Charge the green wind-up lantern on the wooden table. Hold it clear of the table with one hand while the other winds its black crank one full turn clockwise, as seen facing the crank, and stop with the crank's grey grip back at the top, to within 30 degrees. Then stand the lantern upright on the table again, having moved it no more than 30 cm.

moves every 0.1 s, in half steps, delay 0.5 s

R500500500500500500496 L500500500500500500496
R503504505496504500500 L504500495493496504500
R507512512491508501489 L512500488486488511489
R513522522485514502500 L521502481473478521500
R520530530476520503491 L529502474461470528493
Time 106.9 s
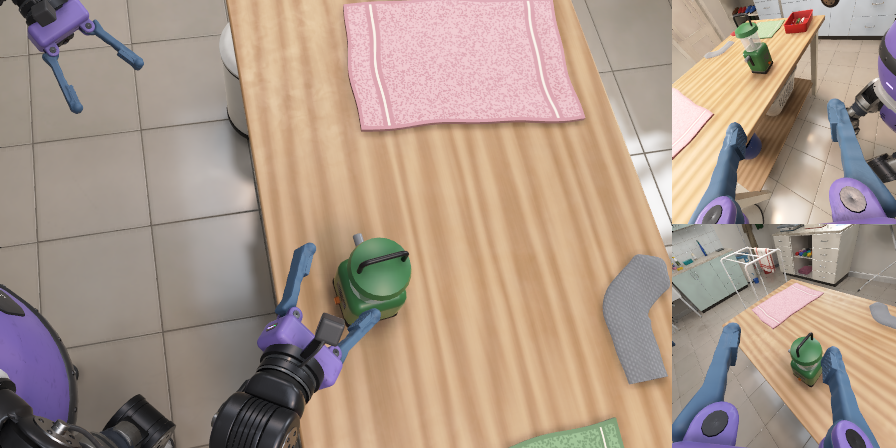C569 R518691302542539582570543444100e495741219 L435727386562549438429499429100e335735391

R523534535473522505500 L534500471456468531500
R522536533474524504500 L533500469454468529500
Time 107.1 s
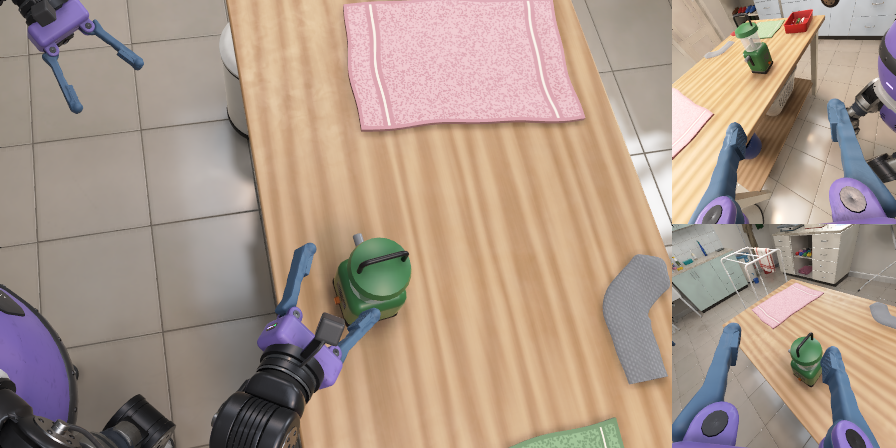C569 R519691302542539582570543443096e495741219 L435727386562548438430499429097e335735391

R522536529476524503492e541410511 L531500470454470529492
R522534526476522503500e536446541 L530500473456472528500
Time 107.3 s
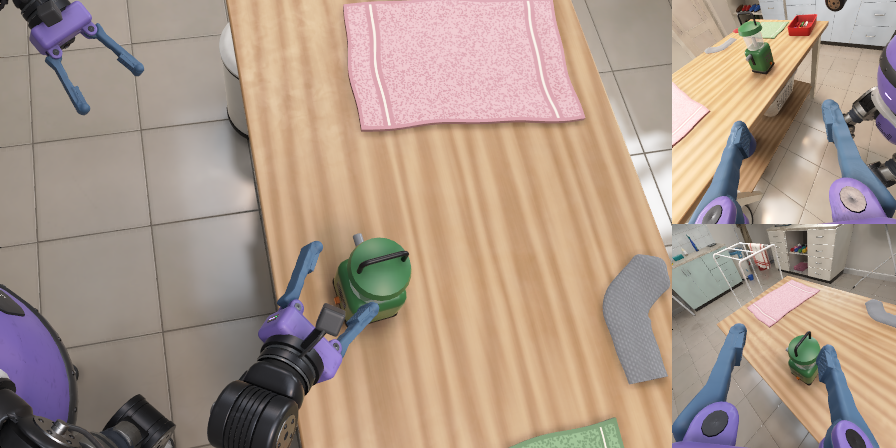C569 R520693304545543578568541439088e496739219 L437727384563547438434490425089e335735391

R524536525474520504492 L532500472456474528493
R522540526474522504500e524502581 L534500471453472530500
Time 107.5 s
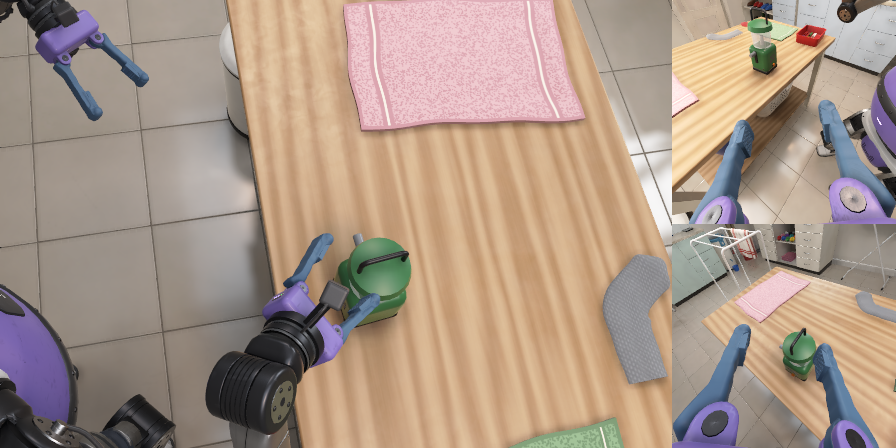C569 R522697307551551570562535429079e500731217 L440727381565545438446470421082e336736390

R520540526474522504494e520498574 L533500469449472532493
R517536518478520502500e513492557 L533502469448472530500
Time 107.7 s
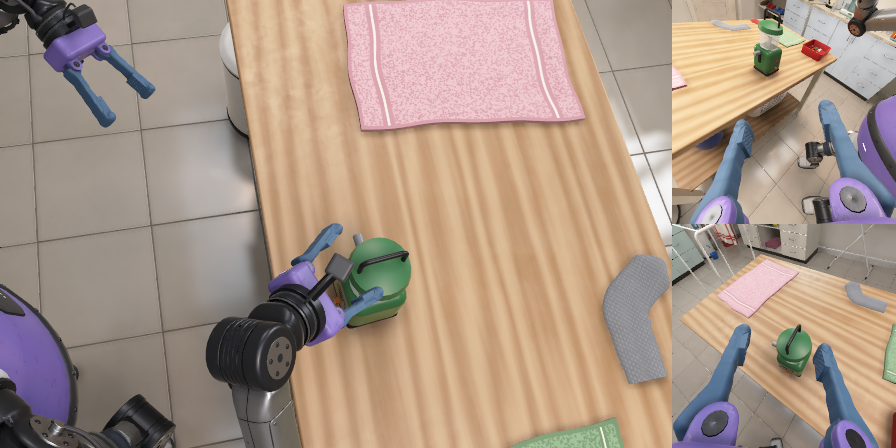C569 R525701311556558559554528421075e506720215 L444727378567542439460451422078e337738389

R513530511482516501500e509492539 L536500470448472530492
R510524506487512501500e506492526 L535500468448474530500
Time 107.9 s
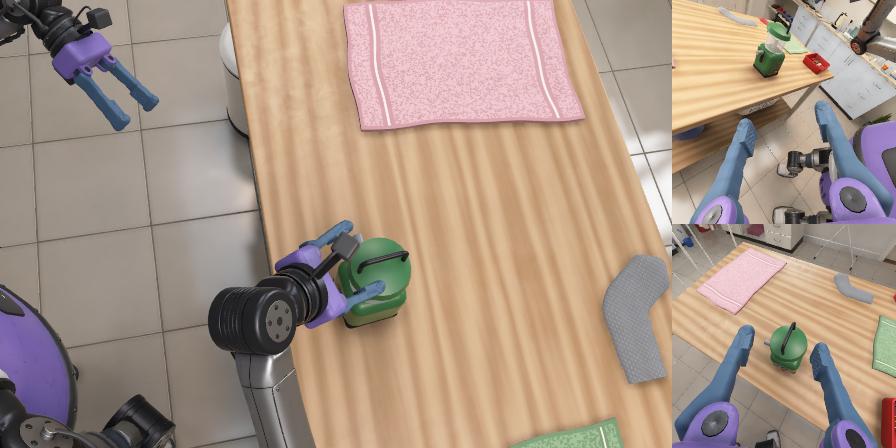C569 R527704314560563549547521414067e510713220 L447727375569539439474435428070e339739388

R508516502491508501500e504496514 L533500469450478529495
R503508501e500500504 L529500474454482525500
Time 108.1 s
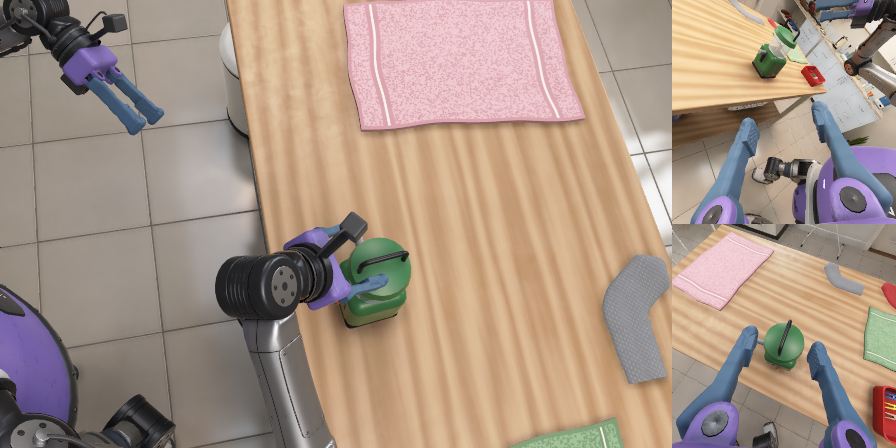C569 R530709316563569537539513409059e512714228 L451727371571536440489421440063e340740387

R498502501498500501497e501498502 L523500480463484520500
L517500485472488516500
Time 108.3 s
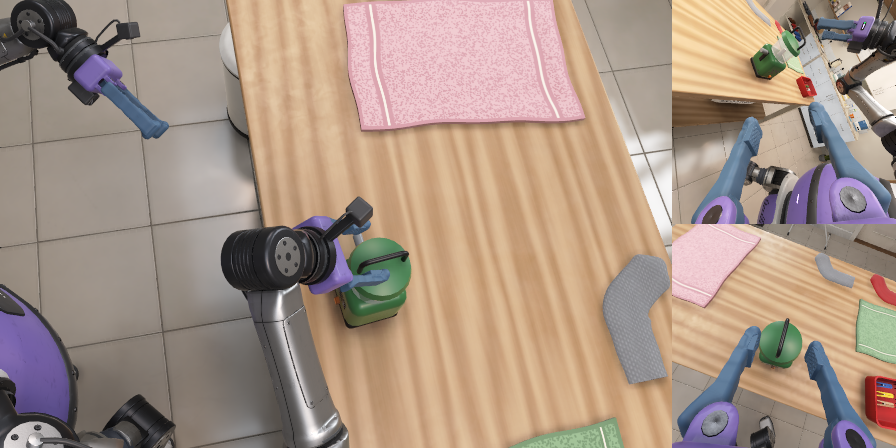C569 R531713318565572526532505406057e514713235 L455727368573533440505410456056e342741386

L511500491481492511500
L505500497
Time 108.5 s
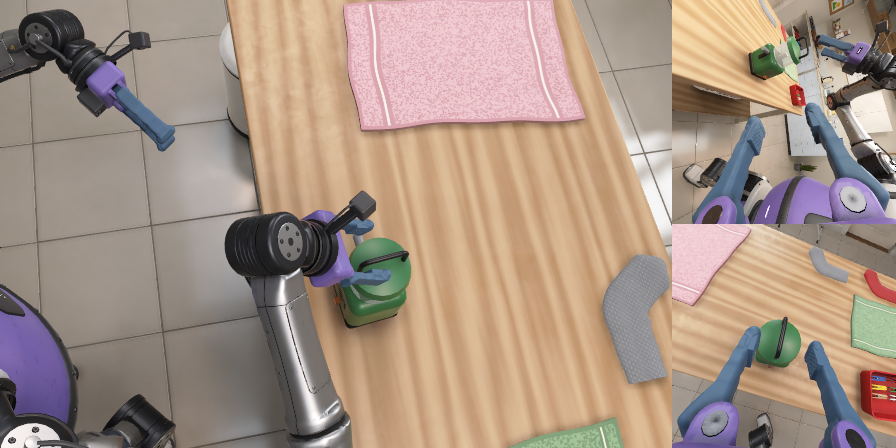C569 R533715319565573520528501404057e515712238 L459727364575530441519405476048e344742384

L501500497498500501497
L500500500500500500500
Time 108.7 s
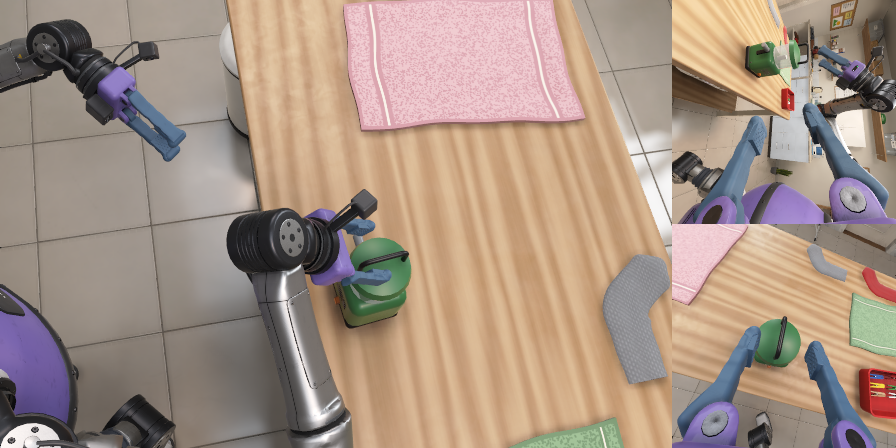C569 R533716319565573519528500404057e515712239 L462727362576527441529404493047e346743383

L500500500
hold
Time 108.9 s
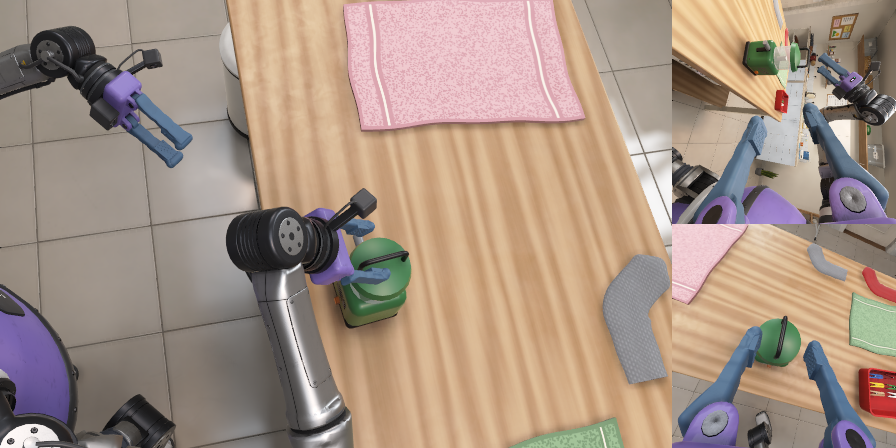C569 R533716319565573519528500404054e515711239 L463727360577526442534406503047e347744382

hold
hold
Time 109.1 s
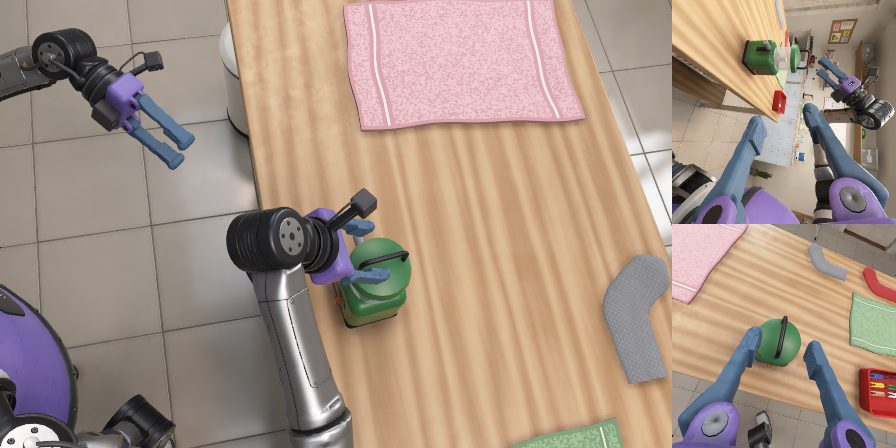C569 R533716319565573519528500404054e515711239 L464727360577526442535406506047e348744382

R508518502e500494488
R516536504e499490479
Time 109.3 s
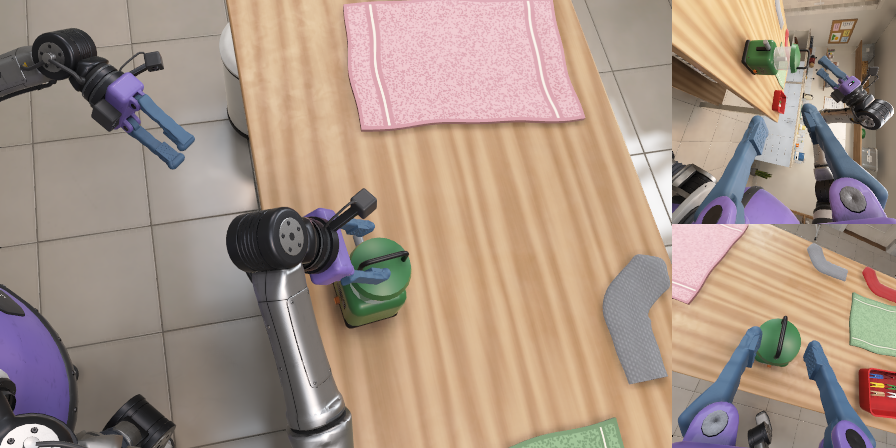C569 R533716319565573519528500404054e515711239 L464727360577526442535407506044e348744382

R519546505e498496480
R519550505
R516542504
R514528504
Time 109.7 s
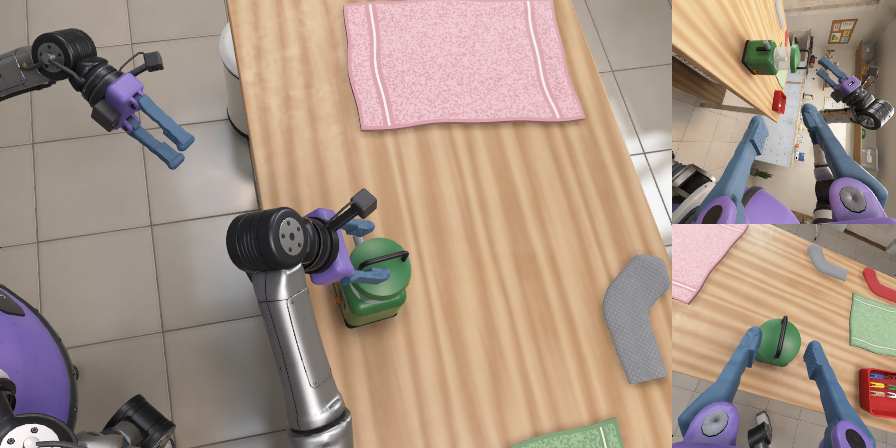C569 R533716319565573519528500404054e515711239 L464727360577526442535406506044e348744382

R506514503
hold
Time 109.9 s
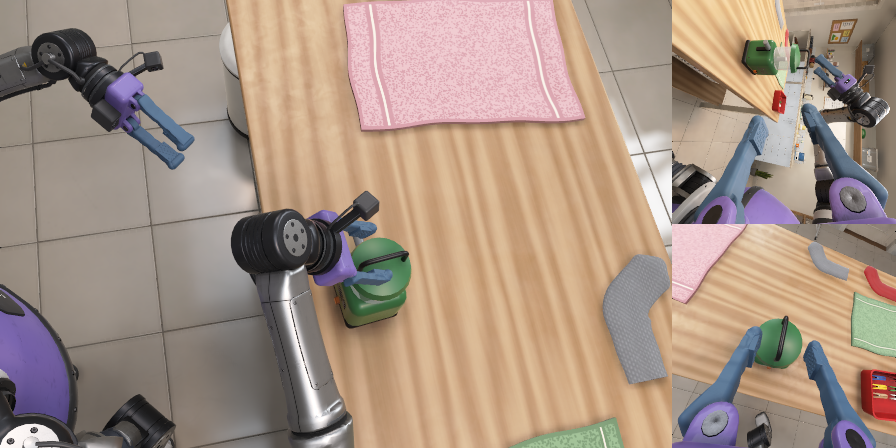C569 R534720319565573519528500404054e515710237 L464727360577526442535406506044e348744382

hold
R499500498500500500460
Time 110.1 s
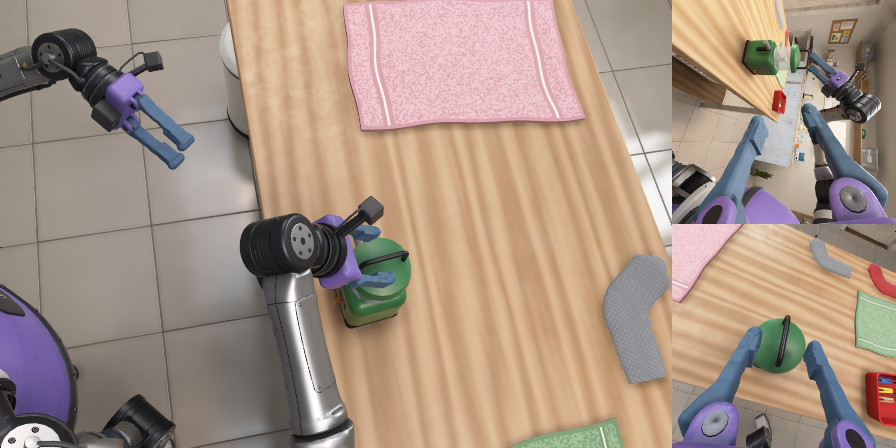C569 R536725320565574519528500404054e515711235 L464727360577526442535406506044e348744382

R500500500500500500460
R500500500500500500460
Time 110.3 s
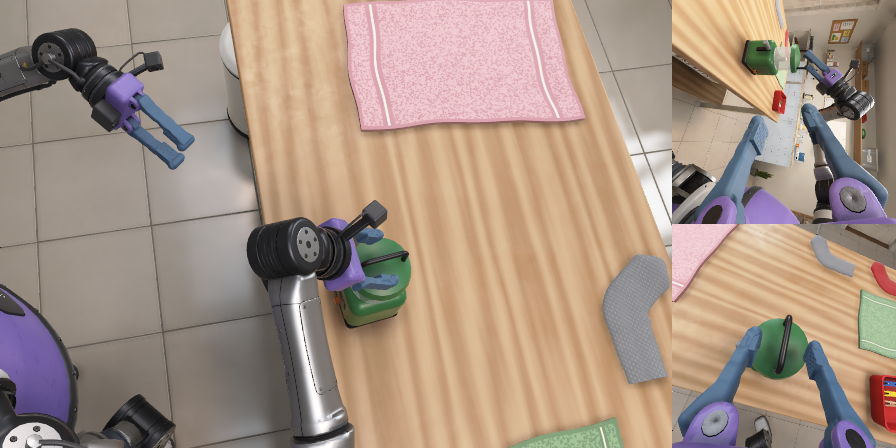C569 R538728320565574519528500404054e514712234 L464727360577526442535406506044e348744382

R500500500500500500467
hold
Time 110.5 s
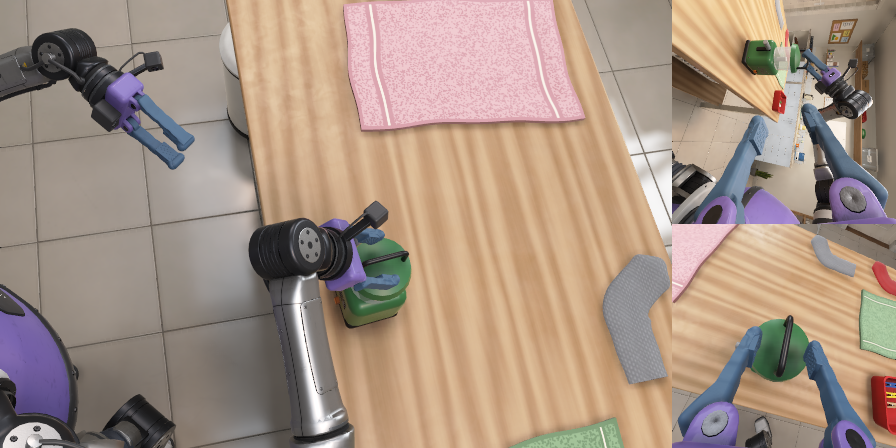C569 R538729320565573519528500404054e514712234 L464727360577526442535406506044e348744382

hold
hold
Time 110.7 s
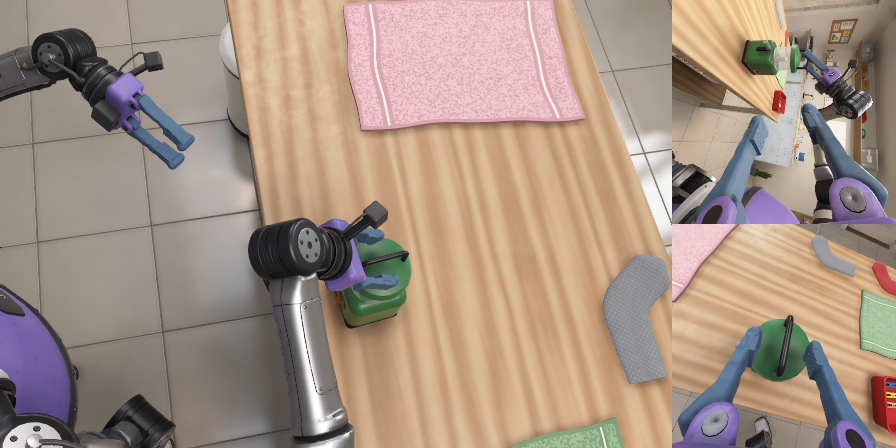C569 R538729320565573519528500404052e514712234 L464727360577526442535406506044e348744382

hold
R500490500500496500500 L508500493488496507500
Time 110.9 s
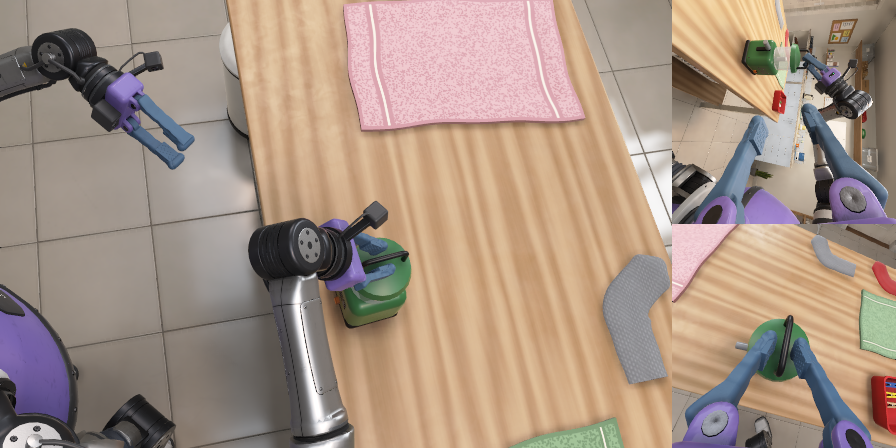C569 R538729320565573519528500404014e514712234 L464727360577526442535406506044e348744382

R498480501500490500500 L515500486475490512500
R499464503502484499500 L525500479461486521500e517514481
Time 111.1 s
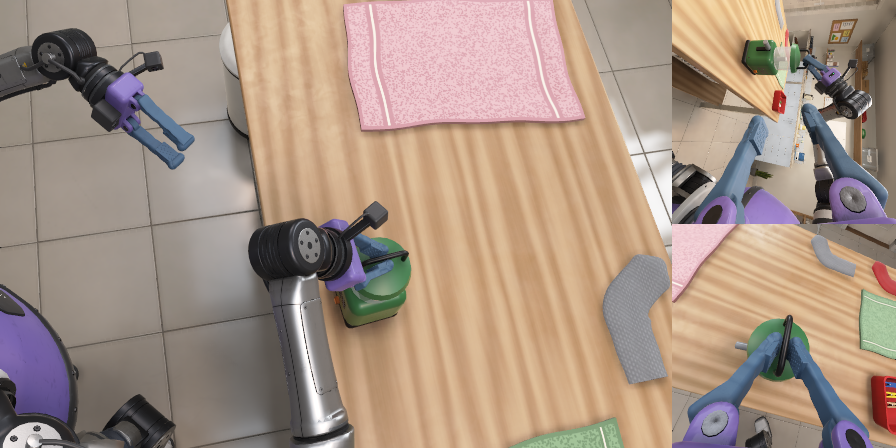C569 R538729320565574519528500404007e514712234 L464727360577526442535406506044e348744382

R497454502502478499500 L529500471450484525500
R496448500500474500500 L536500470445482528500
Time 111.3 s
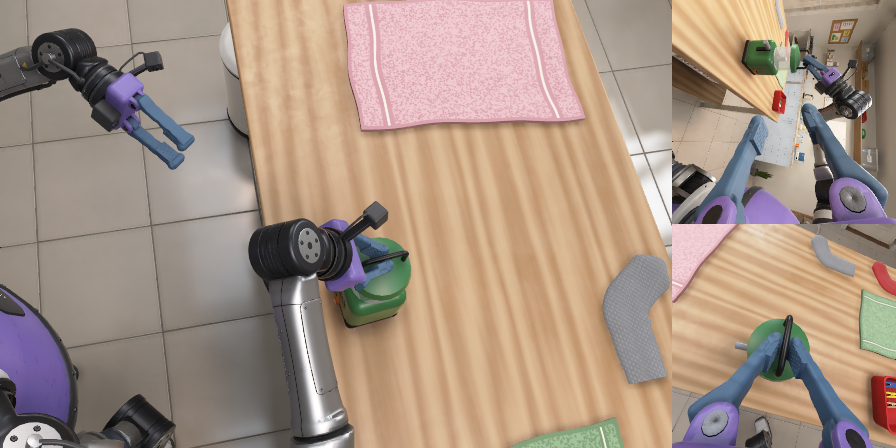C569 R538729320565574519528500404007e514712234 L464727360577526442535406506044e348744382

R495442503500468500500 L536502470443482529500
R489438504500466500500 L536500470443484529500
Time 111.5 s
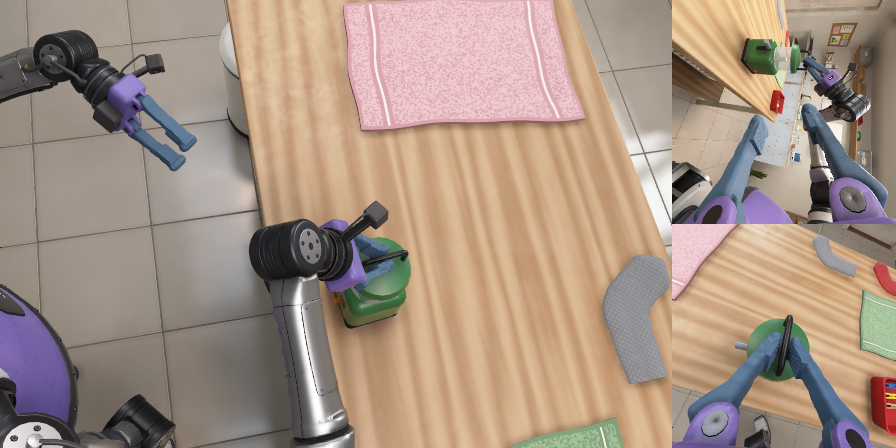C569 R538728320564574520530500405007e514712234 L465727359578525442538408512044e348744382

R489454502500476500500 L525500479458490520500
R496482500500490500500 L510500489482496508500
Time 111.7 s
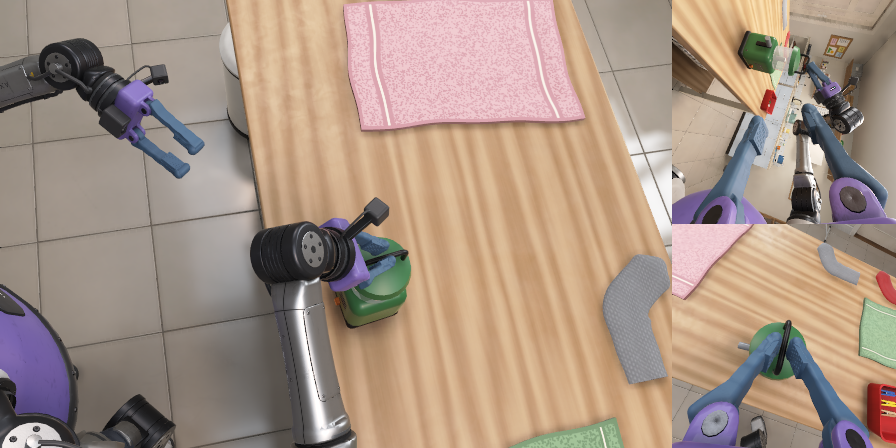C569 R538724321563573525537500407008e514710232 L468727356579522443544415529044e350745380

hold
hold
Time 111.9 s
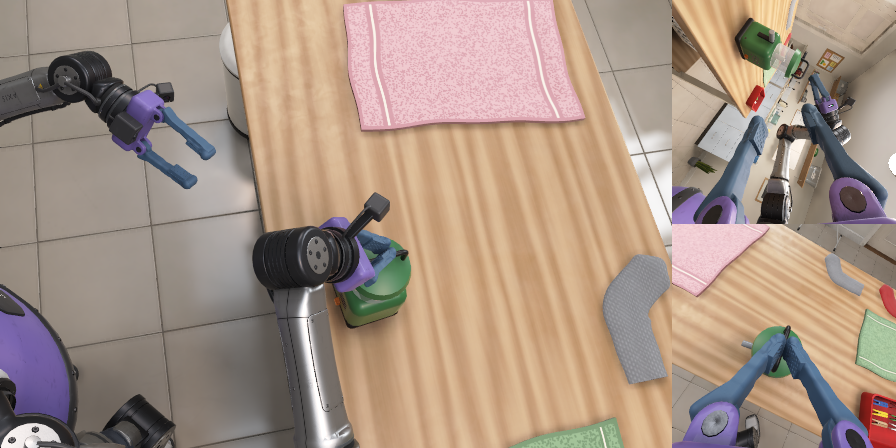C569 R537718321560573531546500411000e514707230 L472727353581519444550429549044e352747377

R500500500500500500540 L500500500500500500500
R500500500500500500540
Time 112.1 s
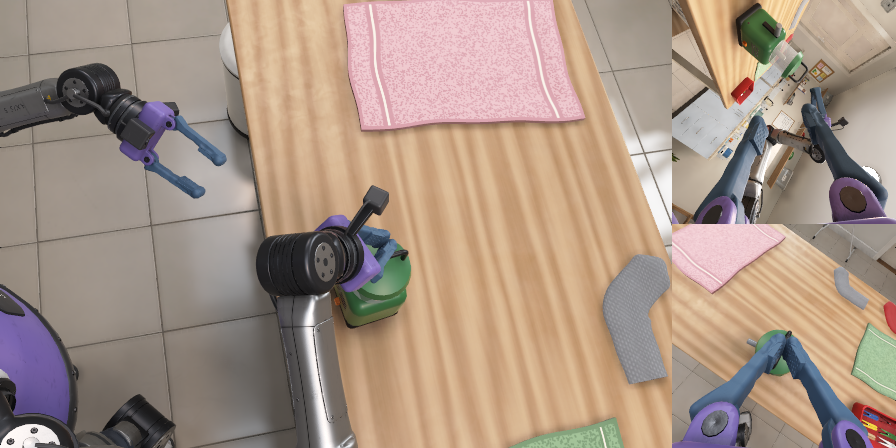C569 R536711321556573539557500418000e514705228 L475727350582515445554446565044e355748375

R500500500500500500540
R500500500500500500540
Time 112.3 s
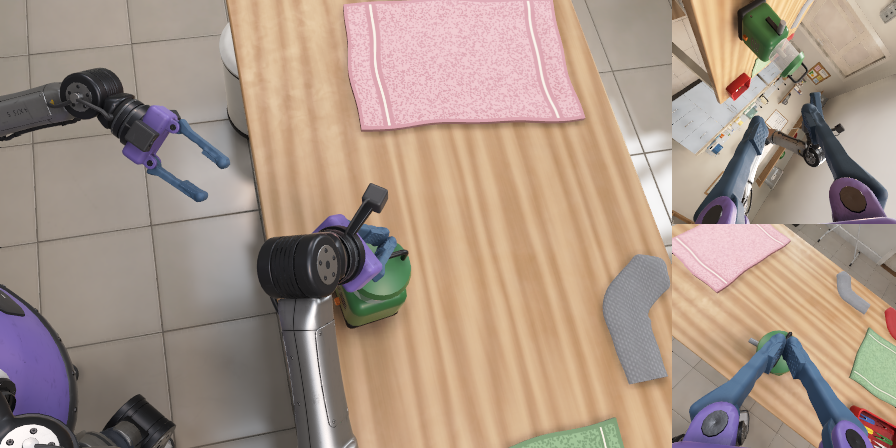C569 R536710321555573540559500419000e514704227 L476727349582515445554450567044e356748374

R500500500500500500531
hold
hold
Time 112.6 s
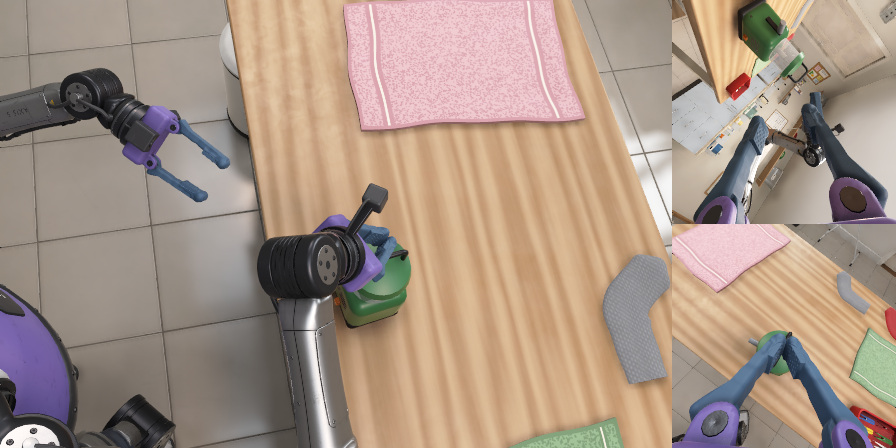C569 R536710321555573540559500419000e514704227 L476727349582515445554450567044e356748374

hold
hold
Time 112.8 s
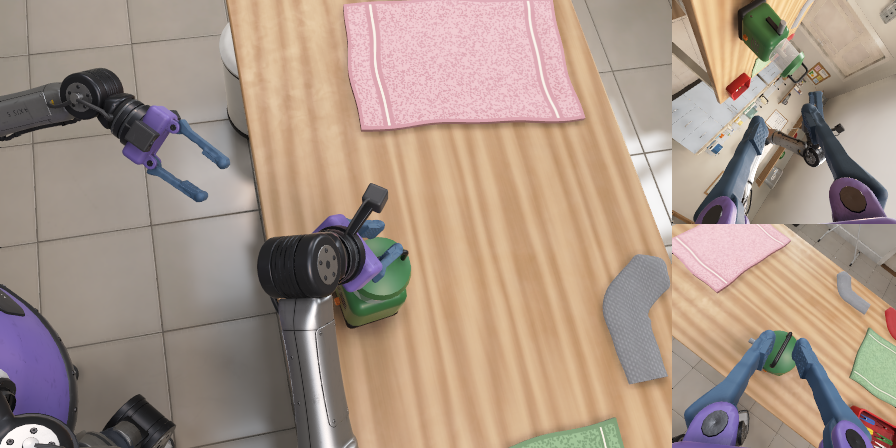C569 R536710321555573540559500419037e514704227 L476727349582515445554450567044e356748374

hold
R495514496500506500500
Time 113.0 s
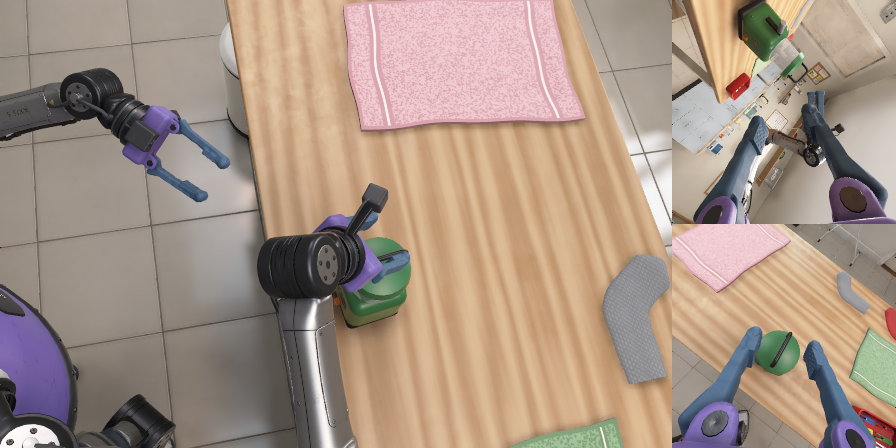C569 R536710321555573540559500419055e514704227 L476727349582515445554450567044e356748374

R491530493500514500500
R496550493500524500500
R502564496500530500500
R510560501500528500500
R515548503500522500500
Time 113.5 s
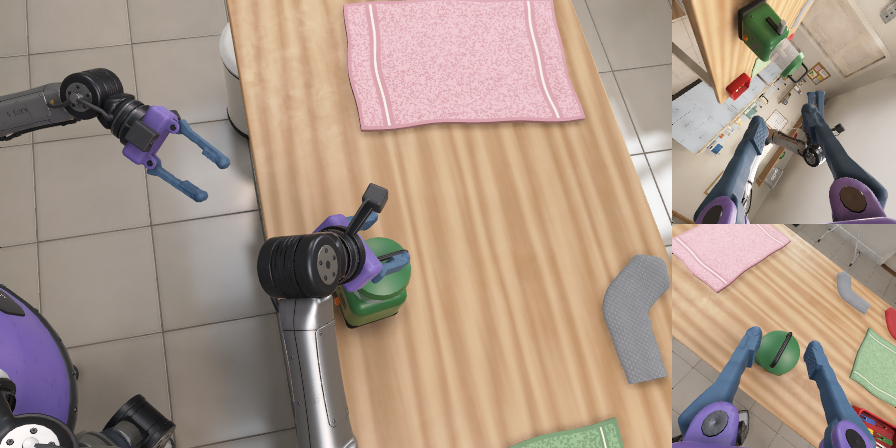C569 R536710321555573540559500419055e514704227 L476727349582515445554450567044e356748374

R514536501500516500500
R510526501500512500500
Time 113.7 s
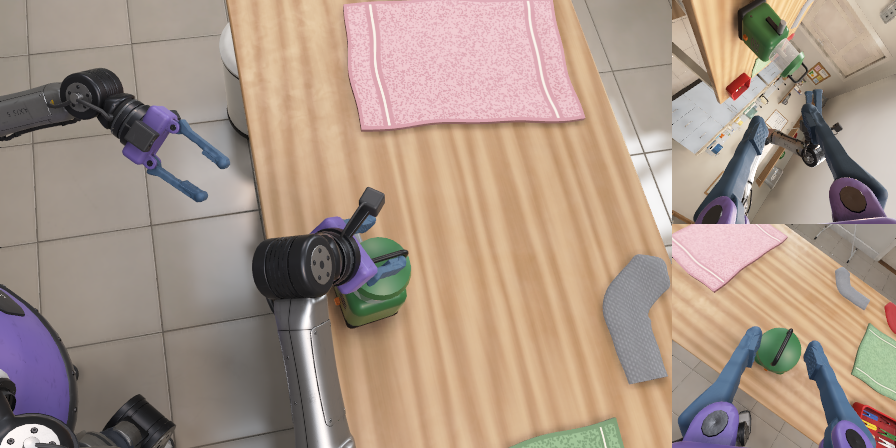C569 R535713320557573537555500416055e514705227 L476727349582515445554450567044e356748374

hold
R501504502500502500500
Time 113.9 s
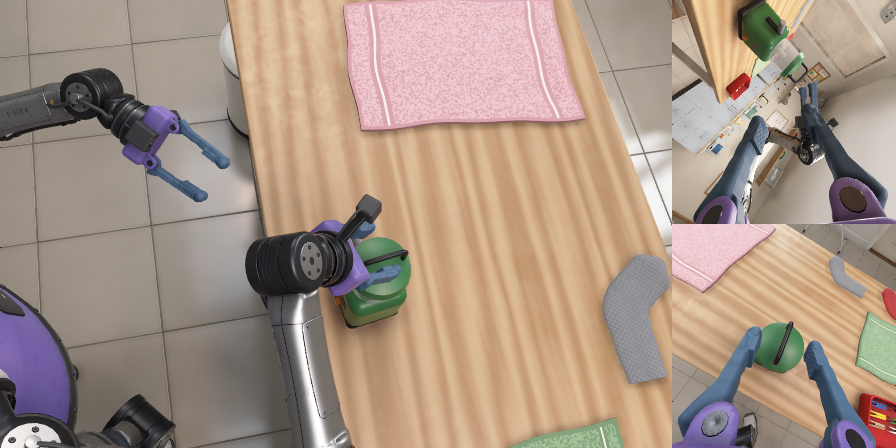C569 R535720320561573530545500411055e514707229 L476727349582515445554450567044e356748374

R500500500
R500500500500500500460
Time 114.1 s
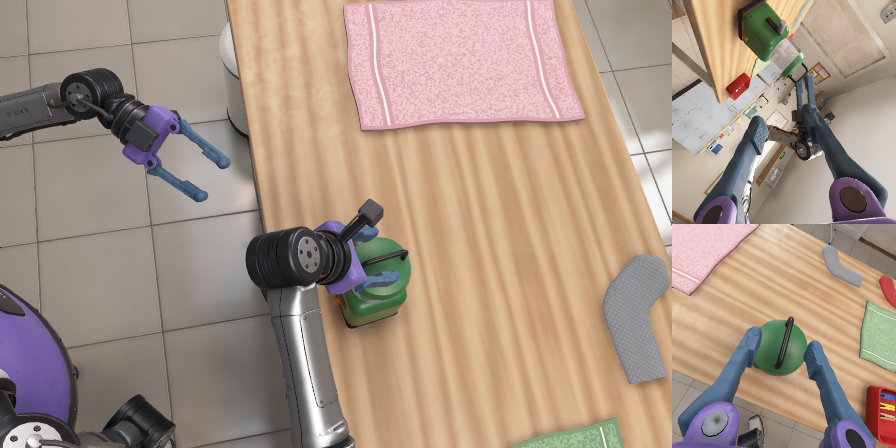C569 R537726320563573525537500407055e514710231 L476727349582515445554450567044e356748374

R500498500500500500460
R500498500500500500460
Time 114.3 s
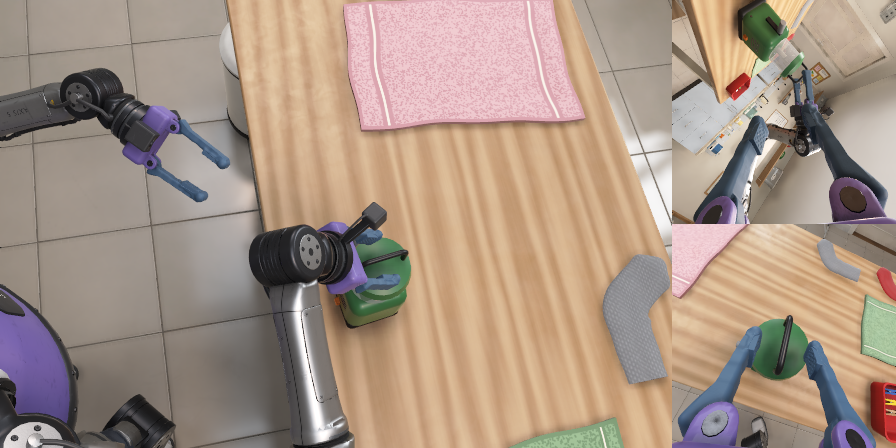C569 R538729320564573522532500405055e514711232 L476727349582515445554450567044e356748374

R500500500500500500460
R500500500500500500480
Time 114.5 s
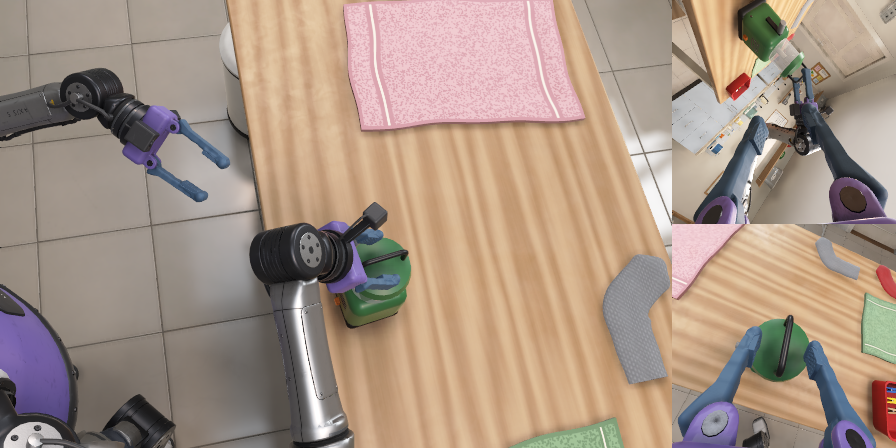C569 R538729321564573522531500405055e514712233 L476727349582515445554450567044e356748374

hold
R500500500
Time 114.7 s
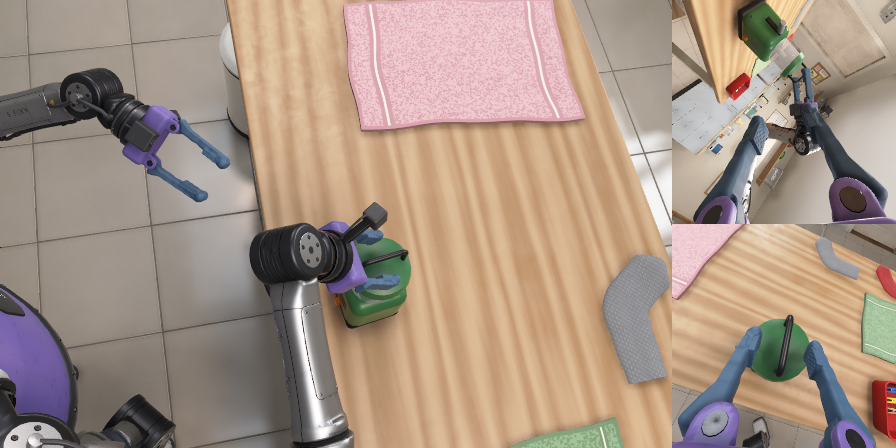C569 R538729321564573521531500405053e514712233 L476727349582515445554450567044e356748374

hold
hold
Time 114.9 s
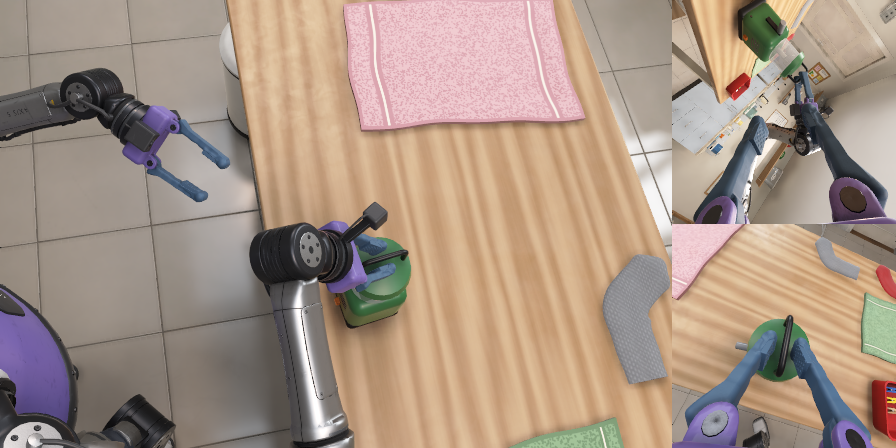C569 R538729321564573521531500405015e514712233 L476727349582515445554450567044e356748374

hold
R500488500500494500500 L506500494491498505500
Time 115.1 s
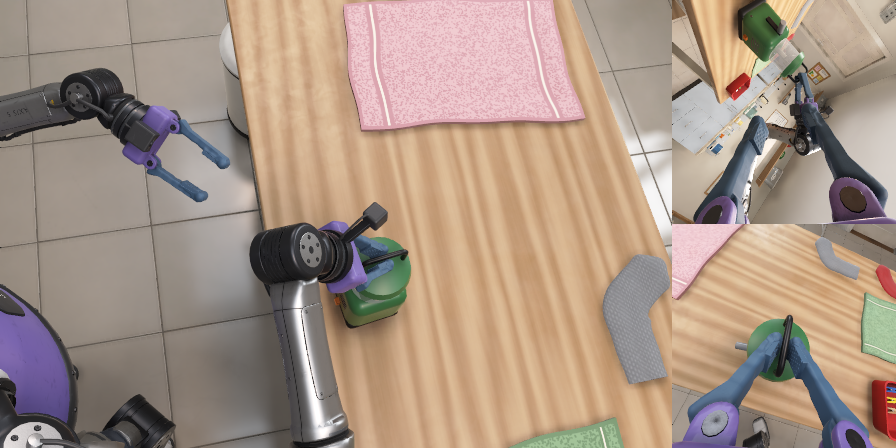C569 R538729320564573521531500405007e514712233 L476727349582515445554450567044e356748374

R498476501500488500500 L513500490478496510500
R498458501502482499500 L520500483467492515500
R497444502501476497500 L523500480458490520500
R492428502501470497500 L526498478454490520500
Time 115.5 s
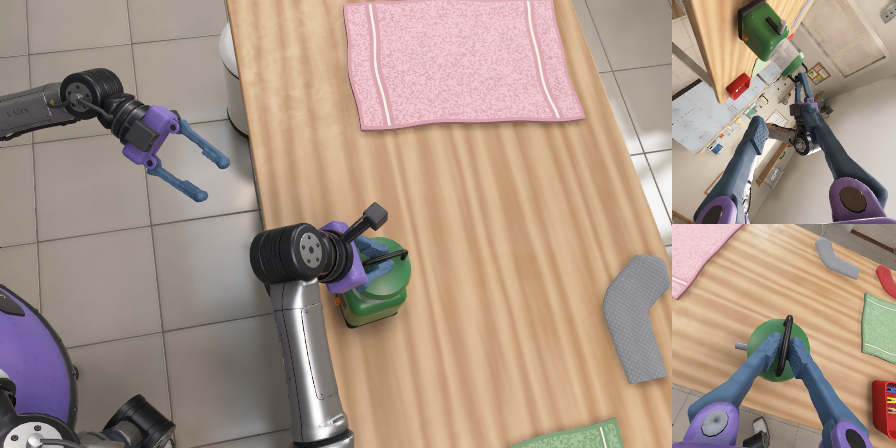C569 R538729320564573521531500405007e514712233 L476727349582515445554450567044e356748374

R487422501500464500500 L529500478454492520500
R479420501500462500500 L529500478454492520500
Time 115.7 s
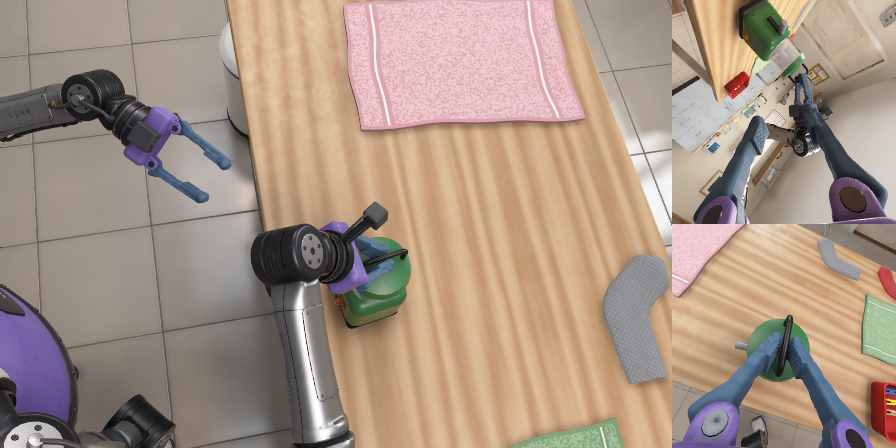C569 R538728321563574523534500406007e514711232 L477727348582514445555455570044e356748374

R470424501502462499500 L527500479454492520500
R458432504502462499500 L527500479454494520500
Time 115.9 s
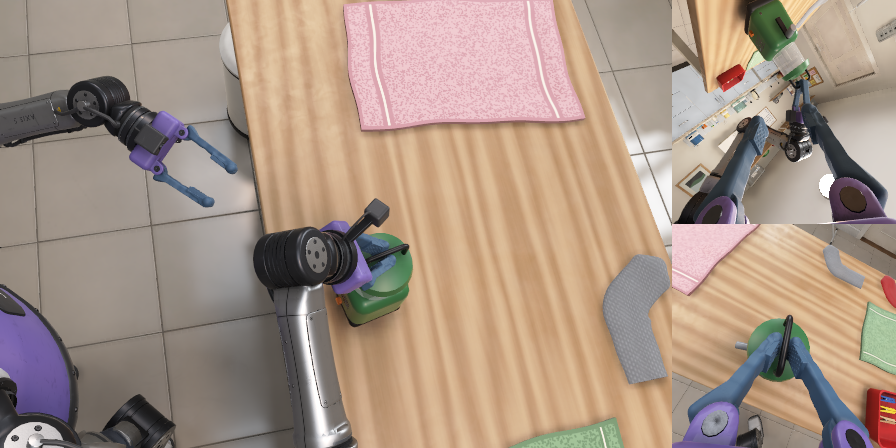C569 R538724321562574528541500409007e514709231 L479727346583512446555469578044e358749372

R448444503502462499500 L528498481453494518500
R444460500500466500500 L525500483459494517500
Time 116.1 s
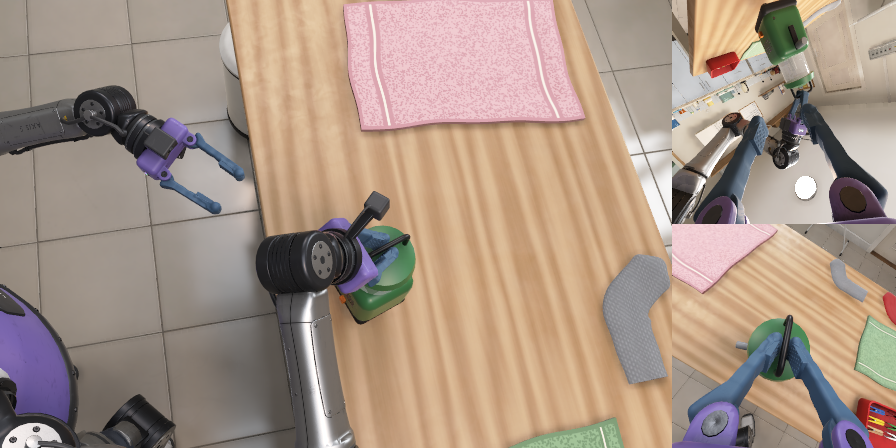C569 R537716321558573535552500415007e514707229 L483727344584509447554488583044e360750370

R449476500500472500500 L520500486467496515500
R459486501500480500500 L514498489476498510500
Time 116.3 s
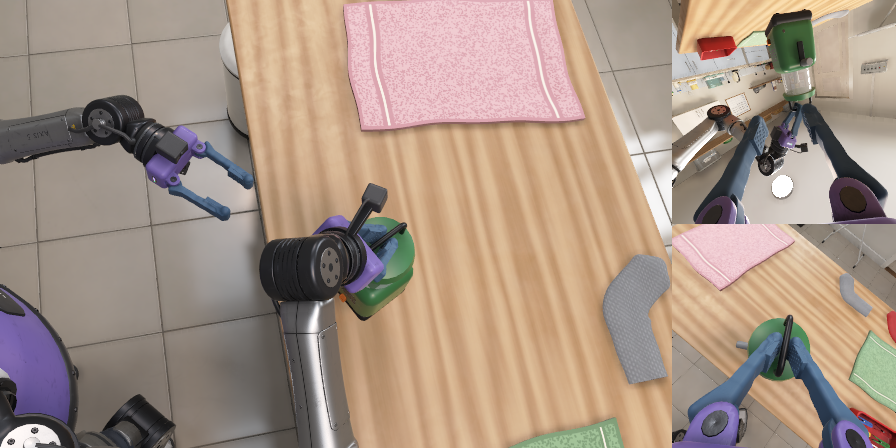C569 R535708321552574543564500423007e514703226 L486727342585507448552507585044e363750368

R469494499500486500500 L510498494482498506500
R484496500 L505500497490498503500
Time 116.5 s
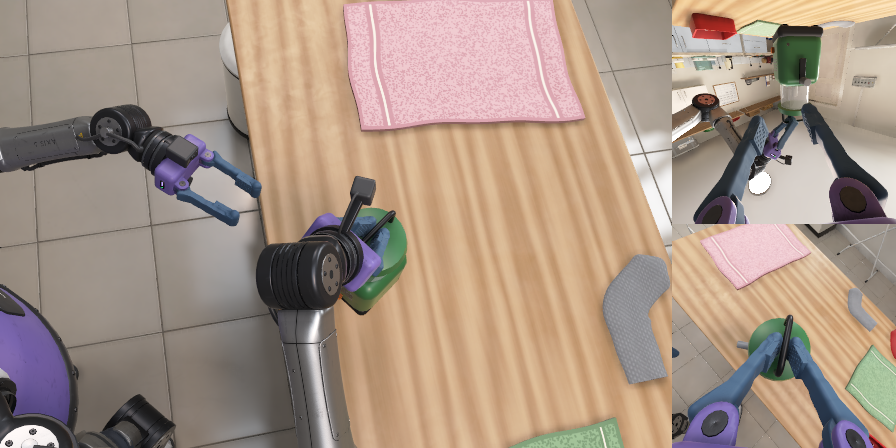C569 R530701322545573551575500434007e514701225 L489727339586504449549526583044e365751365

hold
hold
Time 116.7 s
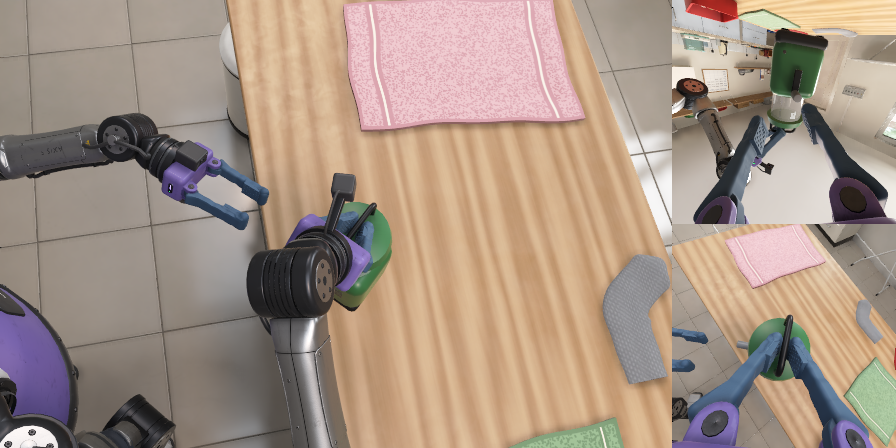C569 R524697322539574556582500443007e514700224 L492727337587502450545541579044e367751362

R499496498
hold
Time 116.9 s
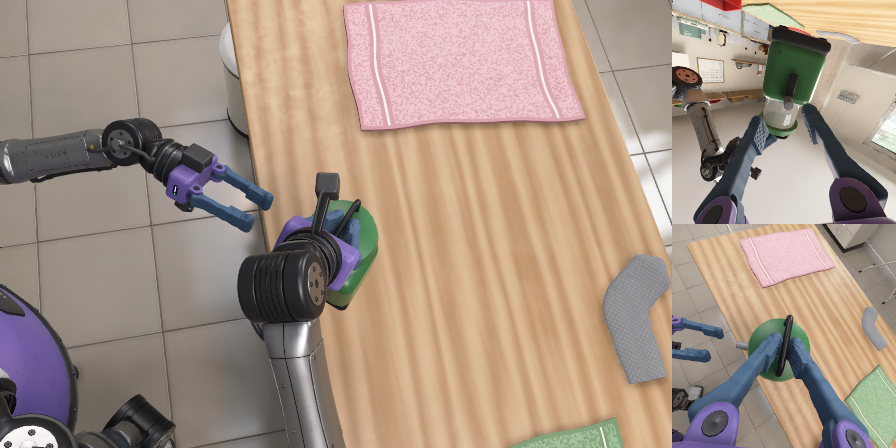C569 R520697322535574558586500449007e514699224 L493727337587500451543549576044e369751361

hold
hold
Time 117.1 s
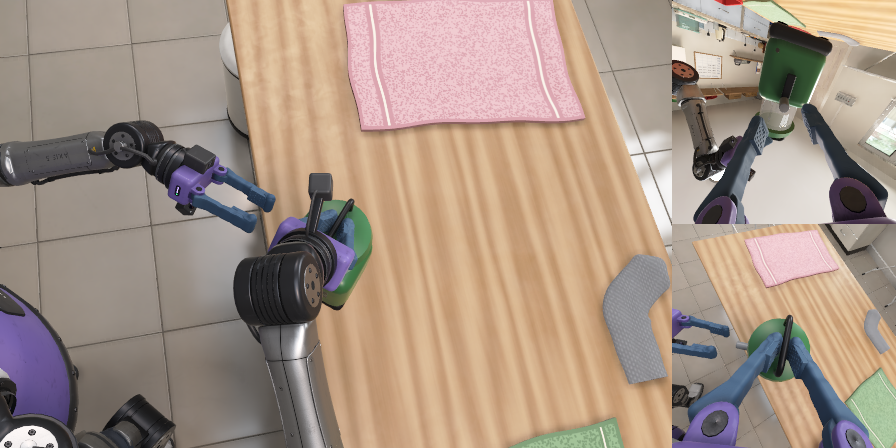C569 R519697322534574559587500451007e514699223 L494727336587500451542552575044e369752360

L513500495491502505500
L525500488482502508500
L530498484478500510500e523482500
L529498485477500511500e522476513
L527498486478500510500e520476511
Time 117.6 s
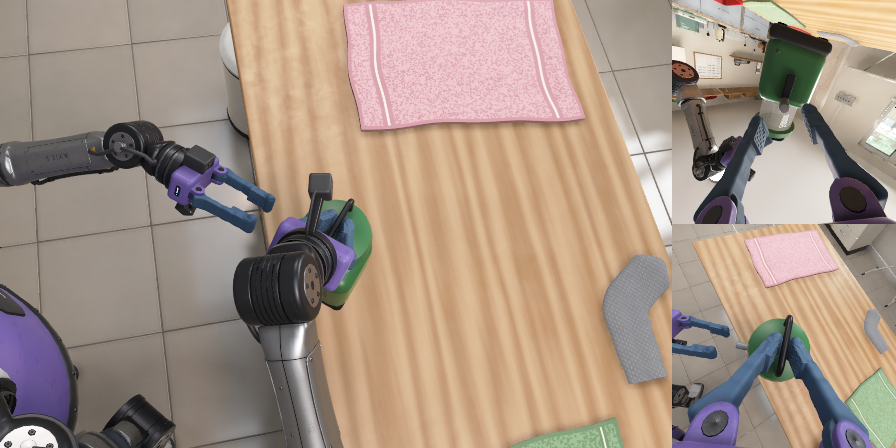C569 R519697322534574559587500451007e514699223 L494727336587500451542551575044e369752360

L526500485481500511500
L522500487483502510500
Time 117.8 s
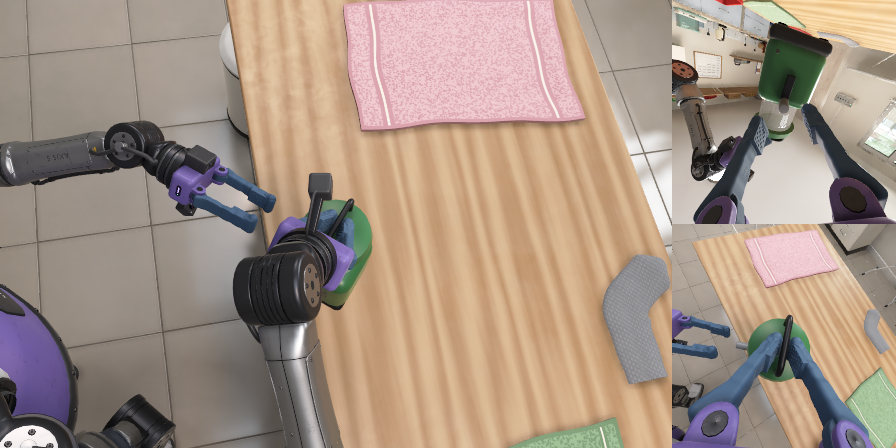C569 R518697322534574559587500451007e514699223 L495727336587500451542554573044e370751360

L516500491488500507500
L507500496495500503500
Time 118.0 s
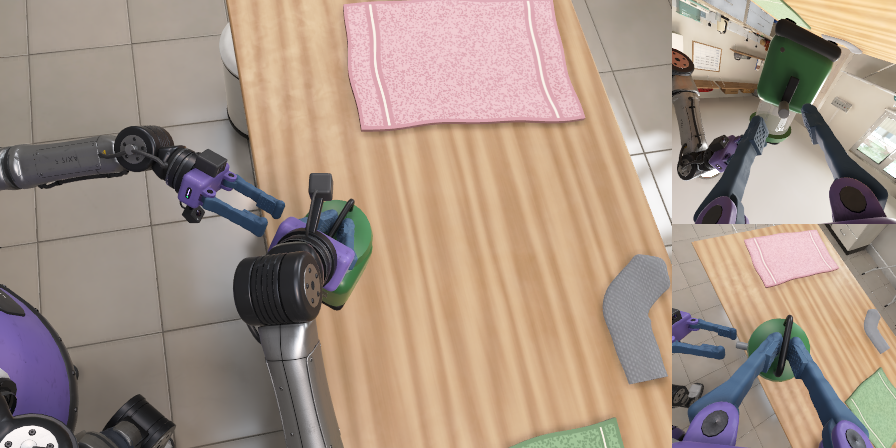C569 R519697322534574559587500450007e514699223 L498727334587499450539562568044e373749359

hold
hold
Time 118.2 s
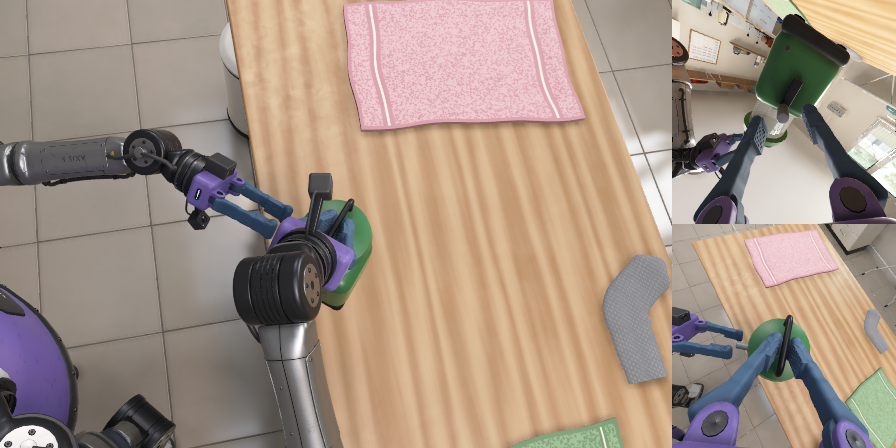C569 R519697322534574559587500450007e514699223 L501727333587499450537569563044e375747360

L499500498500500500460
L499500498500500500460
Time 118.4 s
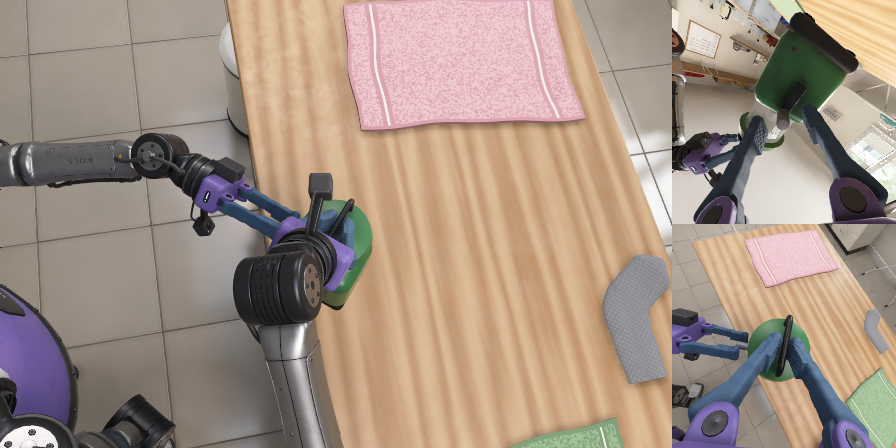C569 R519697322534574559587500450007e514699223 L504727331586499450534574557044e378745359

L498498501500500500460
L498498501500500500464
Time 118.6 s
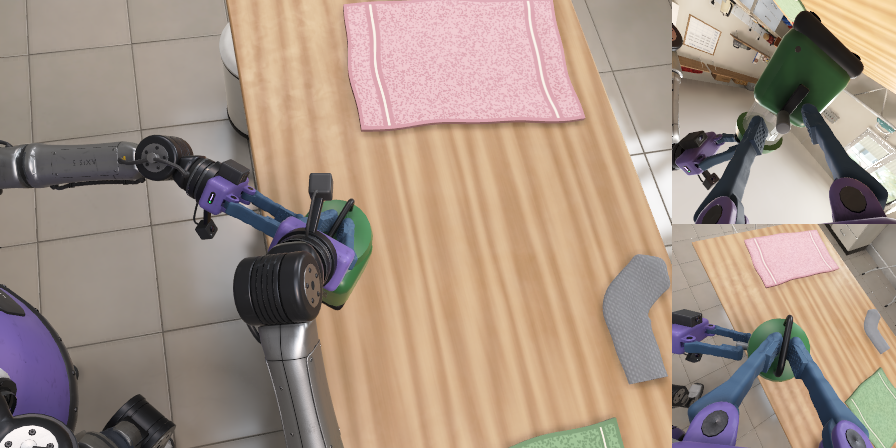C569 R519697322534574559587500451007e514699223 L505727331586499450533576556044e379745358

R500496500502500499500
hold
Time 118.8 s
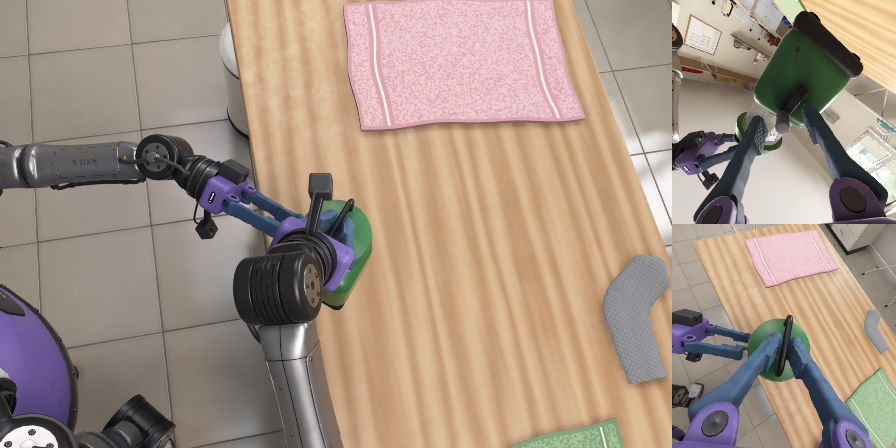C569 R519697322534574559587500451007e514699223 L505727331586499450533576556044e379745358

R499496498
hold
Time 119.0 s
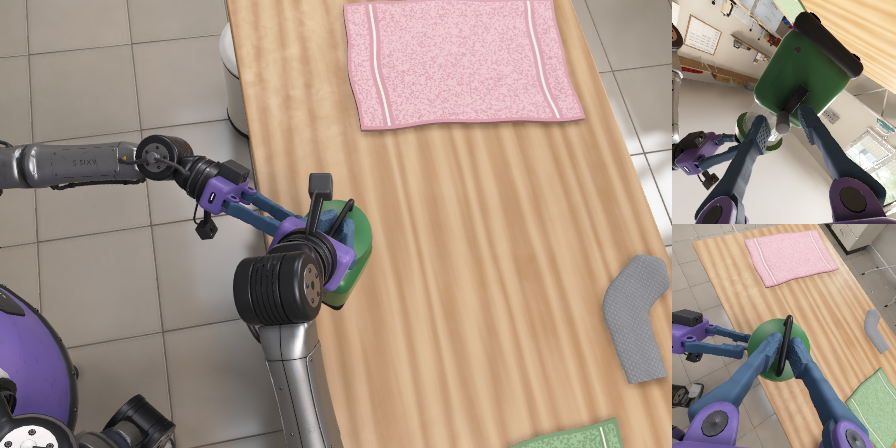C569 R519697322534574559587500451007e514699223 L505727330586499450533576556025e379745358

hold
L498500497509500495500
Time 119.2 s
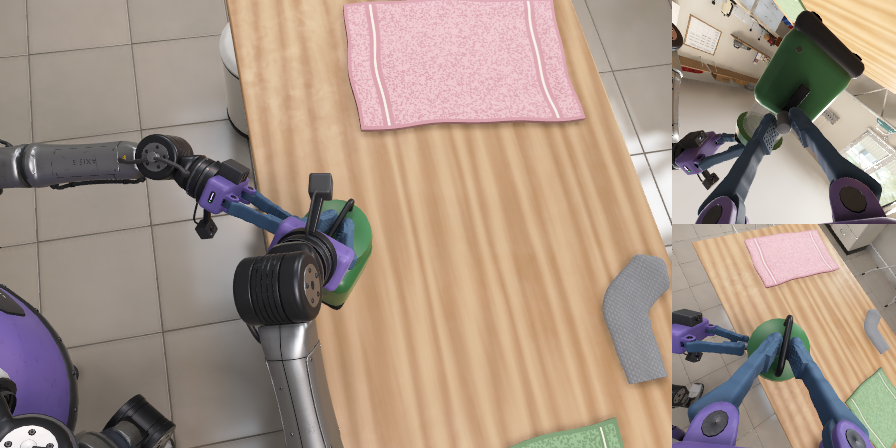C569 R519697322534574559587500451007e514699223 L505727331586499450533576556014e379745359

L496500493521500488500
L493502488531498482500
L490502487541498476500e491500512
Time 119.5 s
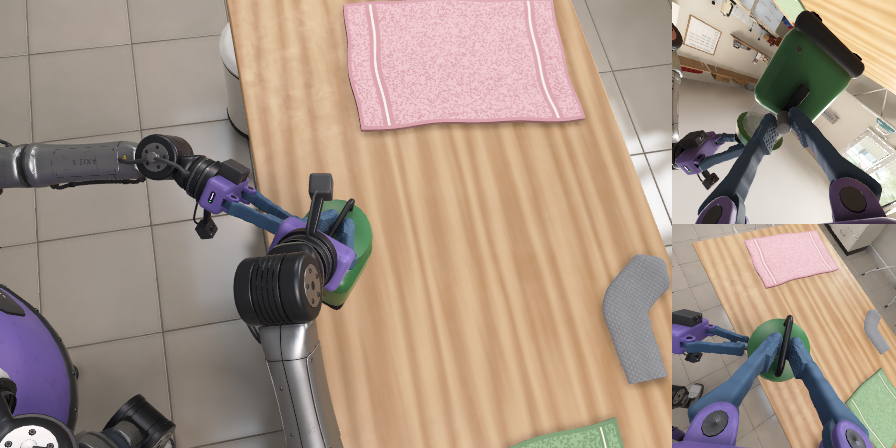C569 R519697322534573559587500451007e514699223 L505727331586499450533576556014e379745359

L488506484553500469500e489500513
L487508482563500465500
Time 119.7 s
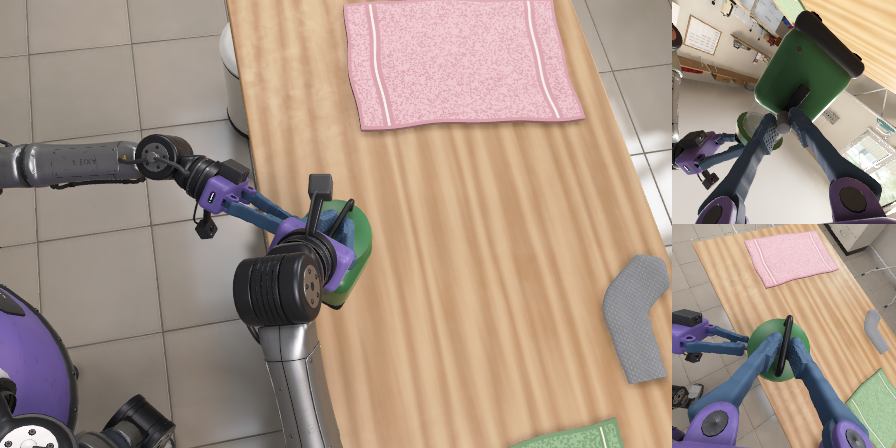C569 R519697322534573559587500451007e514699223 L505727331586499450534576556014e379745359

L488514479561500466500
L489516481559500465500
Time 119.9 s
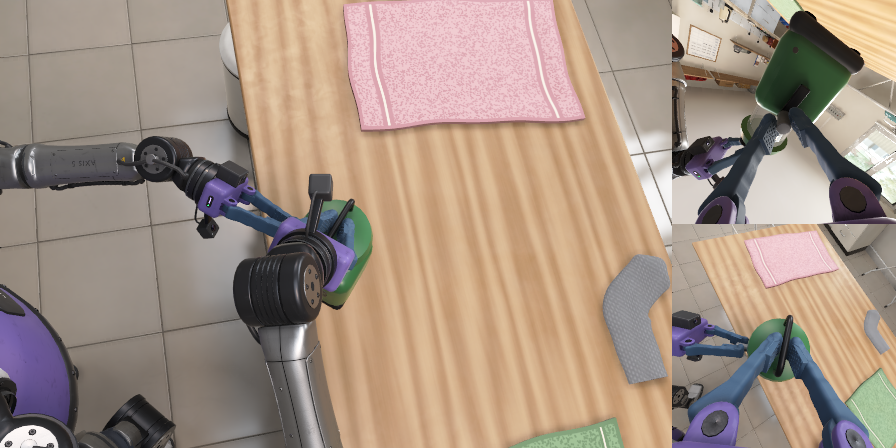C569 R519697322534573559587500451007e514699223 L505727330587499450537568563014e379745359

L491520484553500469500e493508500
L493522488548500474500e491504505
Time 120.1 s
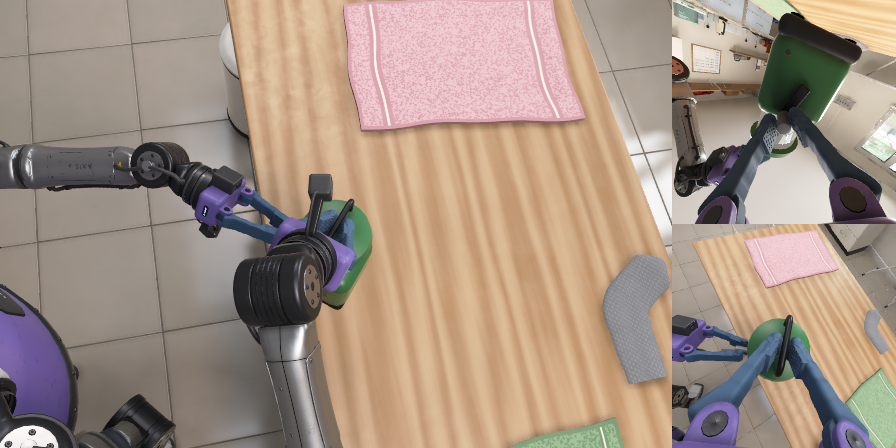C569 R519697322534573559587500451007e514699223 L504728328587499451543552574014e377745359

L493526492544500476500e494504501
L494530494542500477500e494504501
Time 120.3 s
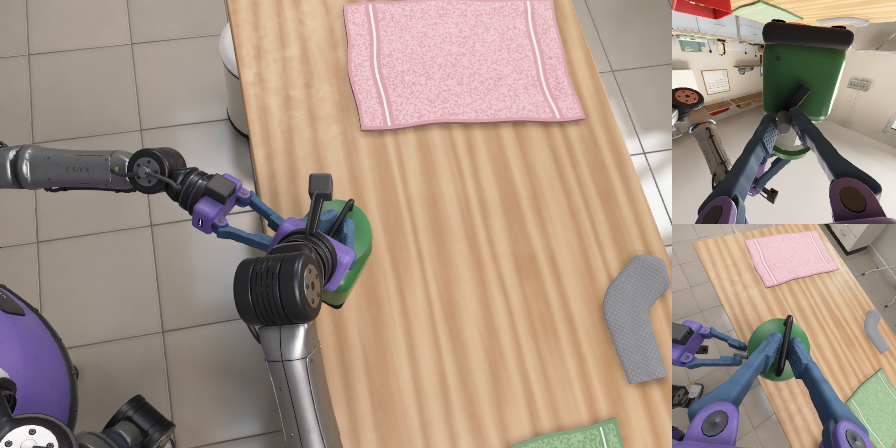C569 R519697322534573559587500451007e514699223 L502729326587499451548526584014e376746360

R499492498 L497532499541500478500e494504501
L499532503541500478500e497502502
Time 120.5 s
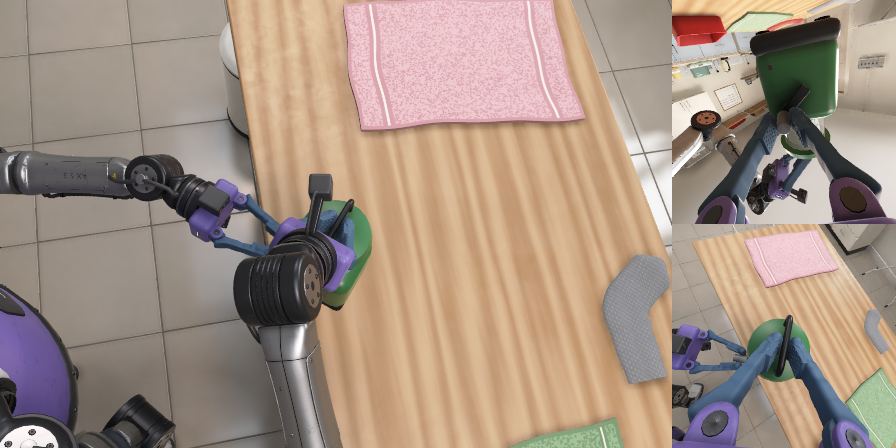C569 R519697322534574559587500451007e514699223 L501730324587498450550501587014e375748359

L501530506541498478500e498500501
L502530508541498478500e499498503
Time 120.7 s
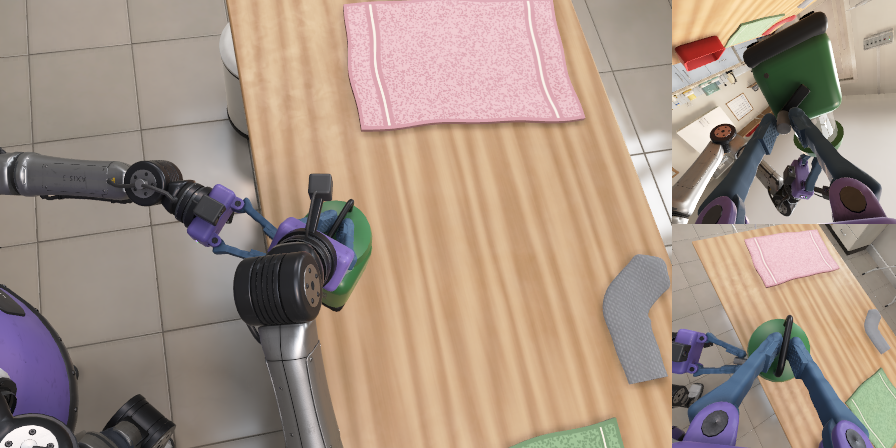C569 R519697322534574559587500451007e514699223 L501732323587498450549481585014e375748359

L504528511542500477500e501498502
L507526517546500475500e504498500
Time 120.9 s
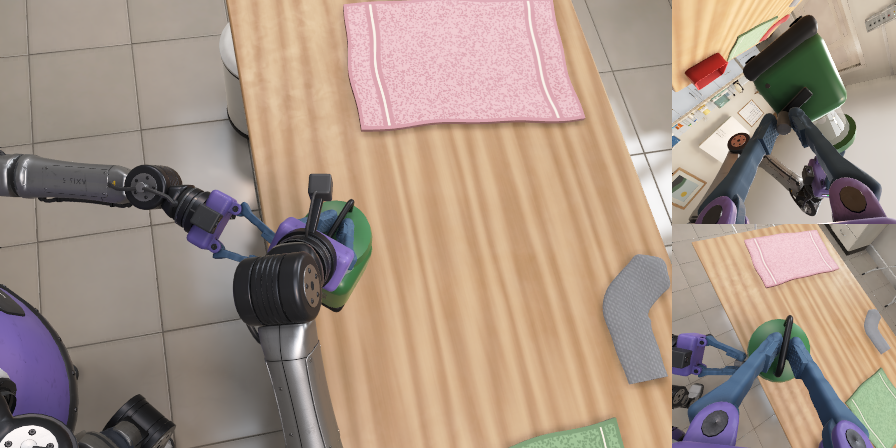C569 R519697322534573559587500450007e514699223 L500735322586498450546463581014e374749359

L508522518549498473500e505496501
L508520518554498470500e507494500
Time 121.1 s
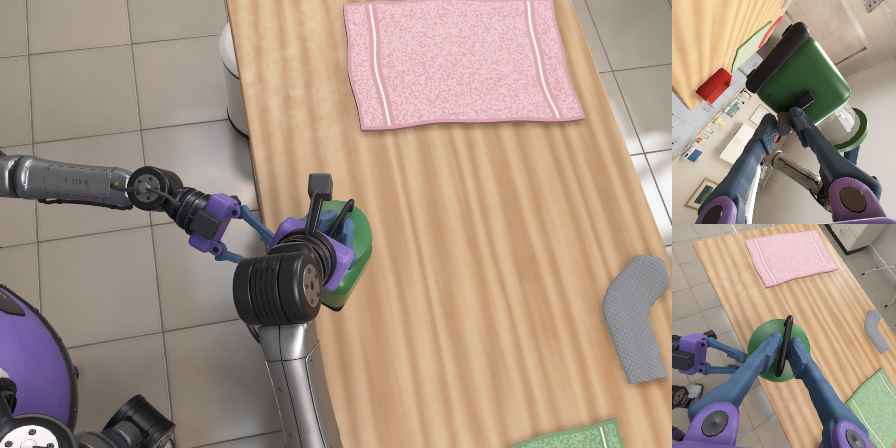C569 R519697322534573559587500450007e514699223 L501738322586498450542447574015e374749359

L509516520561498466500e509492499
L511512523565498464500e509492499
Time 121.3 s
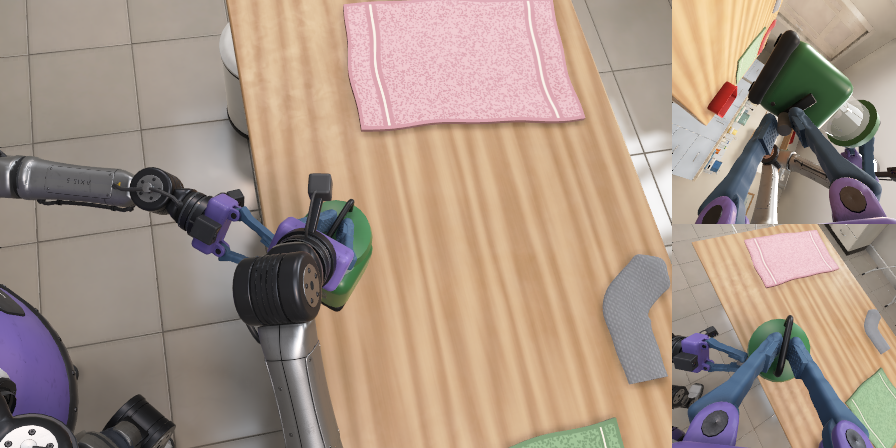C569 R518697322534573559587500450007e514699223 L501741323586498450536432564014e374749359

L511508523566498463500e511488503
L511504523566498463500e512490500
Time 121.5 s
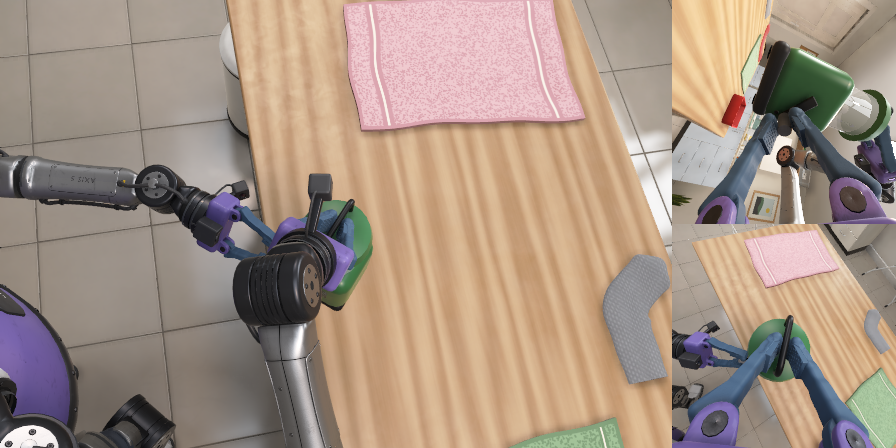C569 R519697322534573559587500450007e514699223 L502743325586498450528418551014e374749359

L511500523566498463500e511488503
L510496522568498462500e511488503
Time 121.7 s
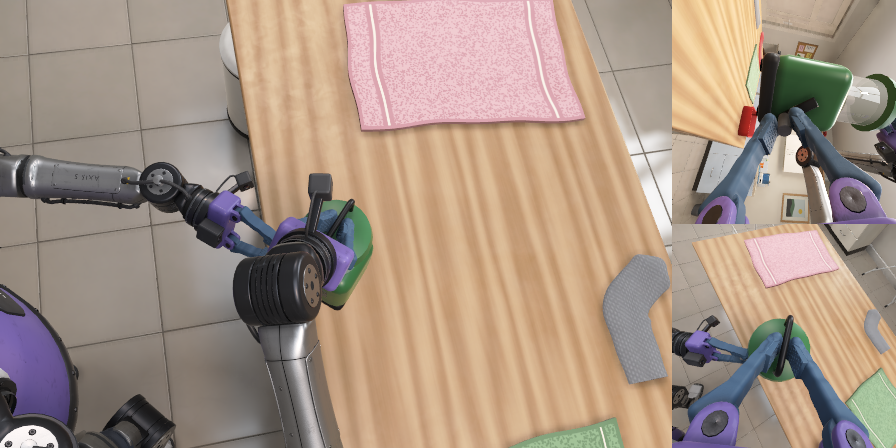C569 R519697322534573559587500450007e514699223 L503745326586498450516407532014e375748359

L509492520570498461500
L511488519570498461500
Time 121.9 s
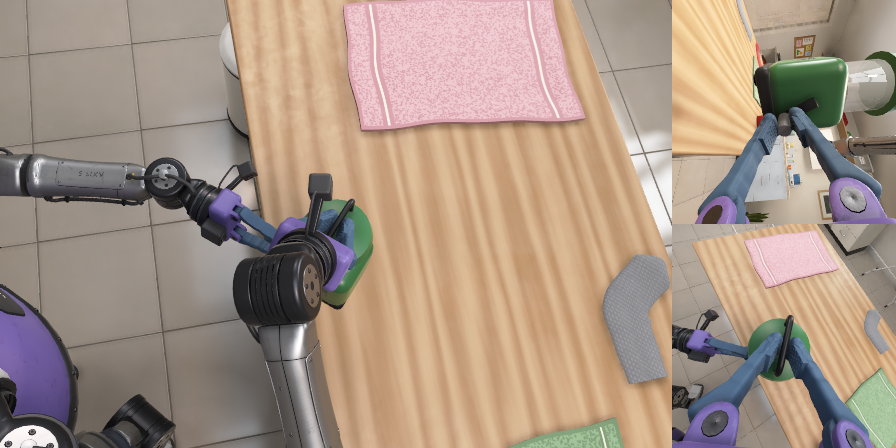C569 R519697322534573559587500450007e514699223 L504746329586498450502400508014e376747358

L510484517570498461500
L508480514569498459500
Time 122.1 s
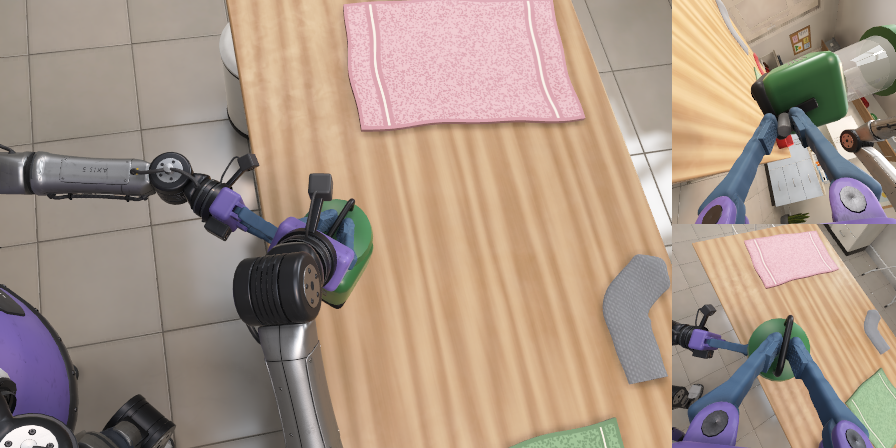C569 R519697322534573559587500450007e514699223 L506746331586498450488402483014e377746358

L506478510569498459500
L505476509569498459500
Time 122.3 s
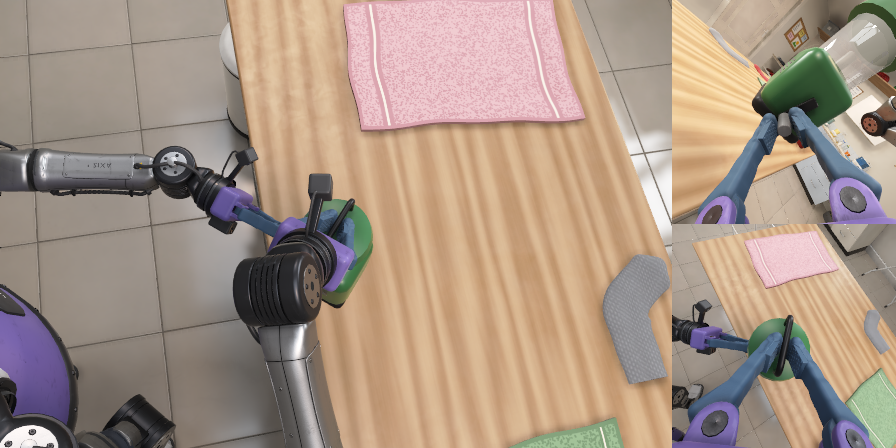C569 R519697322534573559587500450007e514699223 L507745333586498449474413459014e379745359

L503474505569498459500
L501474502569498459500
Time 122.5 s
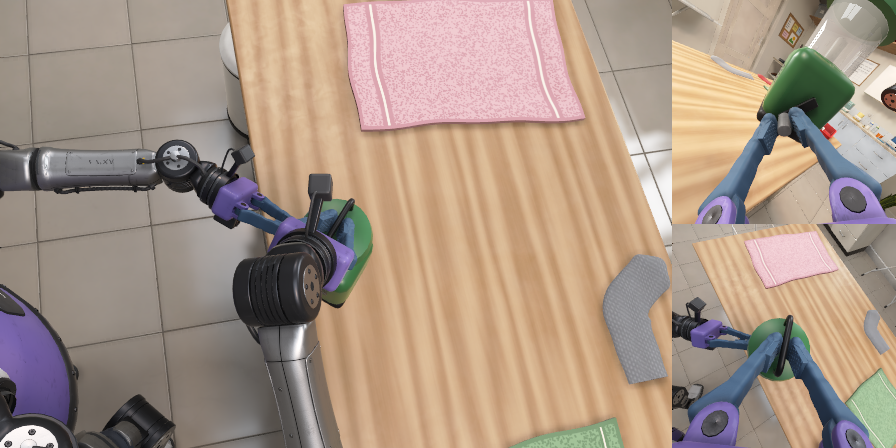C569 R519697322534573559587500451007e514699223 L508744336586499449462431438014e380744358

L499474498569500459500
L498474497569500459500
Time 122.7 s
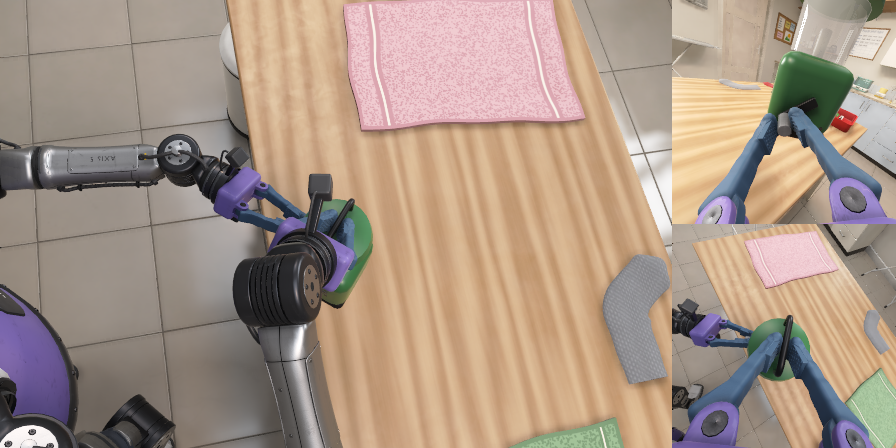C569 R519697322534573559587500450007e514699223 L509742337586499450454457422014e381743357

L496476493567500460500
L492478491565500461500
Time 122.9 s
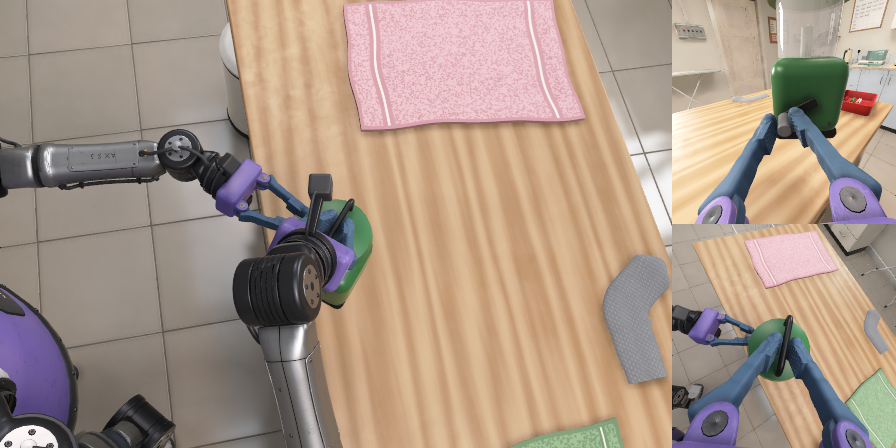C569 R519697322534573559587500451007e514699223 L509739338586499450450486414014e382743357

L490480487565500461500
L491482484565500461500
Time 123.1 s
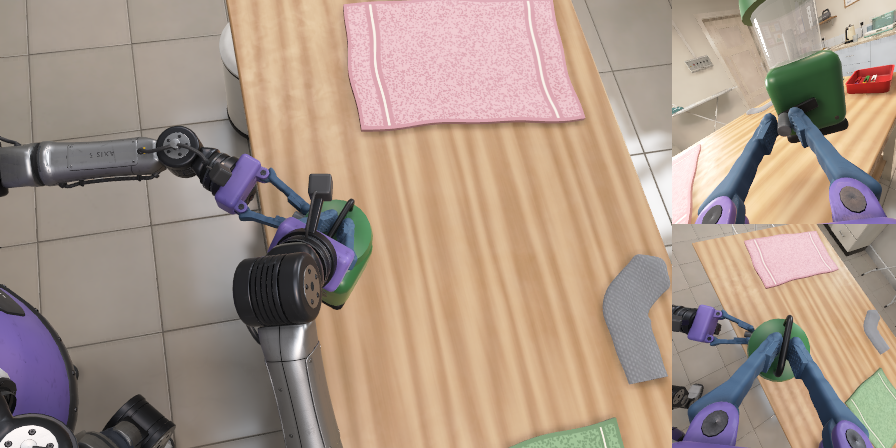C569 R519697322534573559587500451007e514699223 L509737338587499450451516414014e382742357

L490484483565500461500
L490488483565500461500
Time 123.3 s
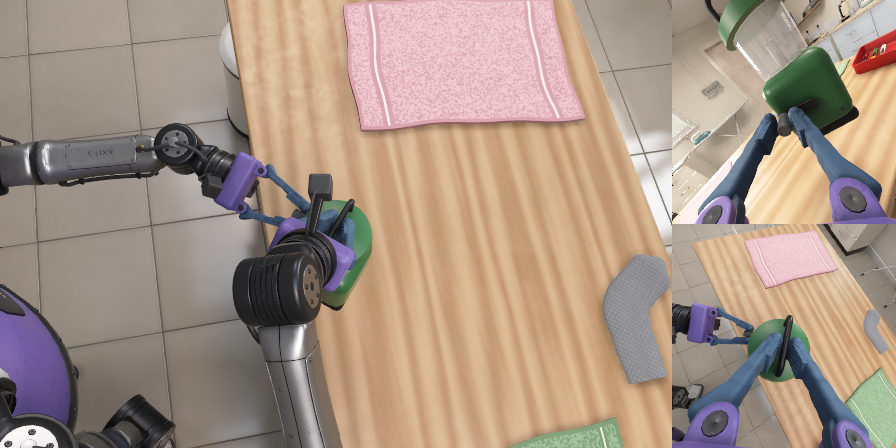C569 R519697322534573559587500450007e514699223 L509734338587499450456545423014e382742358

L489490481567500460500e491504508
L486494480565500461500e489502513
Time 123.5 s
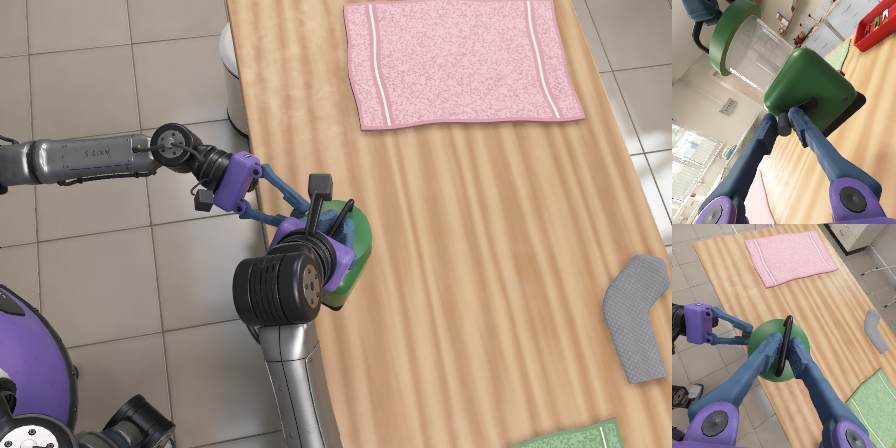C569 R519697322534573559587500450007e514699223 L508732337587499450464569437014e381742358

L487498482557500467500
L489500486548500474500
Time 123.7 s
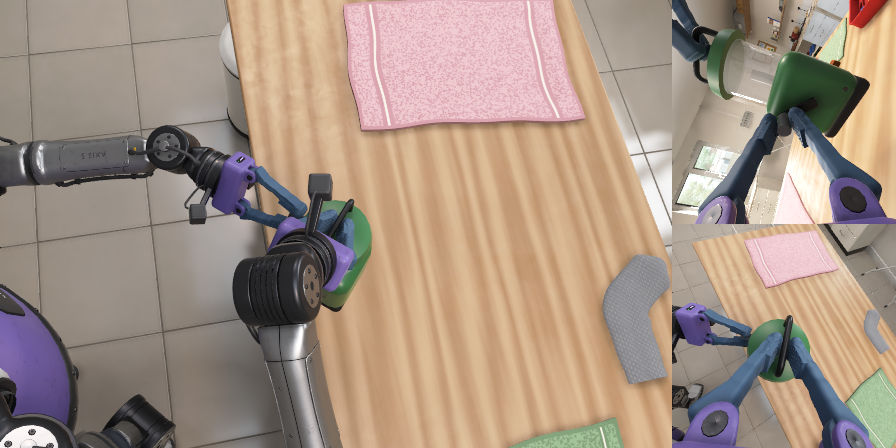C569 R519697322534573559587500451007e514699223 L508730335587499450476587457014e381743358

L493502488535500481500
L495502491524500486500
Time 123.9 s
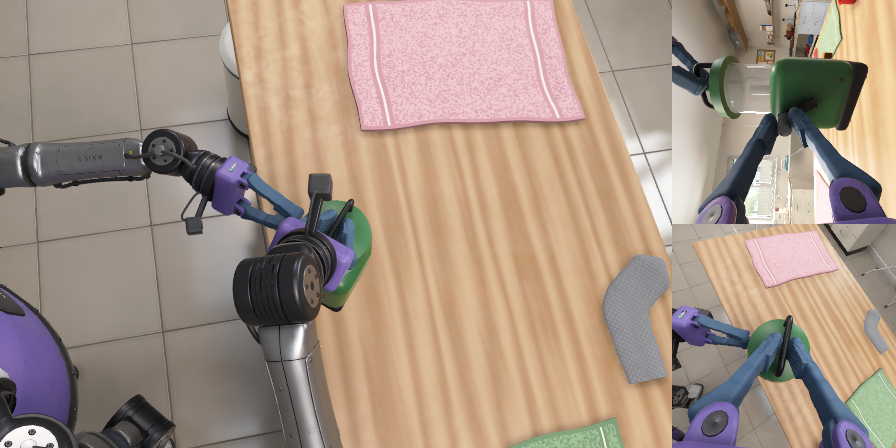C569 R519697322534573559587500451007e514699223 L507728333587499450490597480014e380744358

L497502495512500493500
L497502499
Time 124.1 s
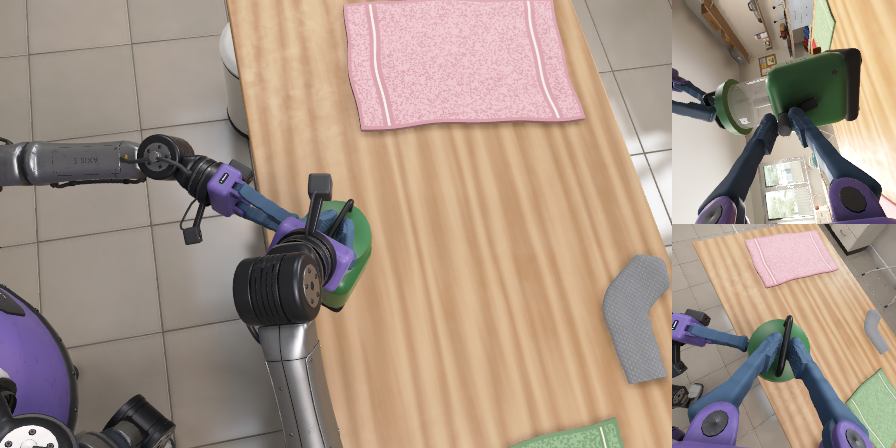C569 R518697322534573559587500451007e514699223 L505728331587499450504600504014e379744360

hold
hold
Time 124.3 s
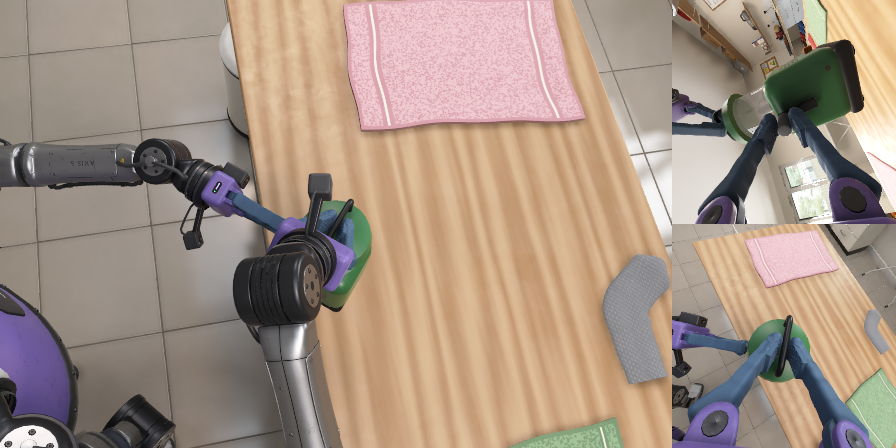C569 R519697322534573559587500451007e514699223 L504728329587499450513597520014e378745360

hold
L498502501500500500531
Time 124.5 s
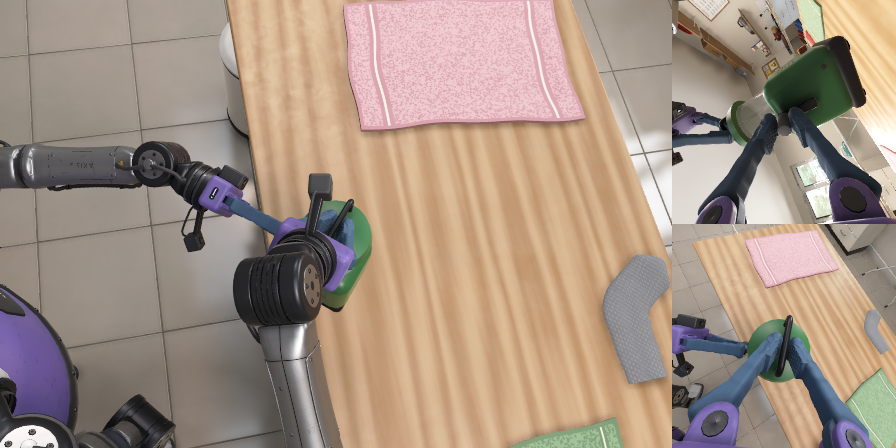C569 R519697322534573559587500451007e514699223 L504728328587499450517594528014e378745359

hold
hold
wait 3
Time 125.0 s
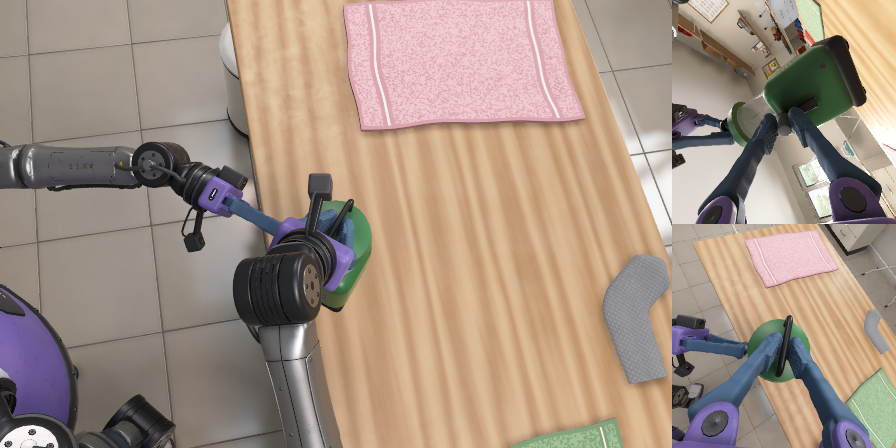C569 R519697322534573559587500451007e514699223 L504728328587499450518594528014e378745359

hold
hold
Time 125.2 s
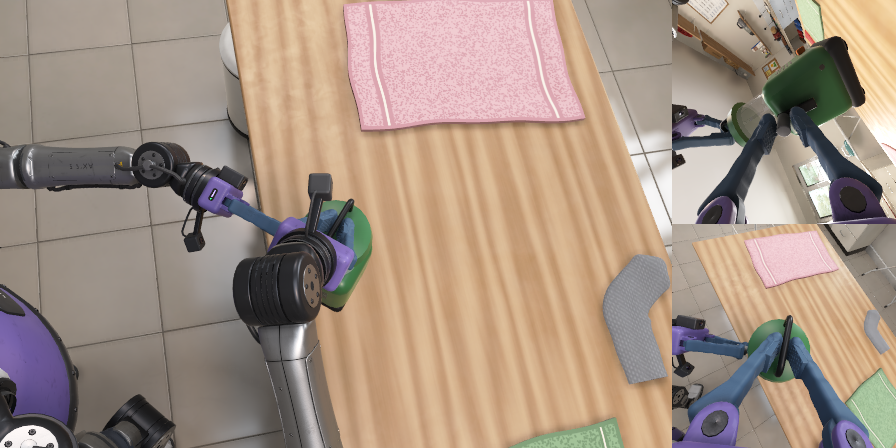C569 R519697322534573559587500451007e514699223 L504728329587499450518594529026e377746359

hold
L480498509495502503500
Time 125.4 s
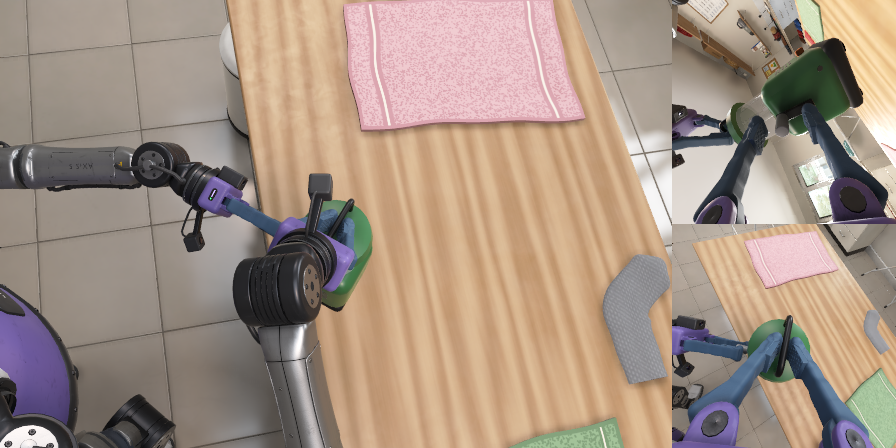C569 R519697322534573559587500451007e514699223 L504728329587499450518594528045e377746359

L458496523490502506500
L435494539486500508500
R500498500 L421488544483500510500
R513506499500508500500 L430484539484500509500
R531518498500518500500 L451484527487500505500
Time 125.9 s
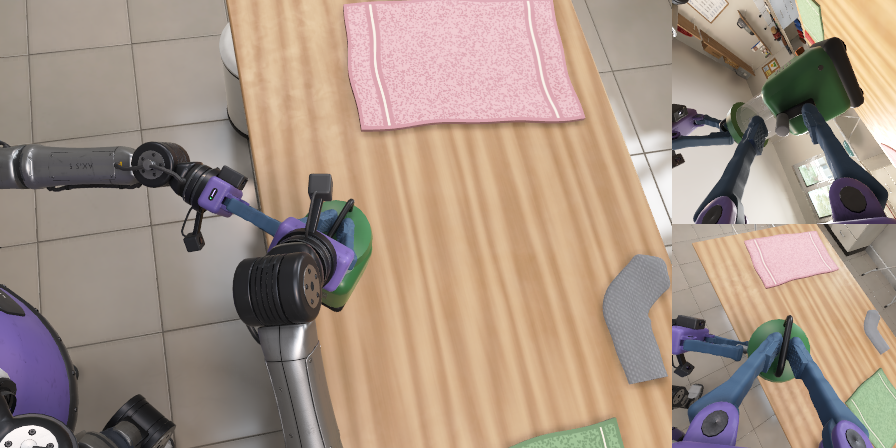C569 R519697322534573559587500451007e514699223 L504728329587499450518594528045e377746359

R545538497500528500500 L476490514
R551556496500534500500 L491496505498502501500
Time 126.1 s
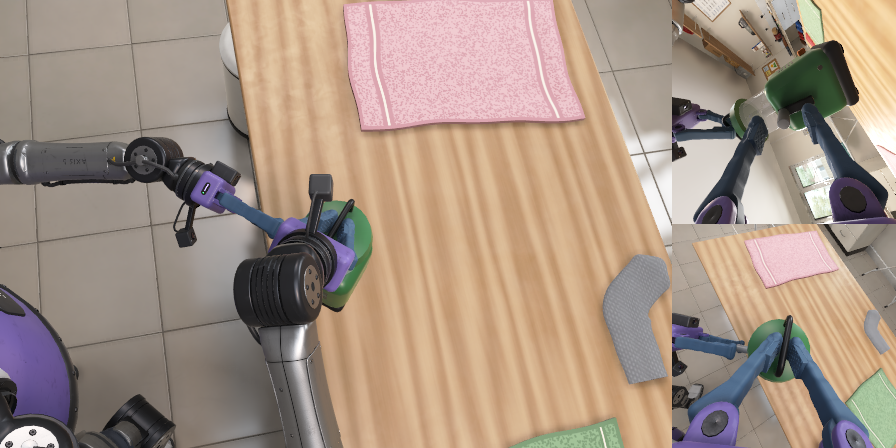C569 R519697322534573559587500451007e514699223 L499728331586499450516596525045e374747362

R545568497500538500500
R536572498502538499500
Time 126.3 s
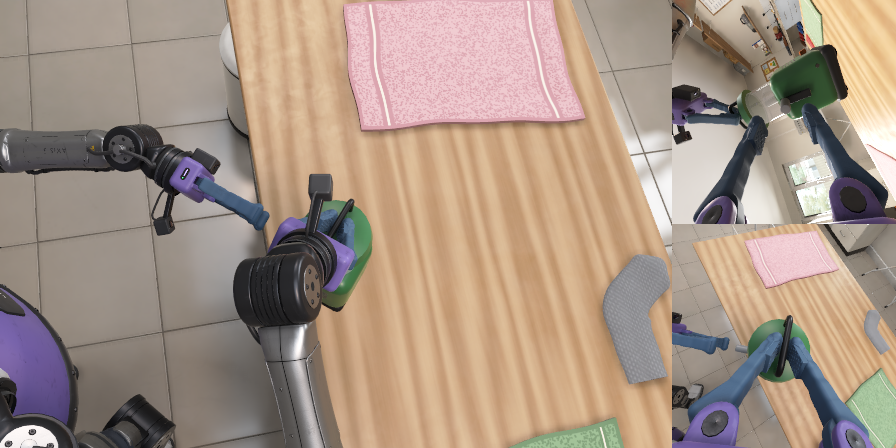C569 R519697322534573559587500451007e514699223 L491727336587499450512598519045e366748368

R522568498501534497500
R512562497500530500500
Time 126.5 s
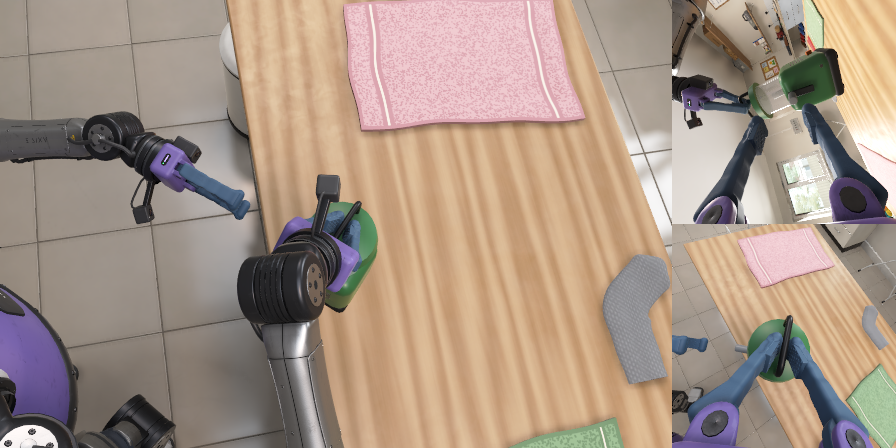C569 R522699322537573557584500445007e514700223 L485725339587499451509599514045e361748371

R505550497500526500500
R502542496500520500500
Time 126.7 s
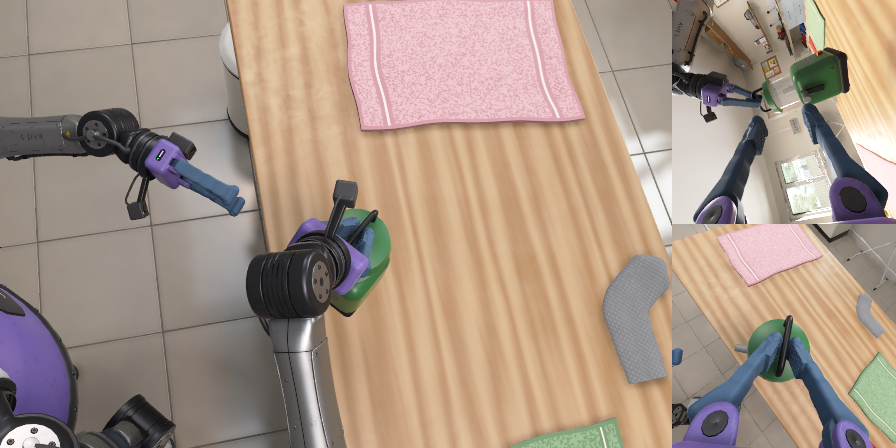C569 R528705322544573552576500435007e513701222 L484725340587499450509599513045e360748372

R501528497500516500500
R499520498500510500500
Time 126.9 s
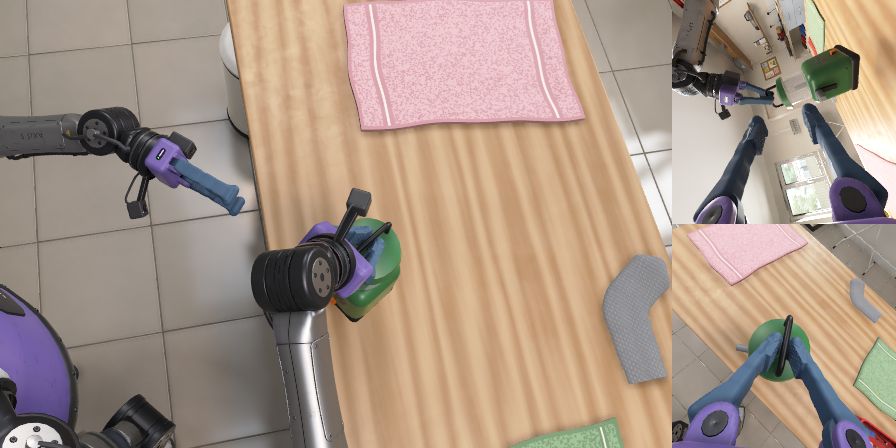C569 R532714321551573545566500424007e513703223 L484725340587499450509599513045e360748372

R497508499
R497502499500502500500
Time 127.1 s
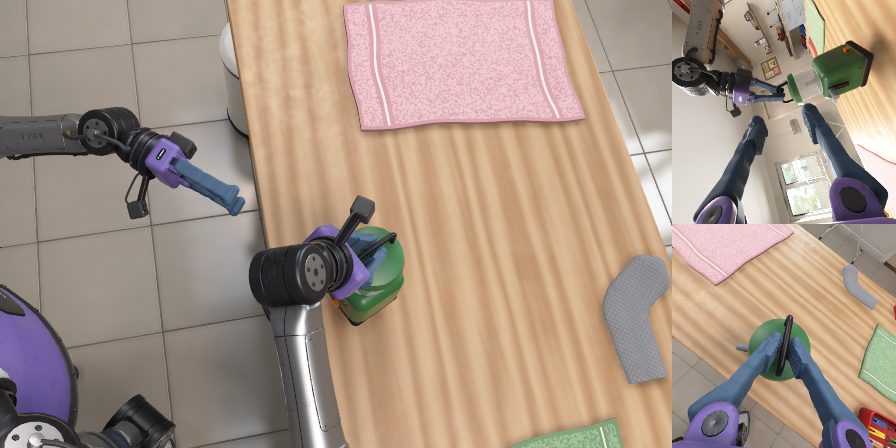C569 R534721321556573538556500417007e513706225 L484725340587499450509599513045e360748372

R497502499
hold
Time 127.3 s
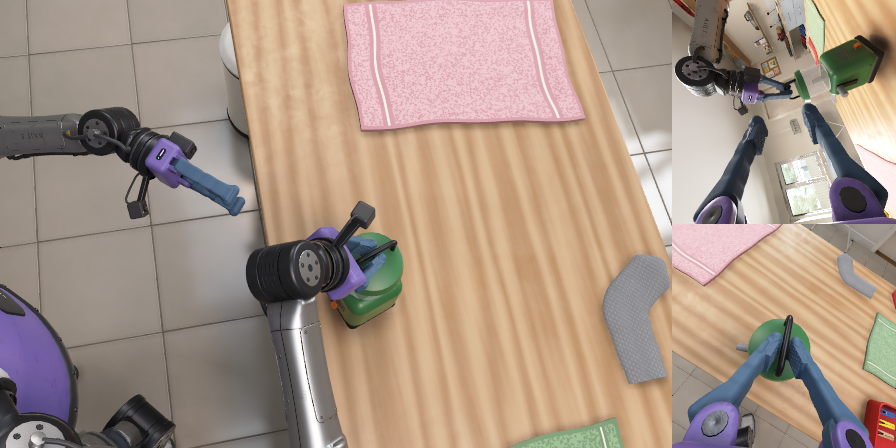C569 R534726321559573534549500413007e513709226 L484725340587499450509599513045e360748372

R500498500500500500500
hold
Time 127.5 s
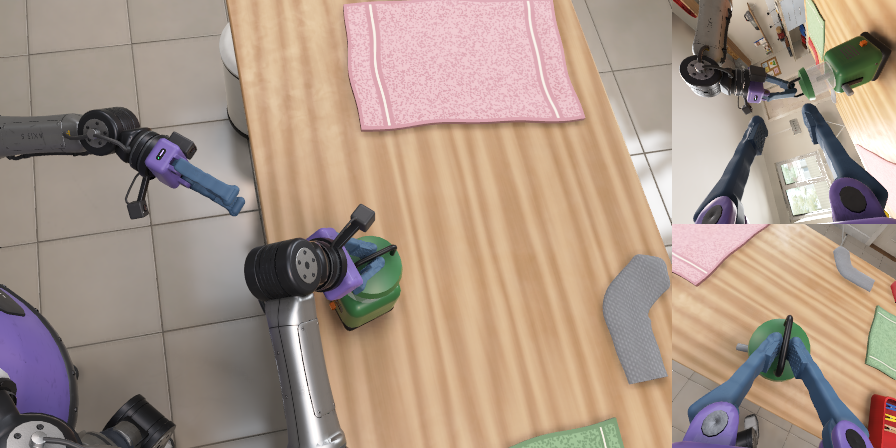C569 R535729321561573531545500411007e513710227 L484725340587499450509599513045e360748372

hold
hold
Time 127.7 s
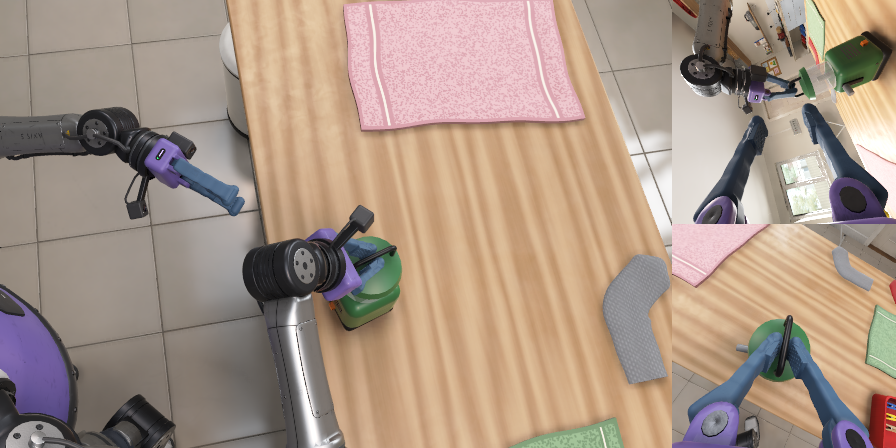C569 R534729321561573531545500411007e513710227 L484725340587499450509599513045e360748372

hold
hold
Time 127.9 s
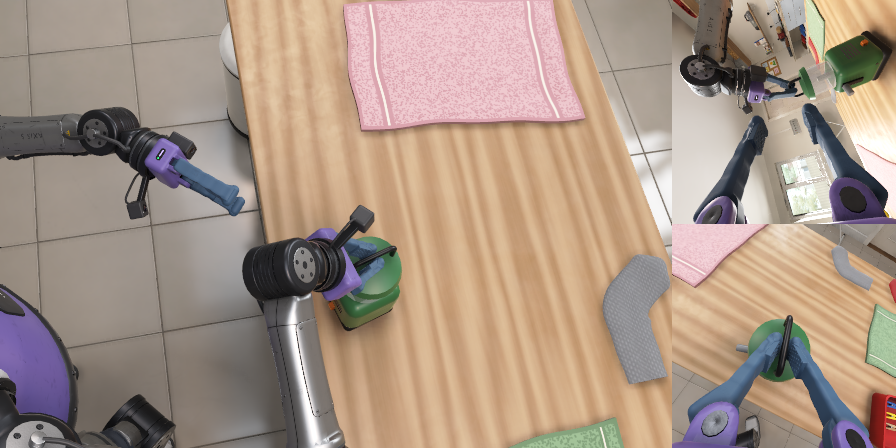C569 R534729321561573531544500410007e513710228 L484725340587499450509599513045e360748372

hold
hold
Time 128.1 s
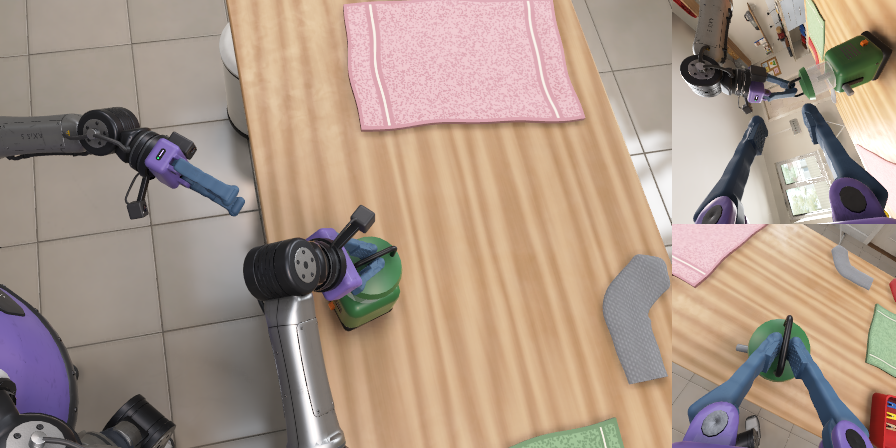C569 R535729321561573531544501410007e513710228 L484725340587499450509599513045e360748372

R497496499500500500540
R500500500500500500540
R500500500500500500540
R500498500500500500540
R500500500500500500531 L500500500
hold
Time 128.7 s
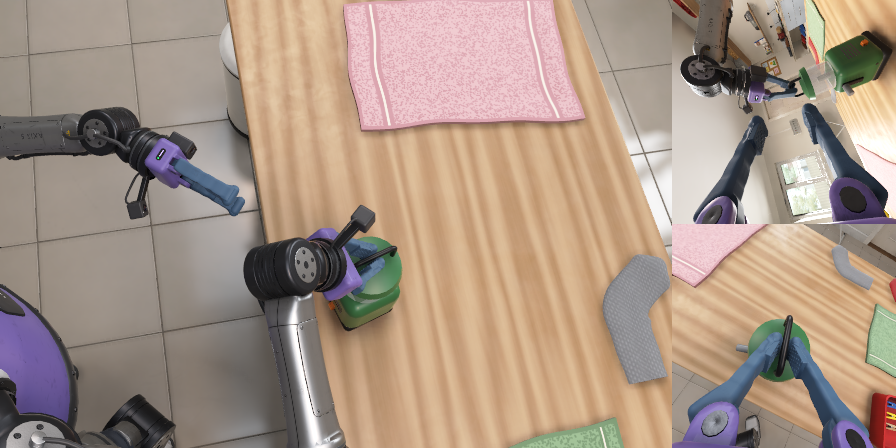C569 R535729321561573531544501410007e513710228 L484725340587499450509599513045e360748372

hold
R494490497
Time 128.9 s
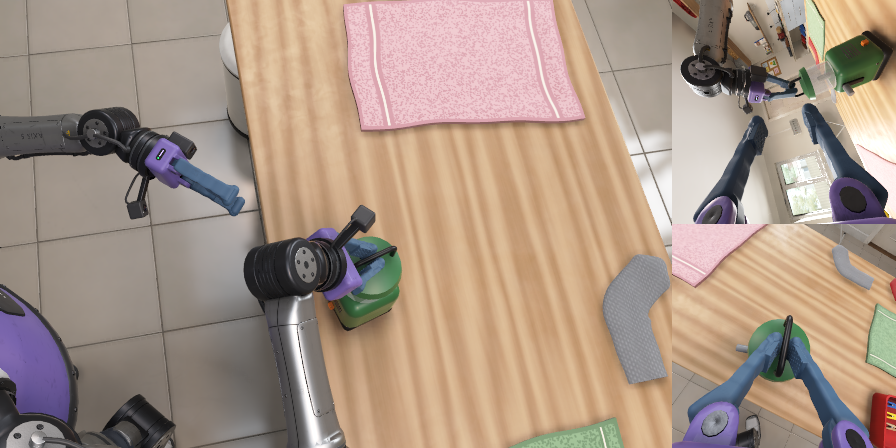C569 R535729321561573531544501410013e513710228 L484725340587499450509599513045e360748372

R482472492499498498500
R469448486
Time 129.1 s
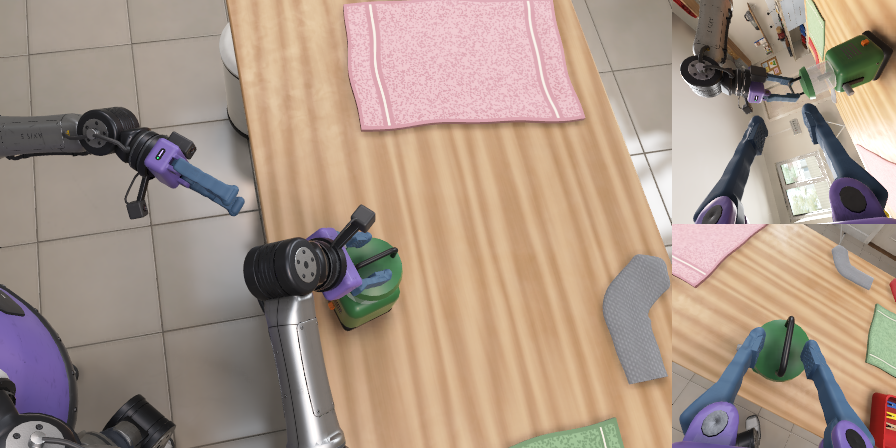C569 R535729321561573531544501410053e513710228 L484725340587499450509599513045e360748372

R457426479
R460424479
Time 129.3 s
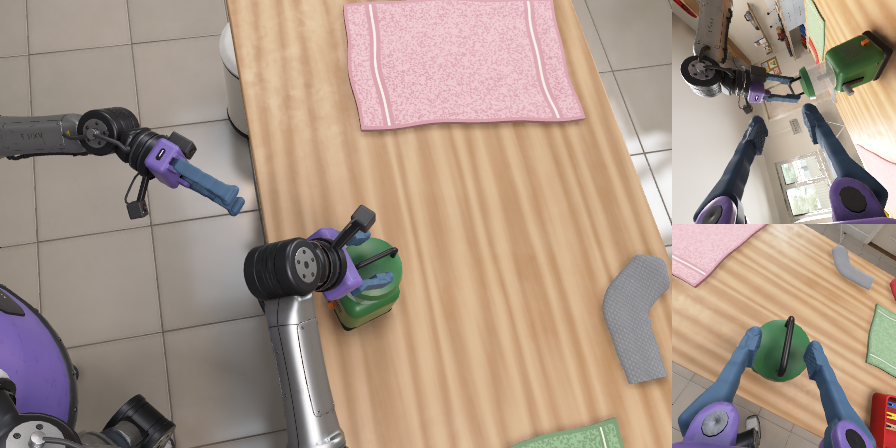C569 R535729321561573531544501410055e513710228 L484725340587499450509599513045e360748372

R468440484
R481466491
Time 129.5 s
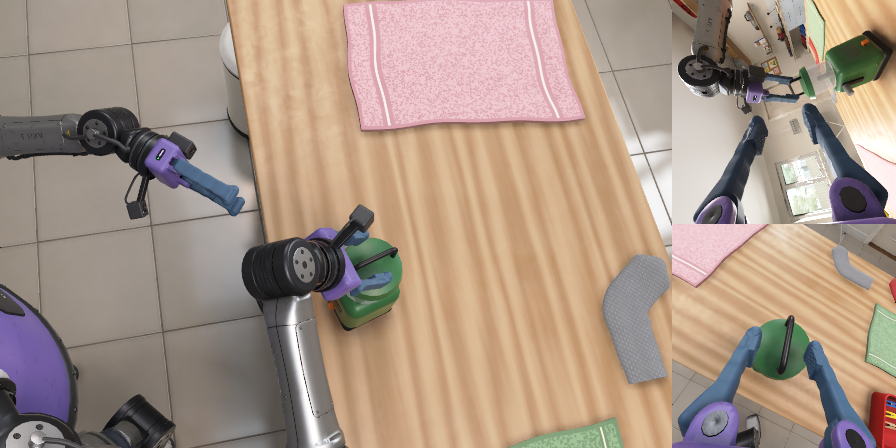C569 R534727320561573531545501411055e513710228 L484725340587499450509599513045e360748372

R494486497
hold
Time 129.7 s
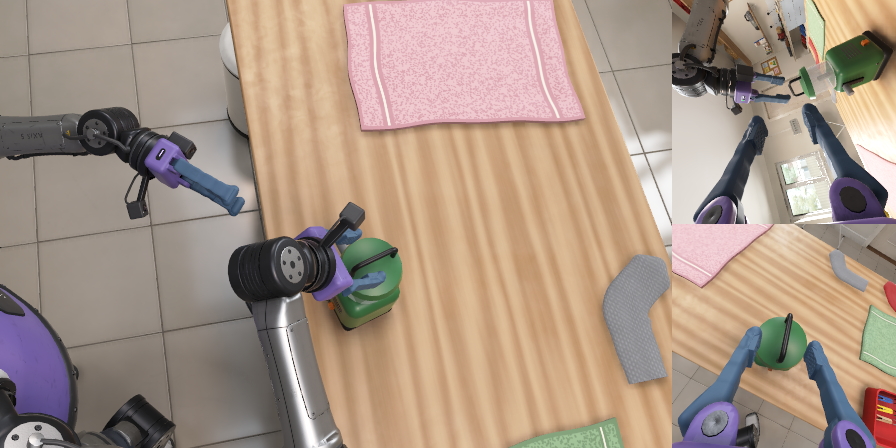C569 R530720318561573531545500411055e514709228 L484725340587499450509599513045e360748372

hold
hold
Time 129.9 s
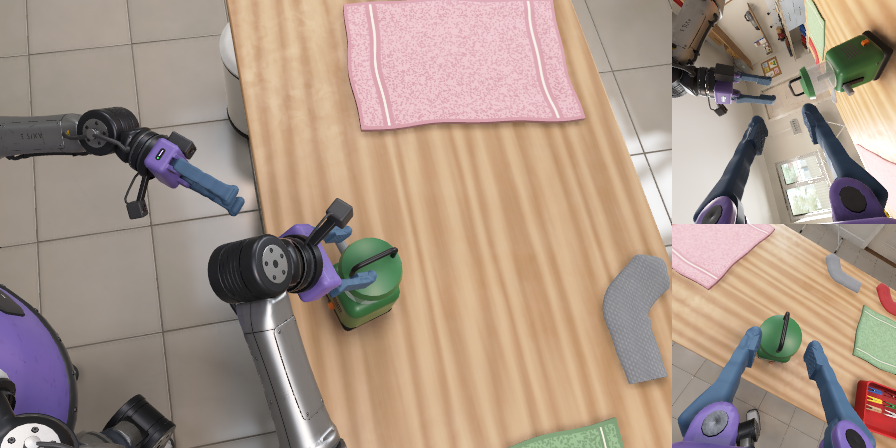C569 R525712316561573531545500411055e514707230 L484725340587499450509599513045e360748372

hold
hold
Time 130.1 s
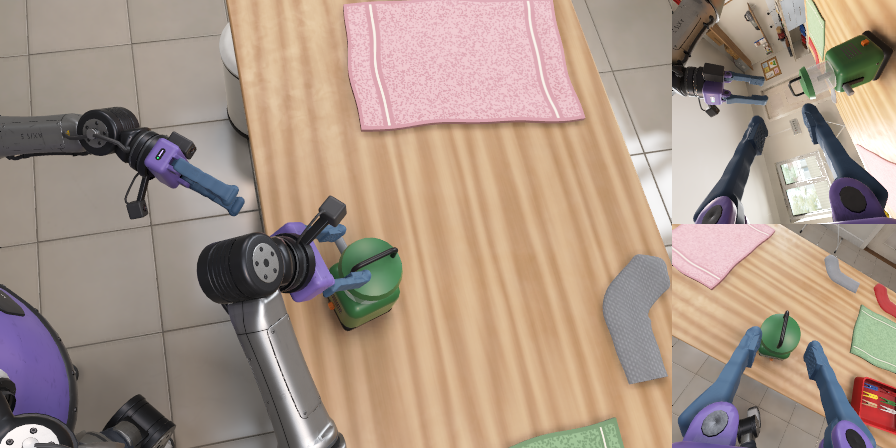C569 R524709315561573531545500411055e515706231 L484725340587499450509599513045e360748372

hold
hold
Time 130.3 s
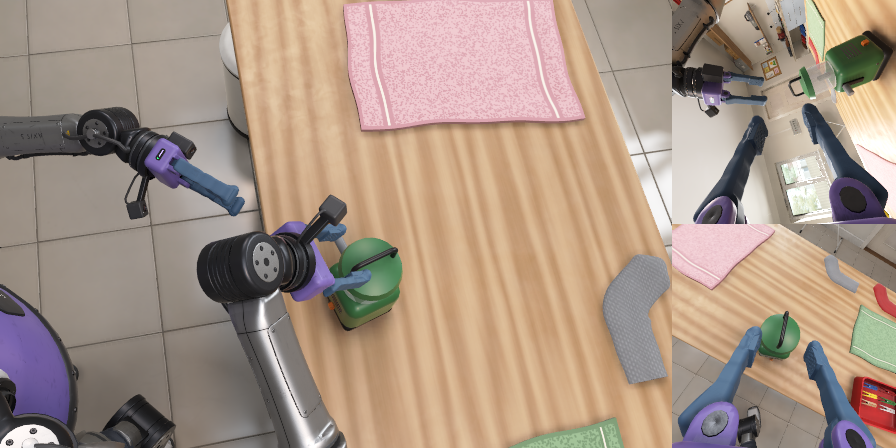C569 R524709315561573531545500411055e515706232 L484725340587499450509599513045e360748372

hold
hold
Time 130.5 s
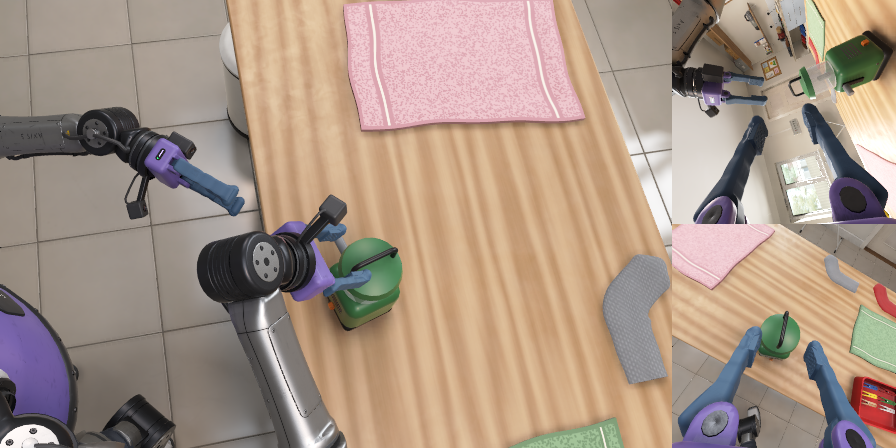C569 R524709315561573531545500411055e515706232 L484725340587499450509599513045e360748372

hold
hold
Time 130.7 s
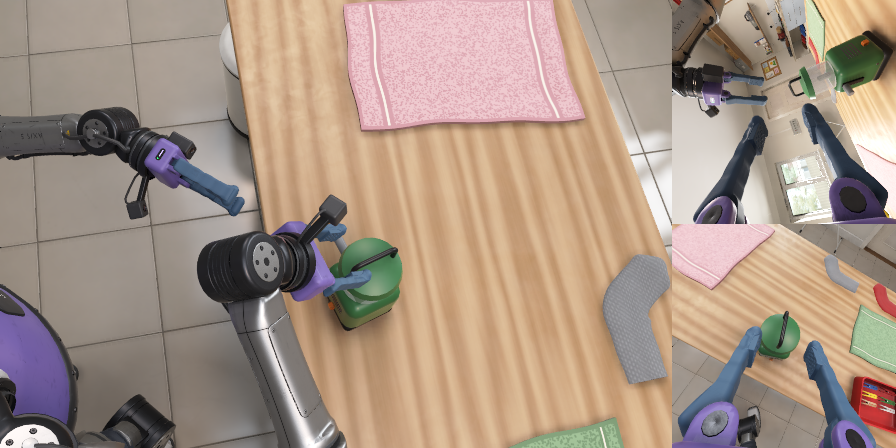C569 R524709315561573531545500411055e515706232 L484725340587499450509599513045e360748372

hold
hold
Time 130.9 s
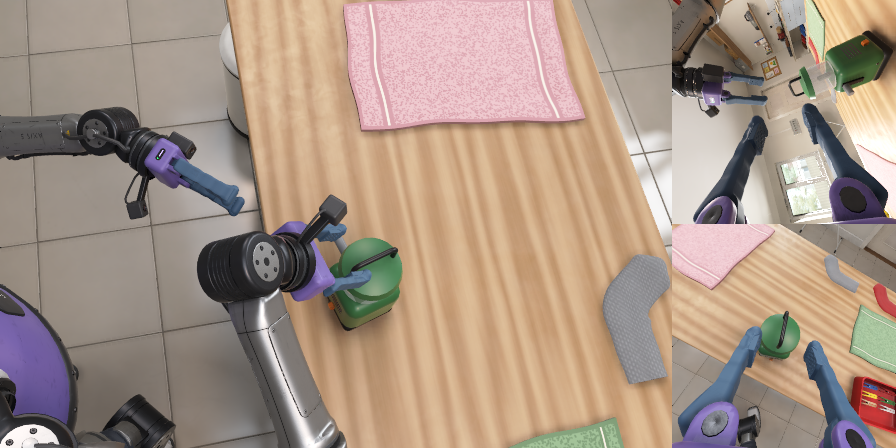C569 R524709315561573531545500411055e515706232 L484725340587499450509599513045e360748372

done
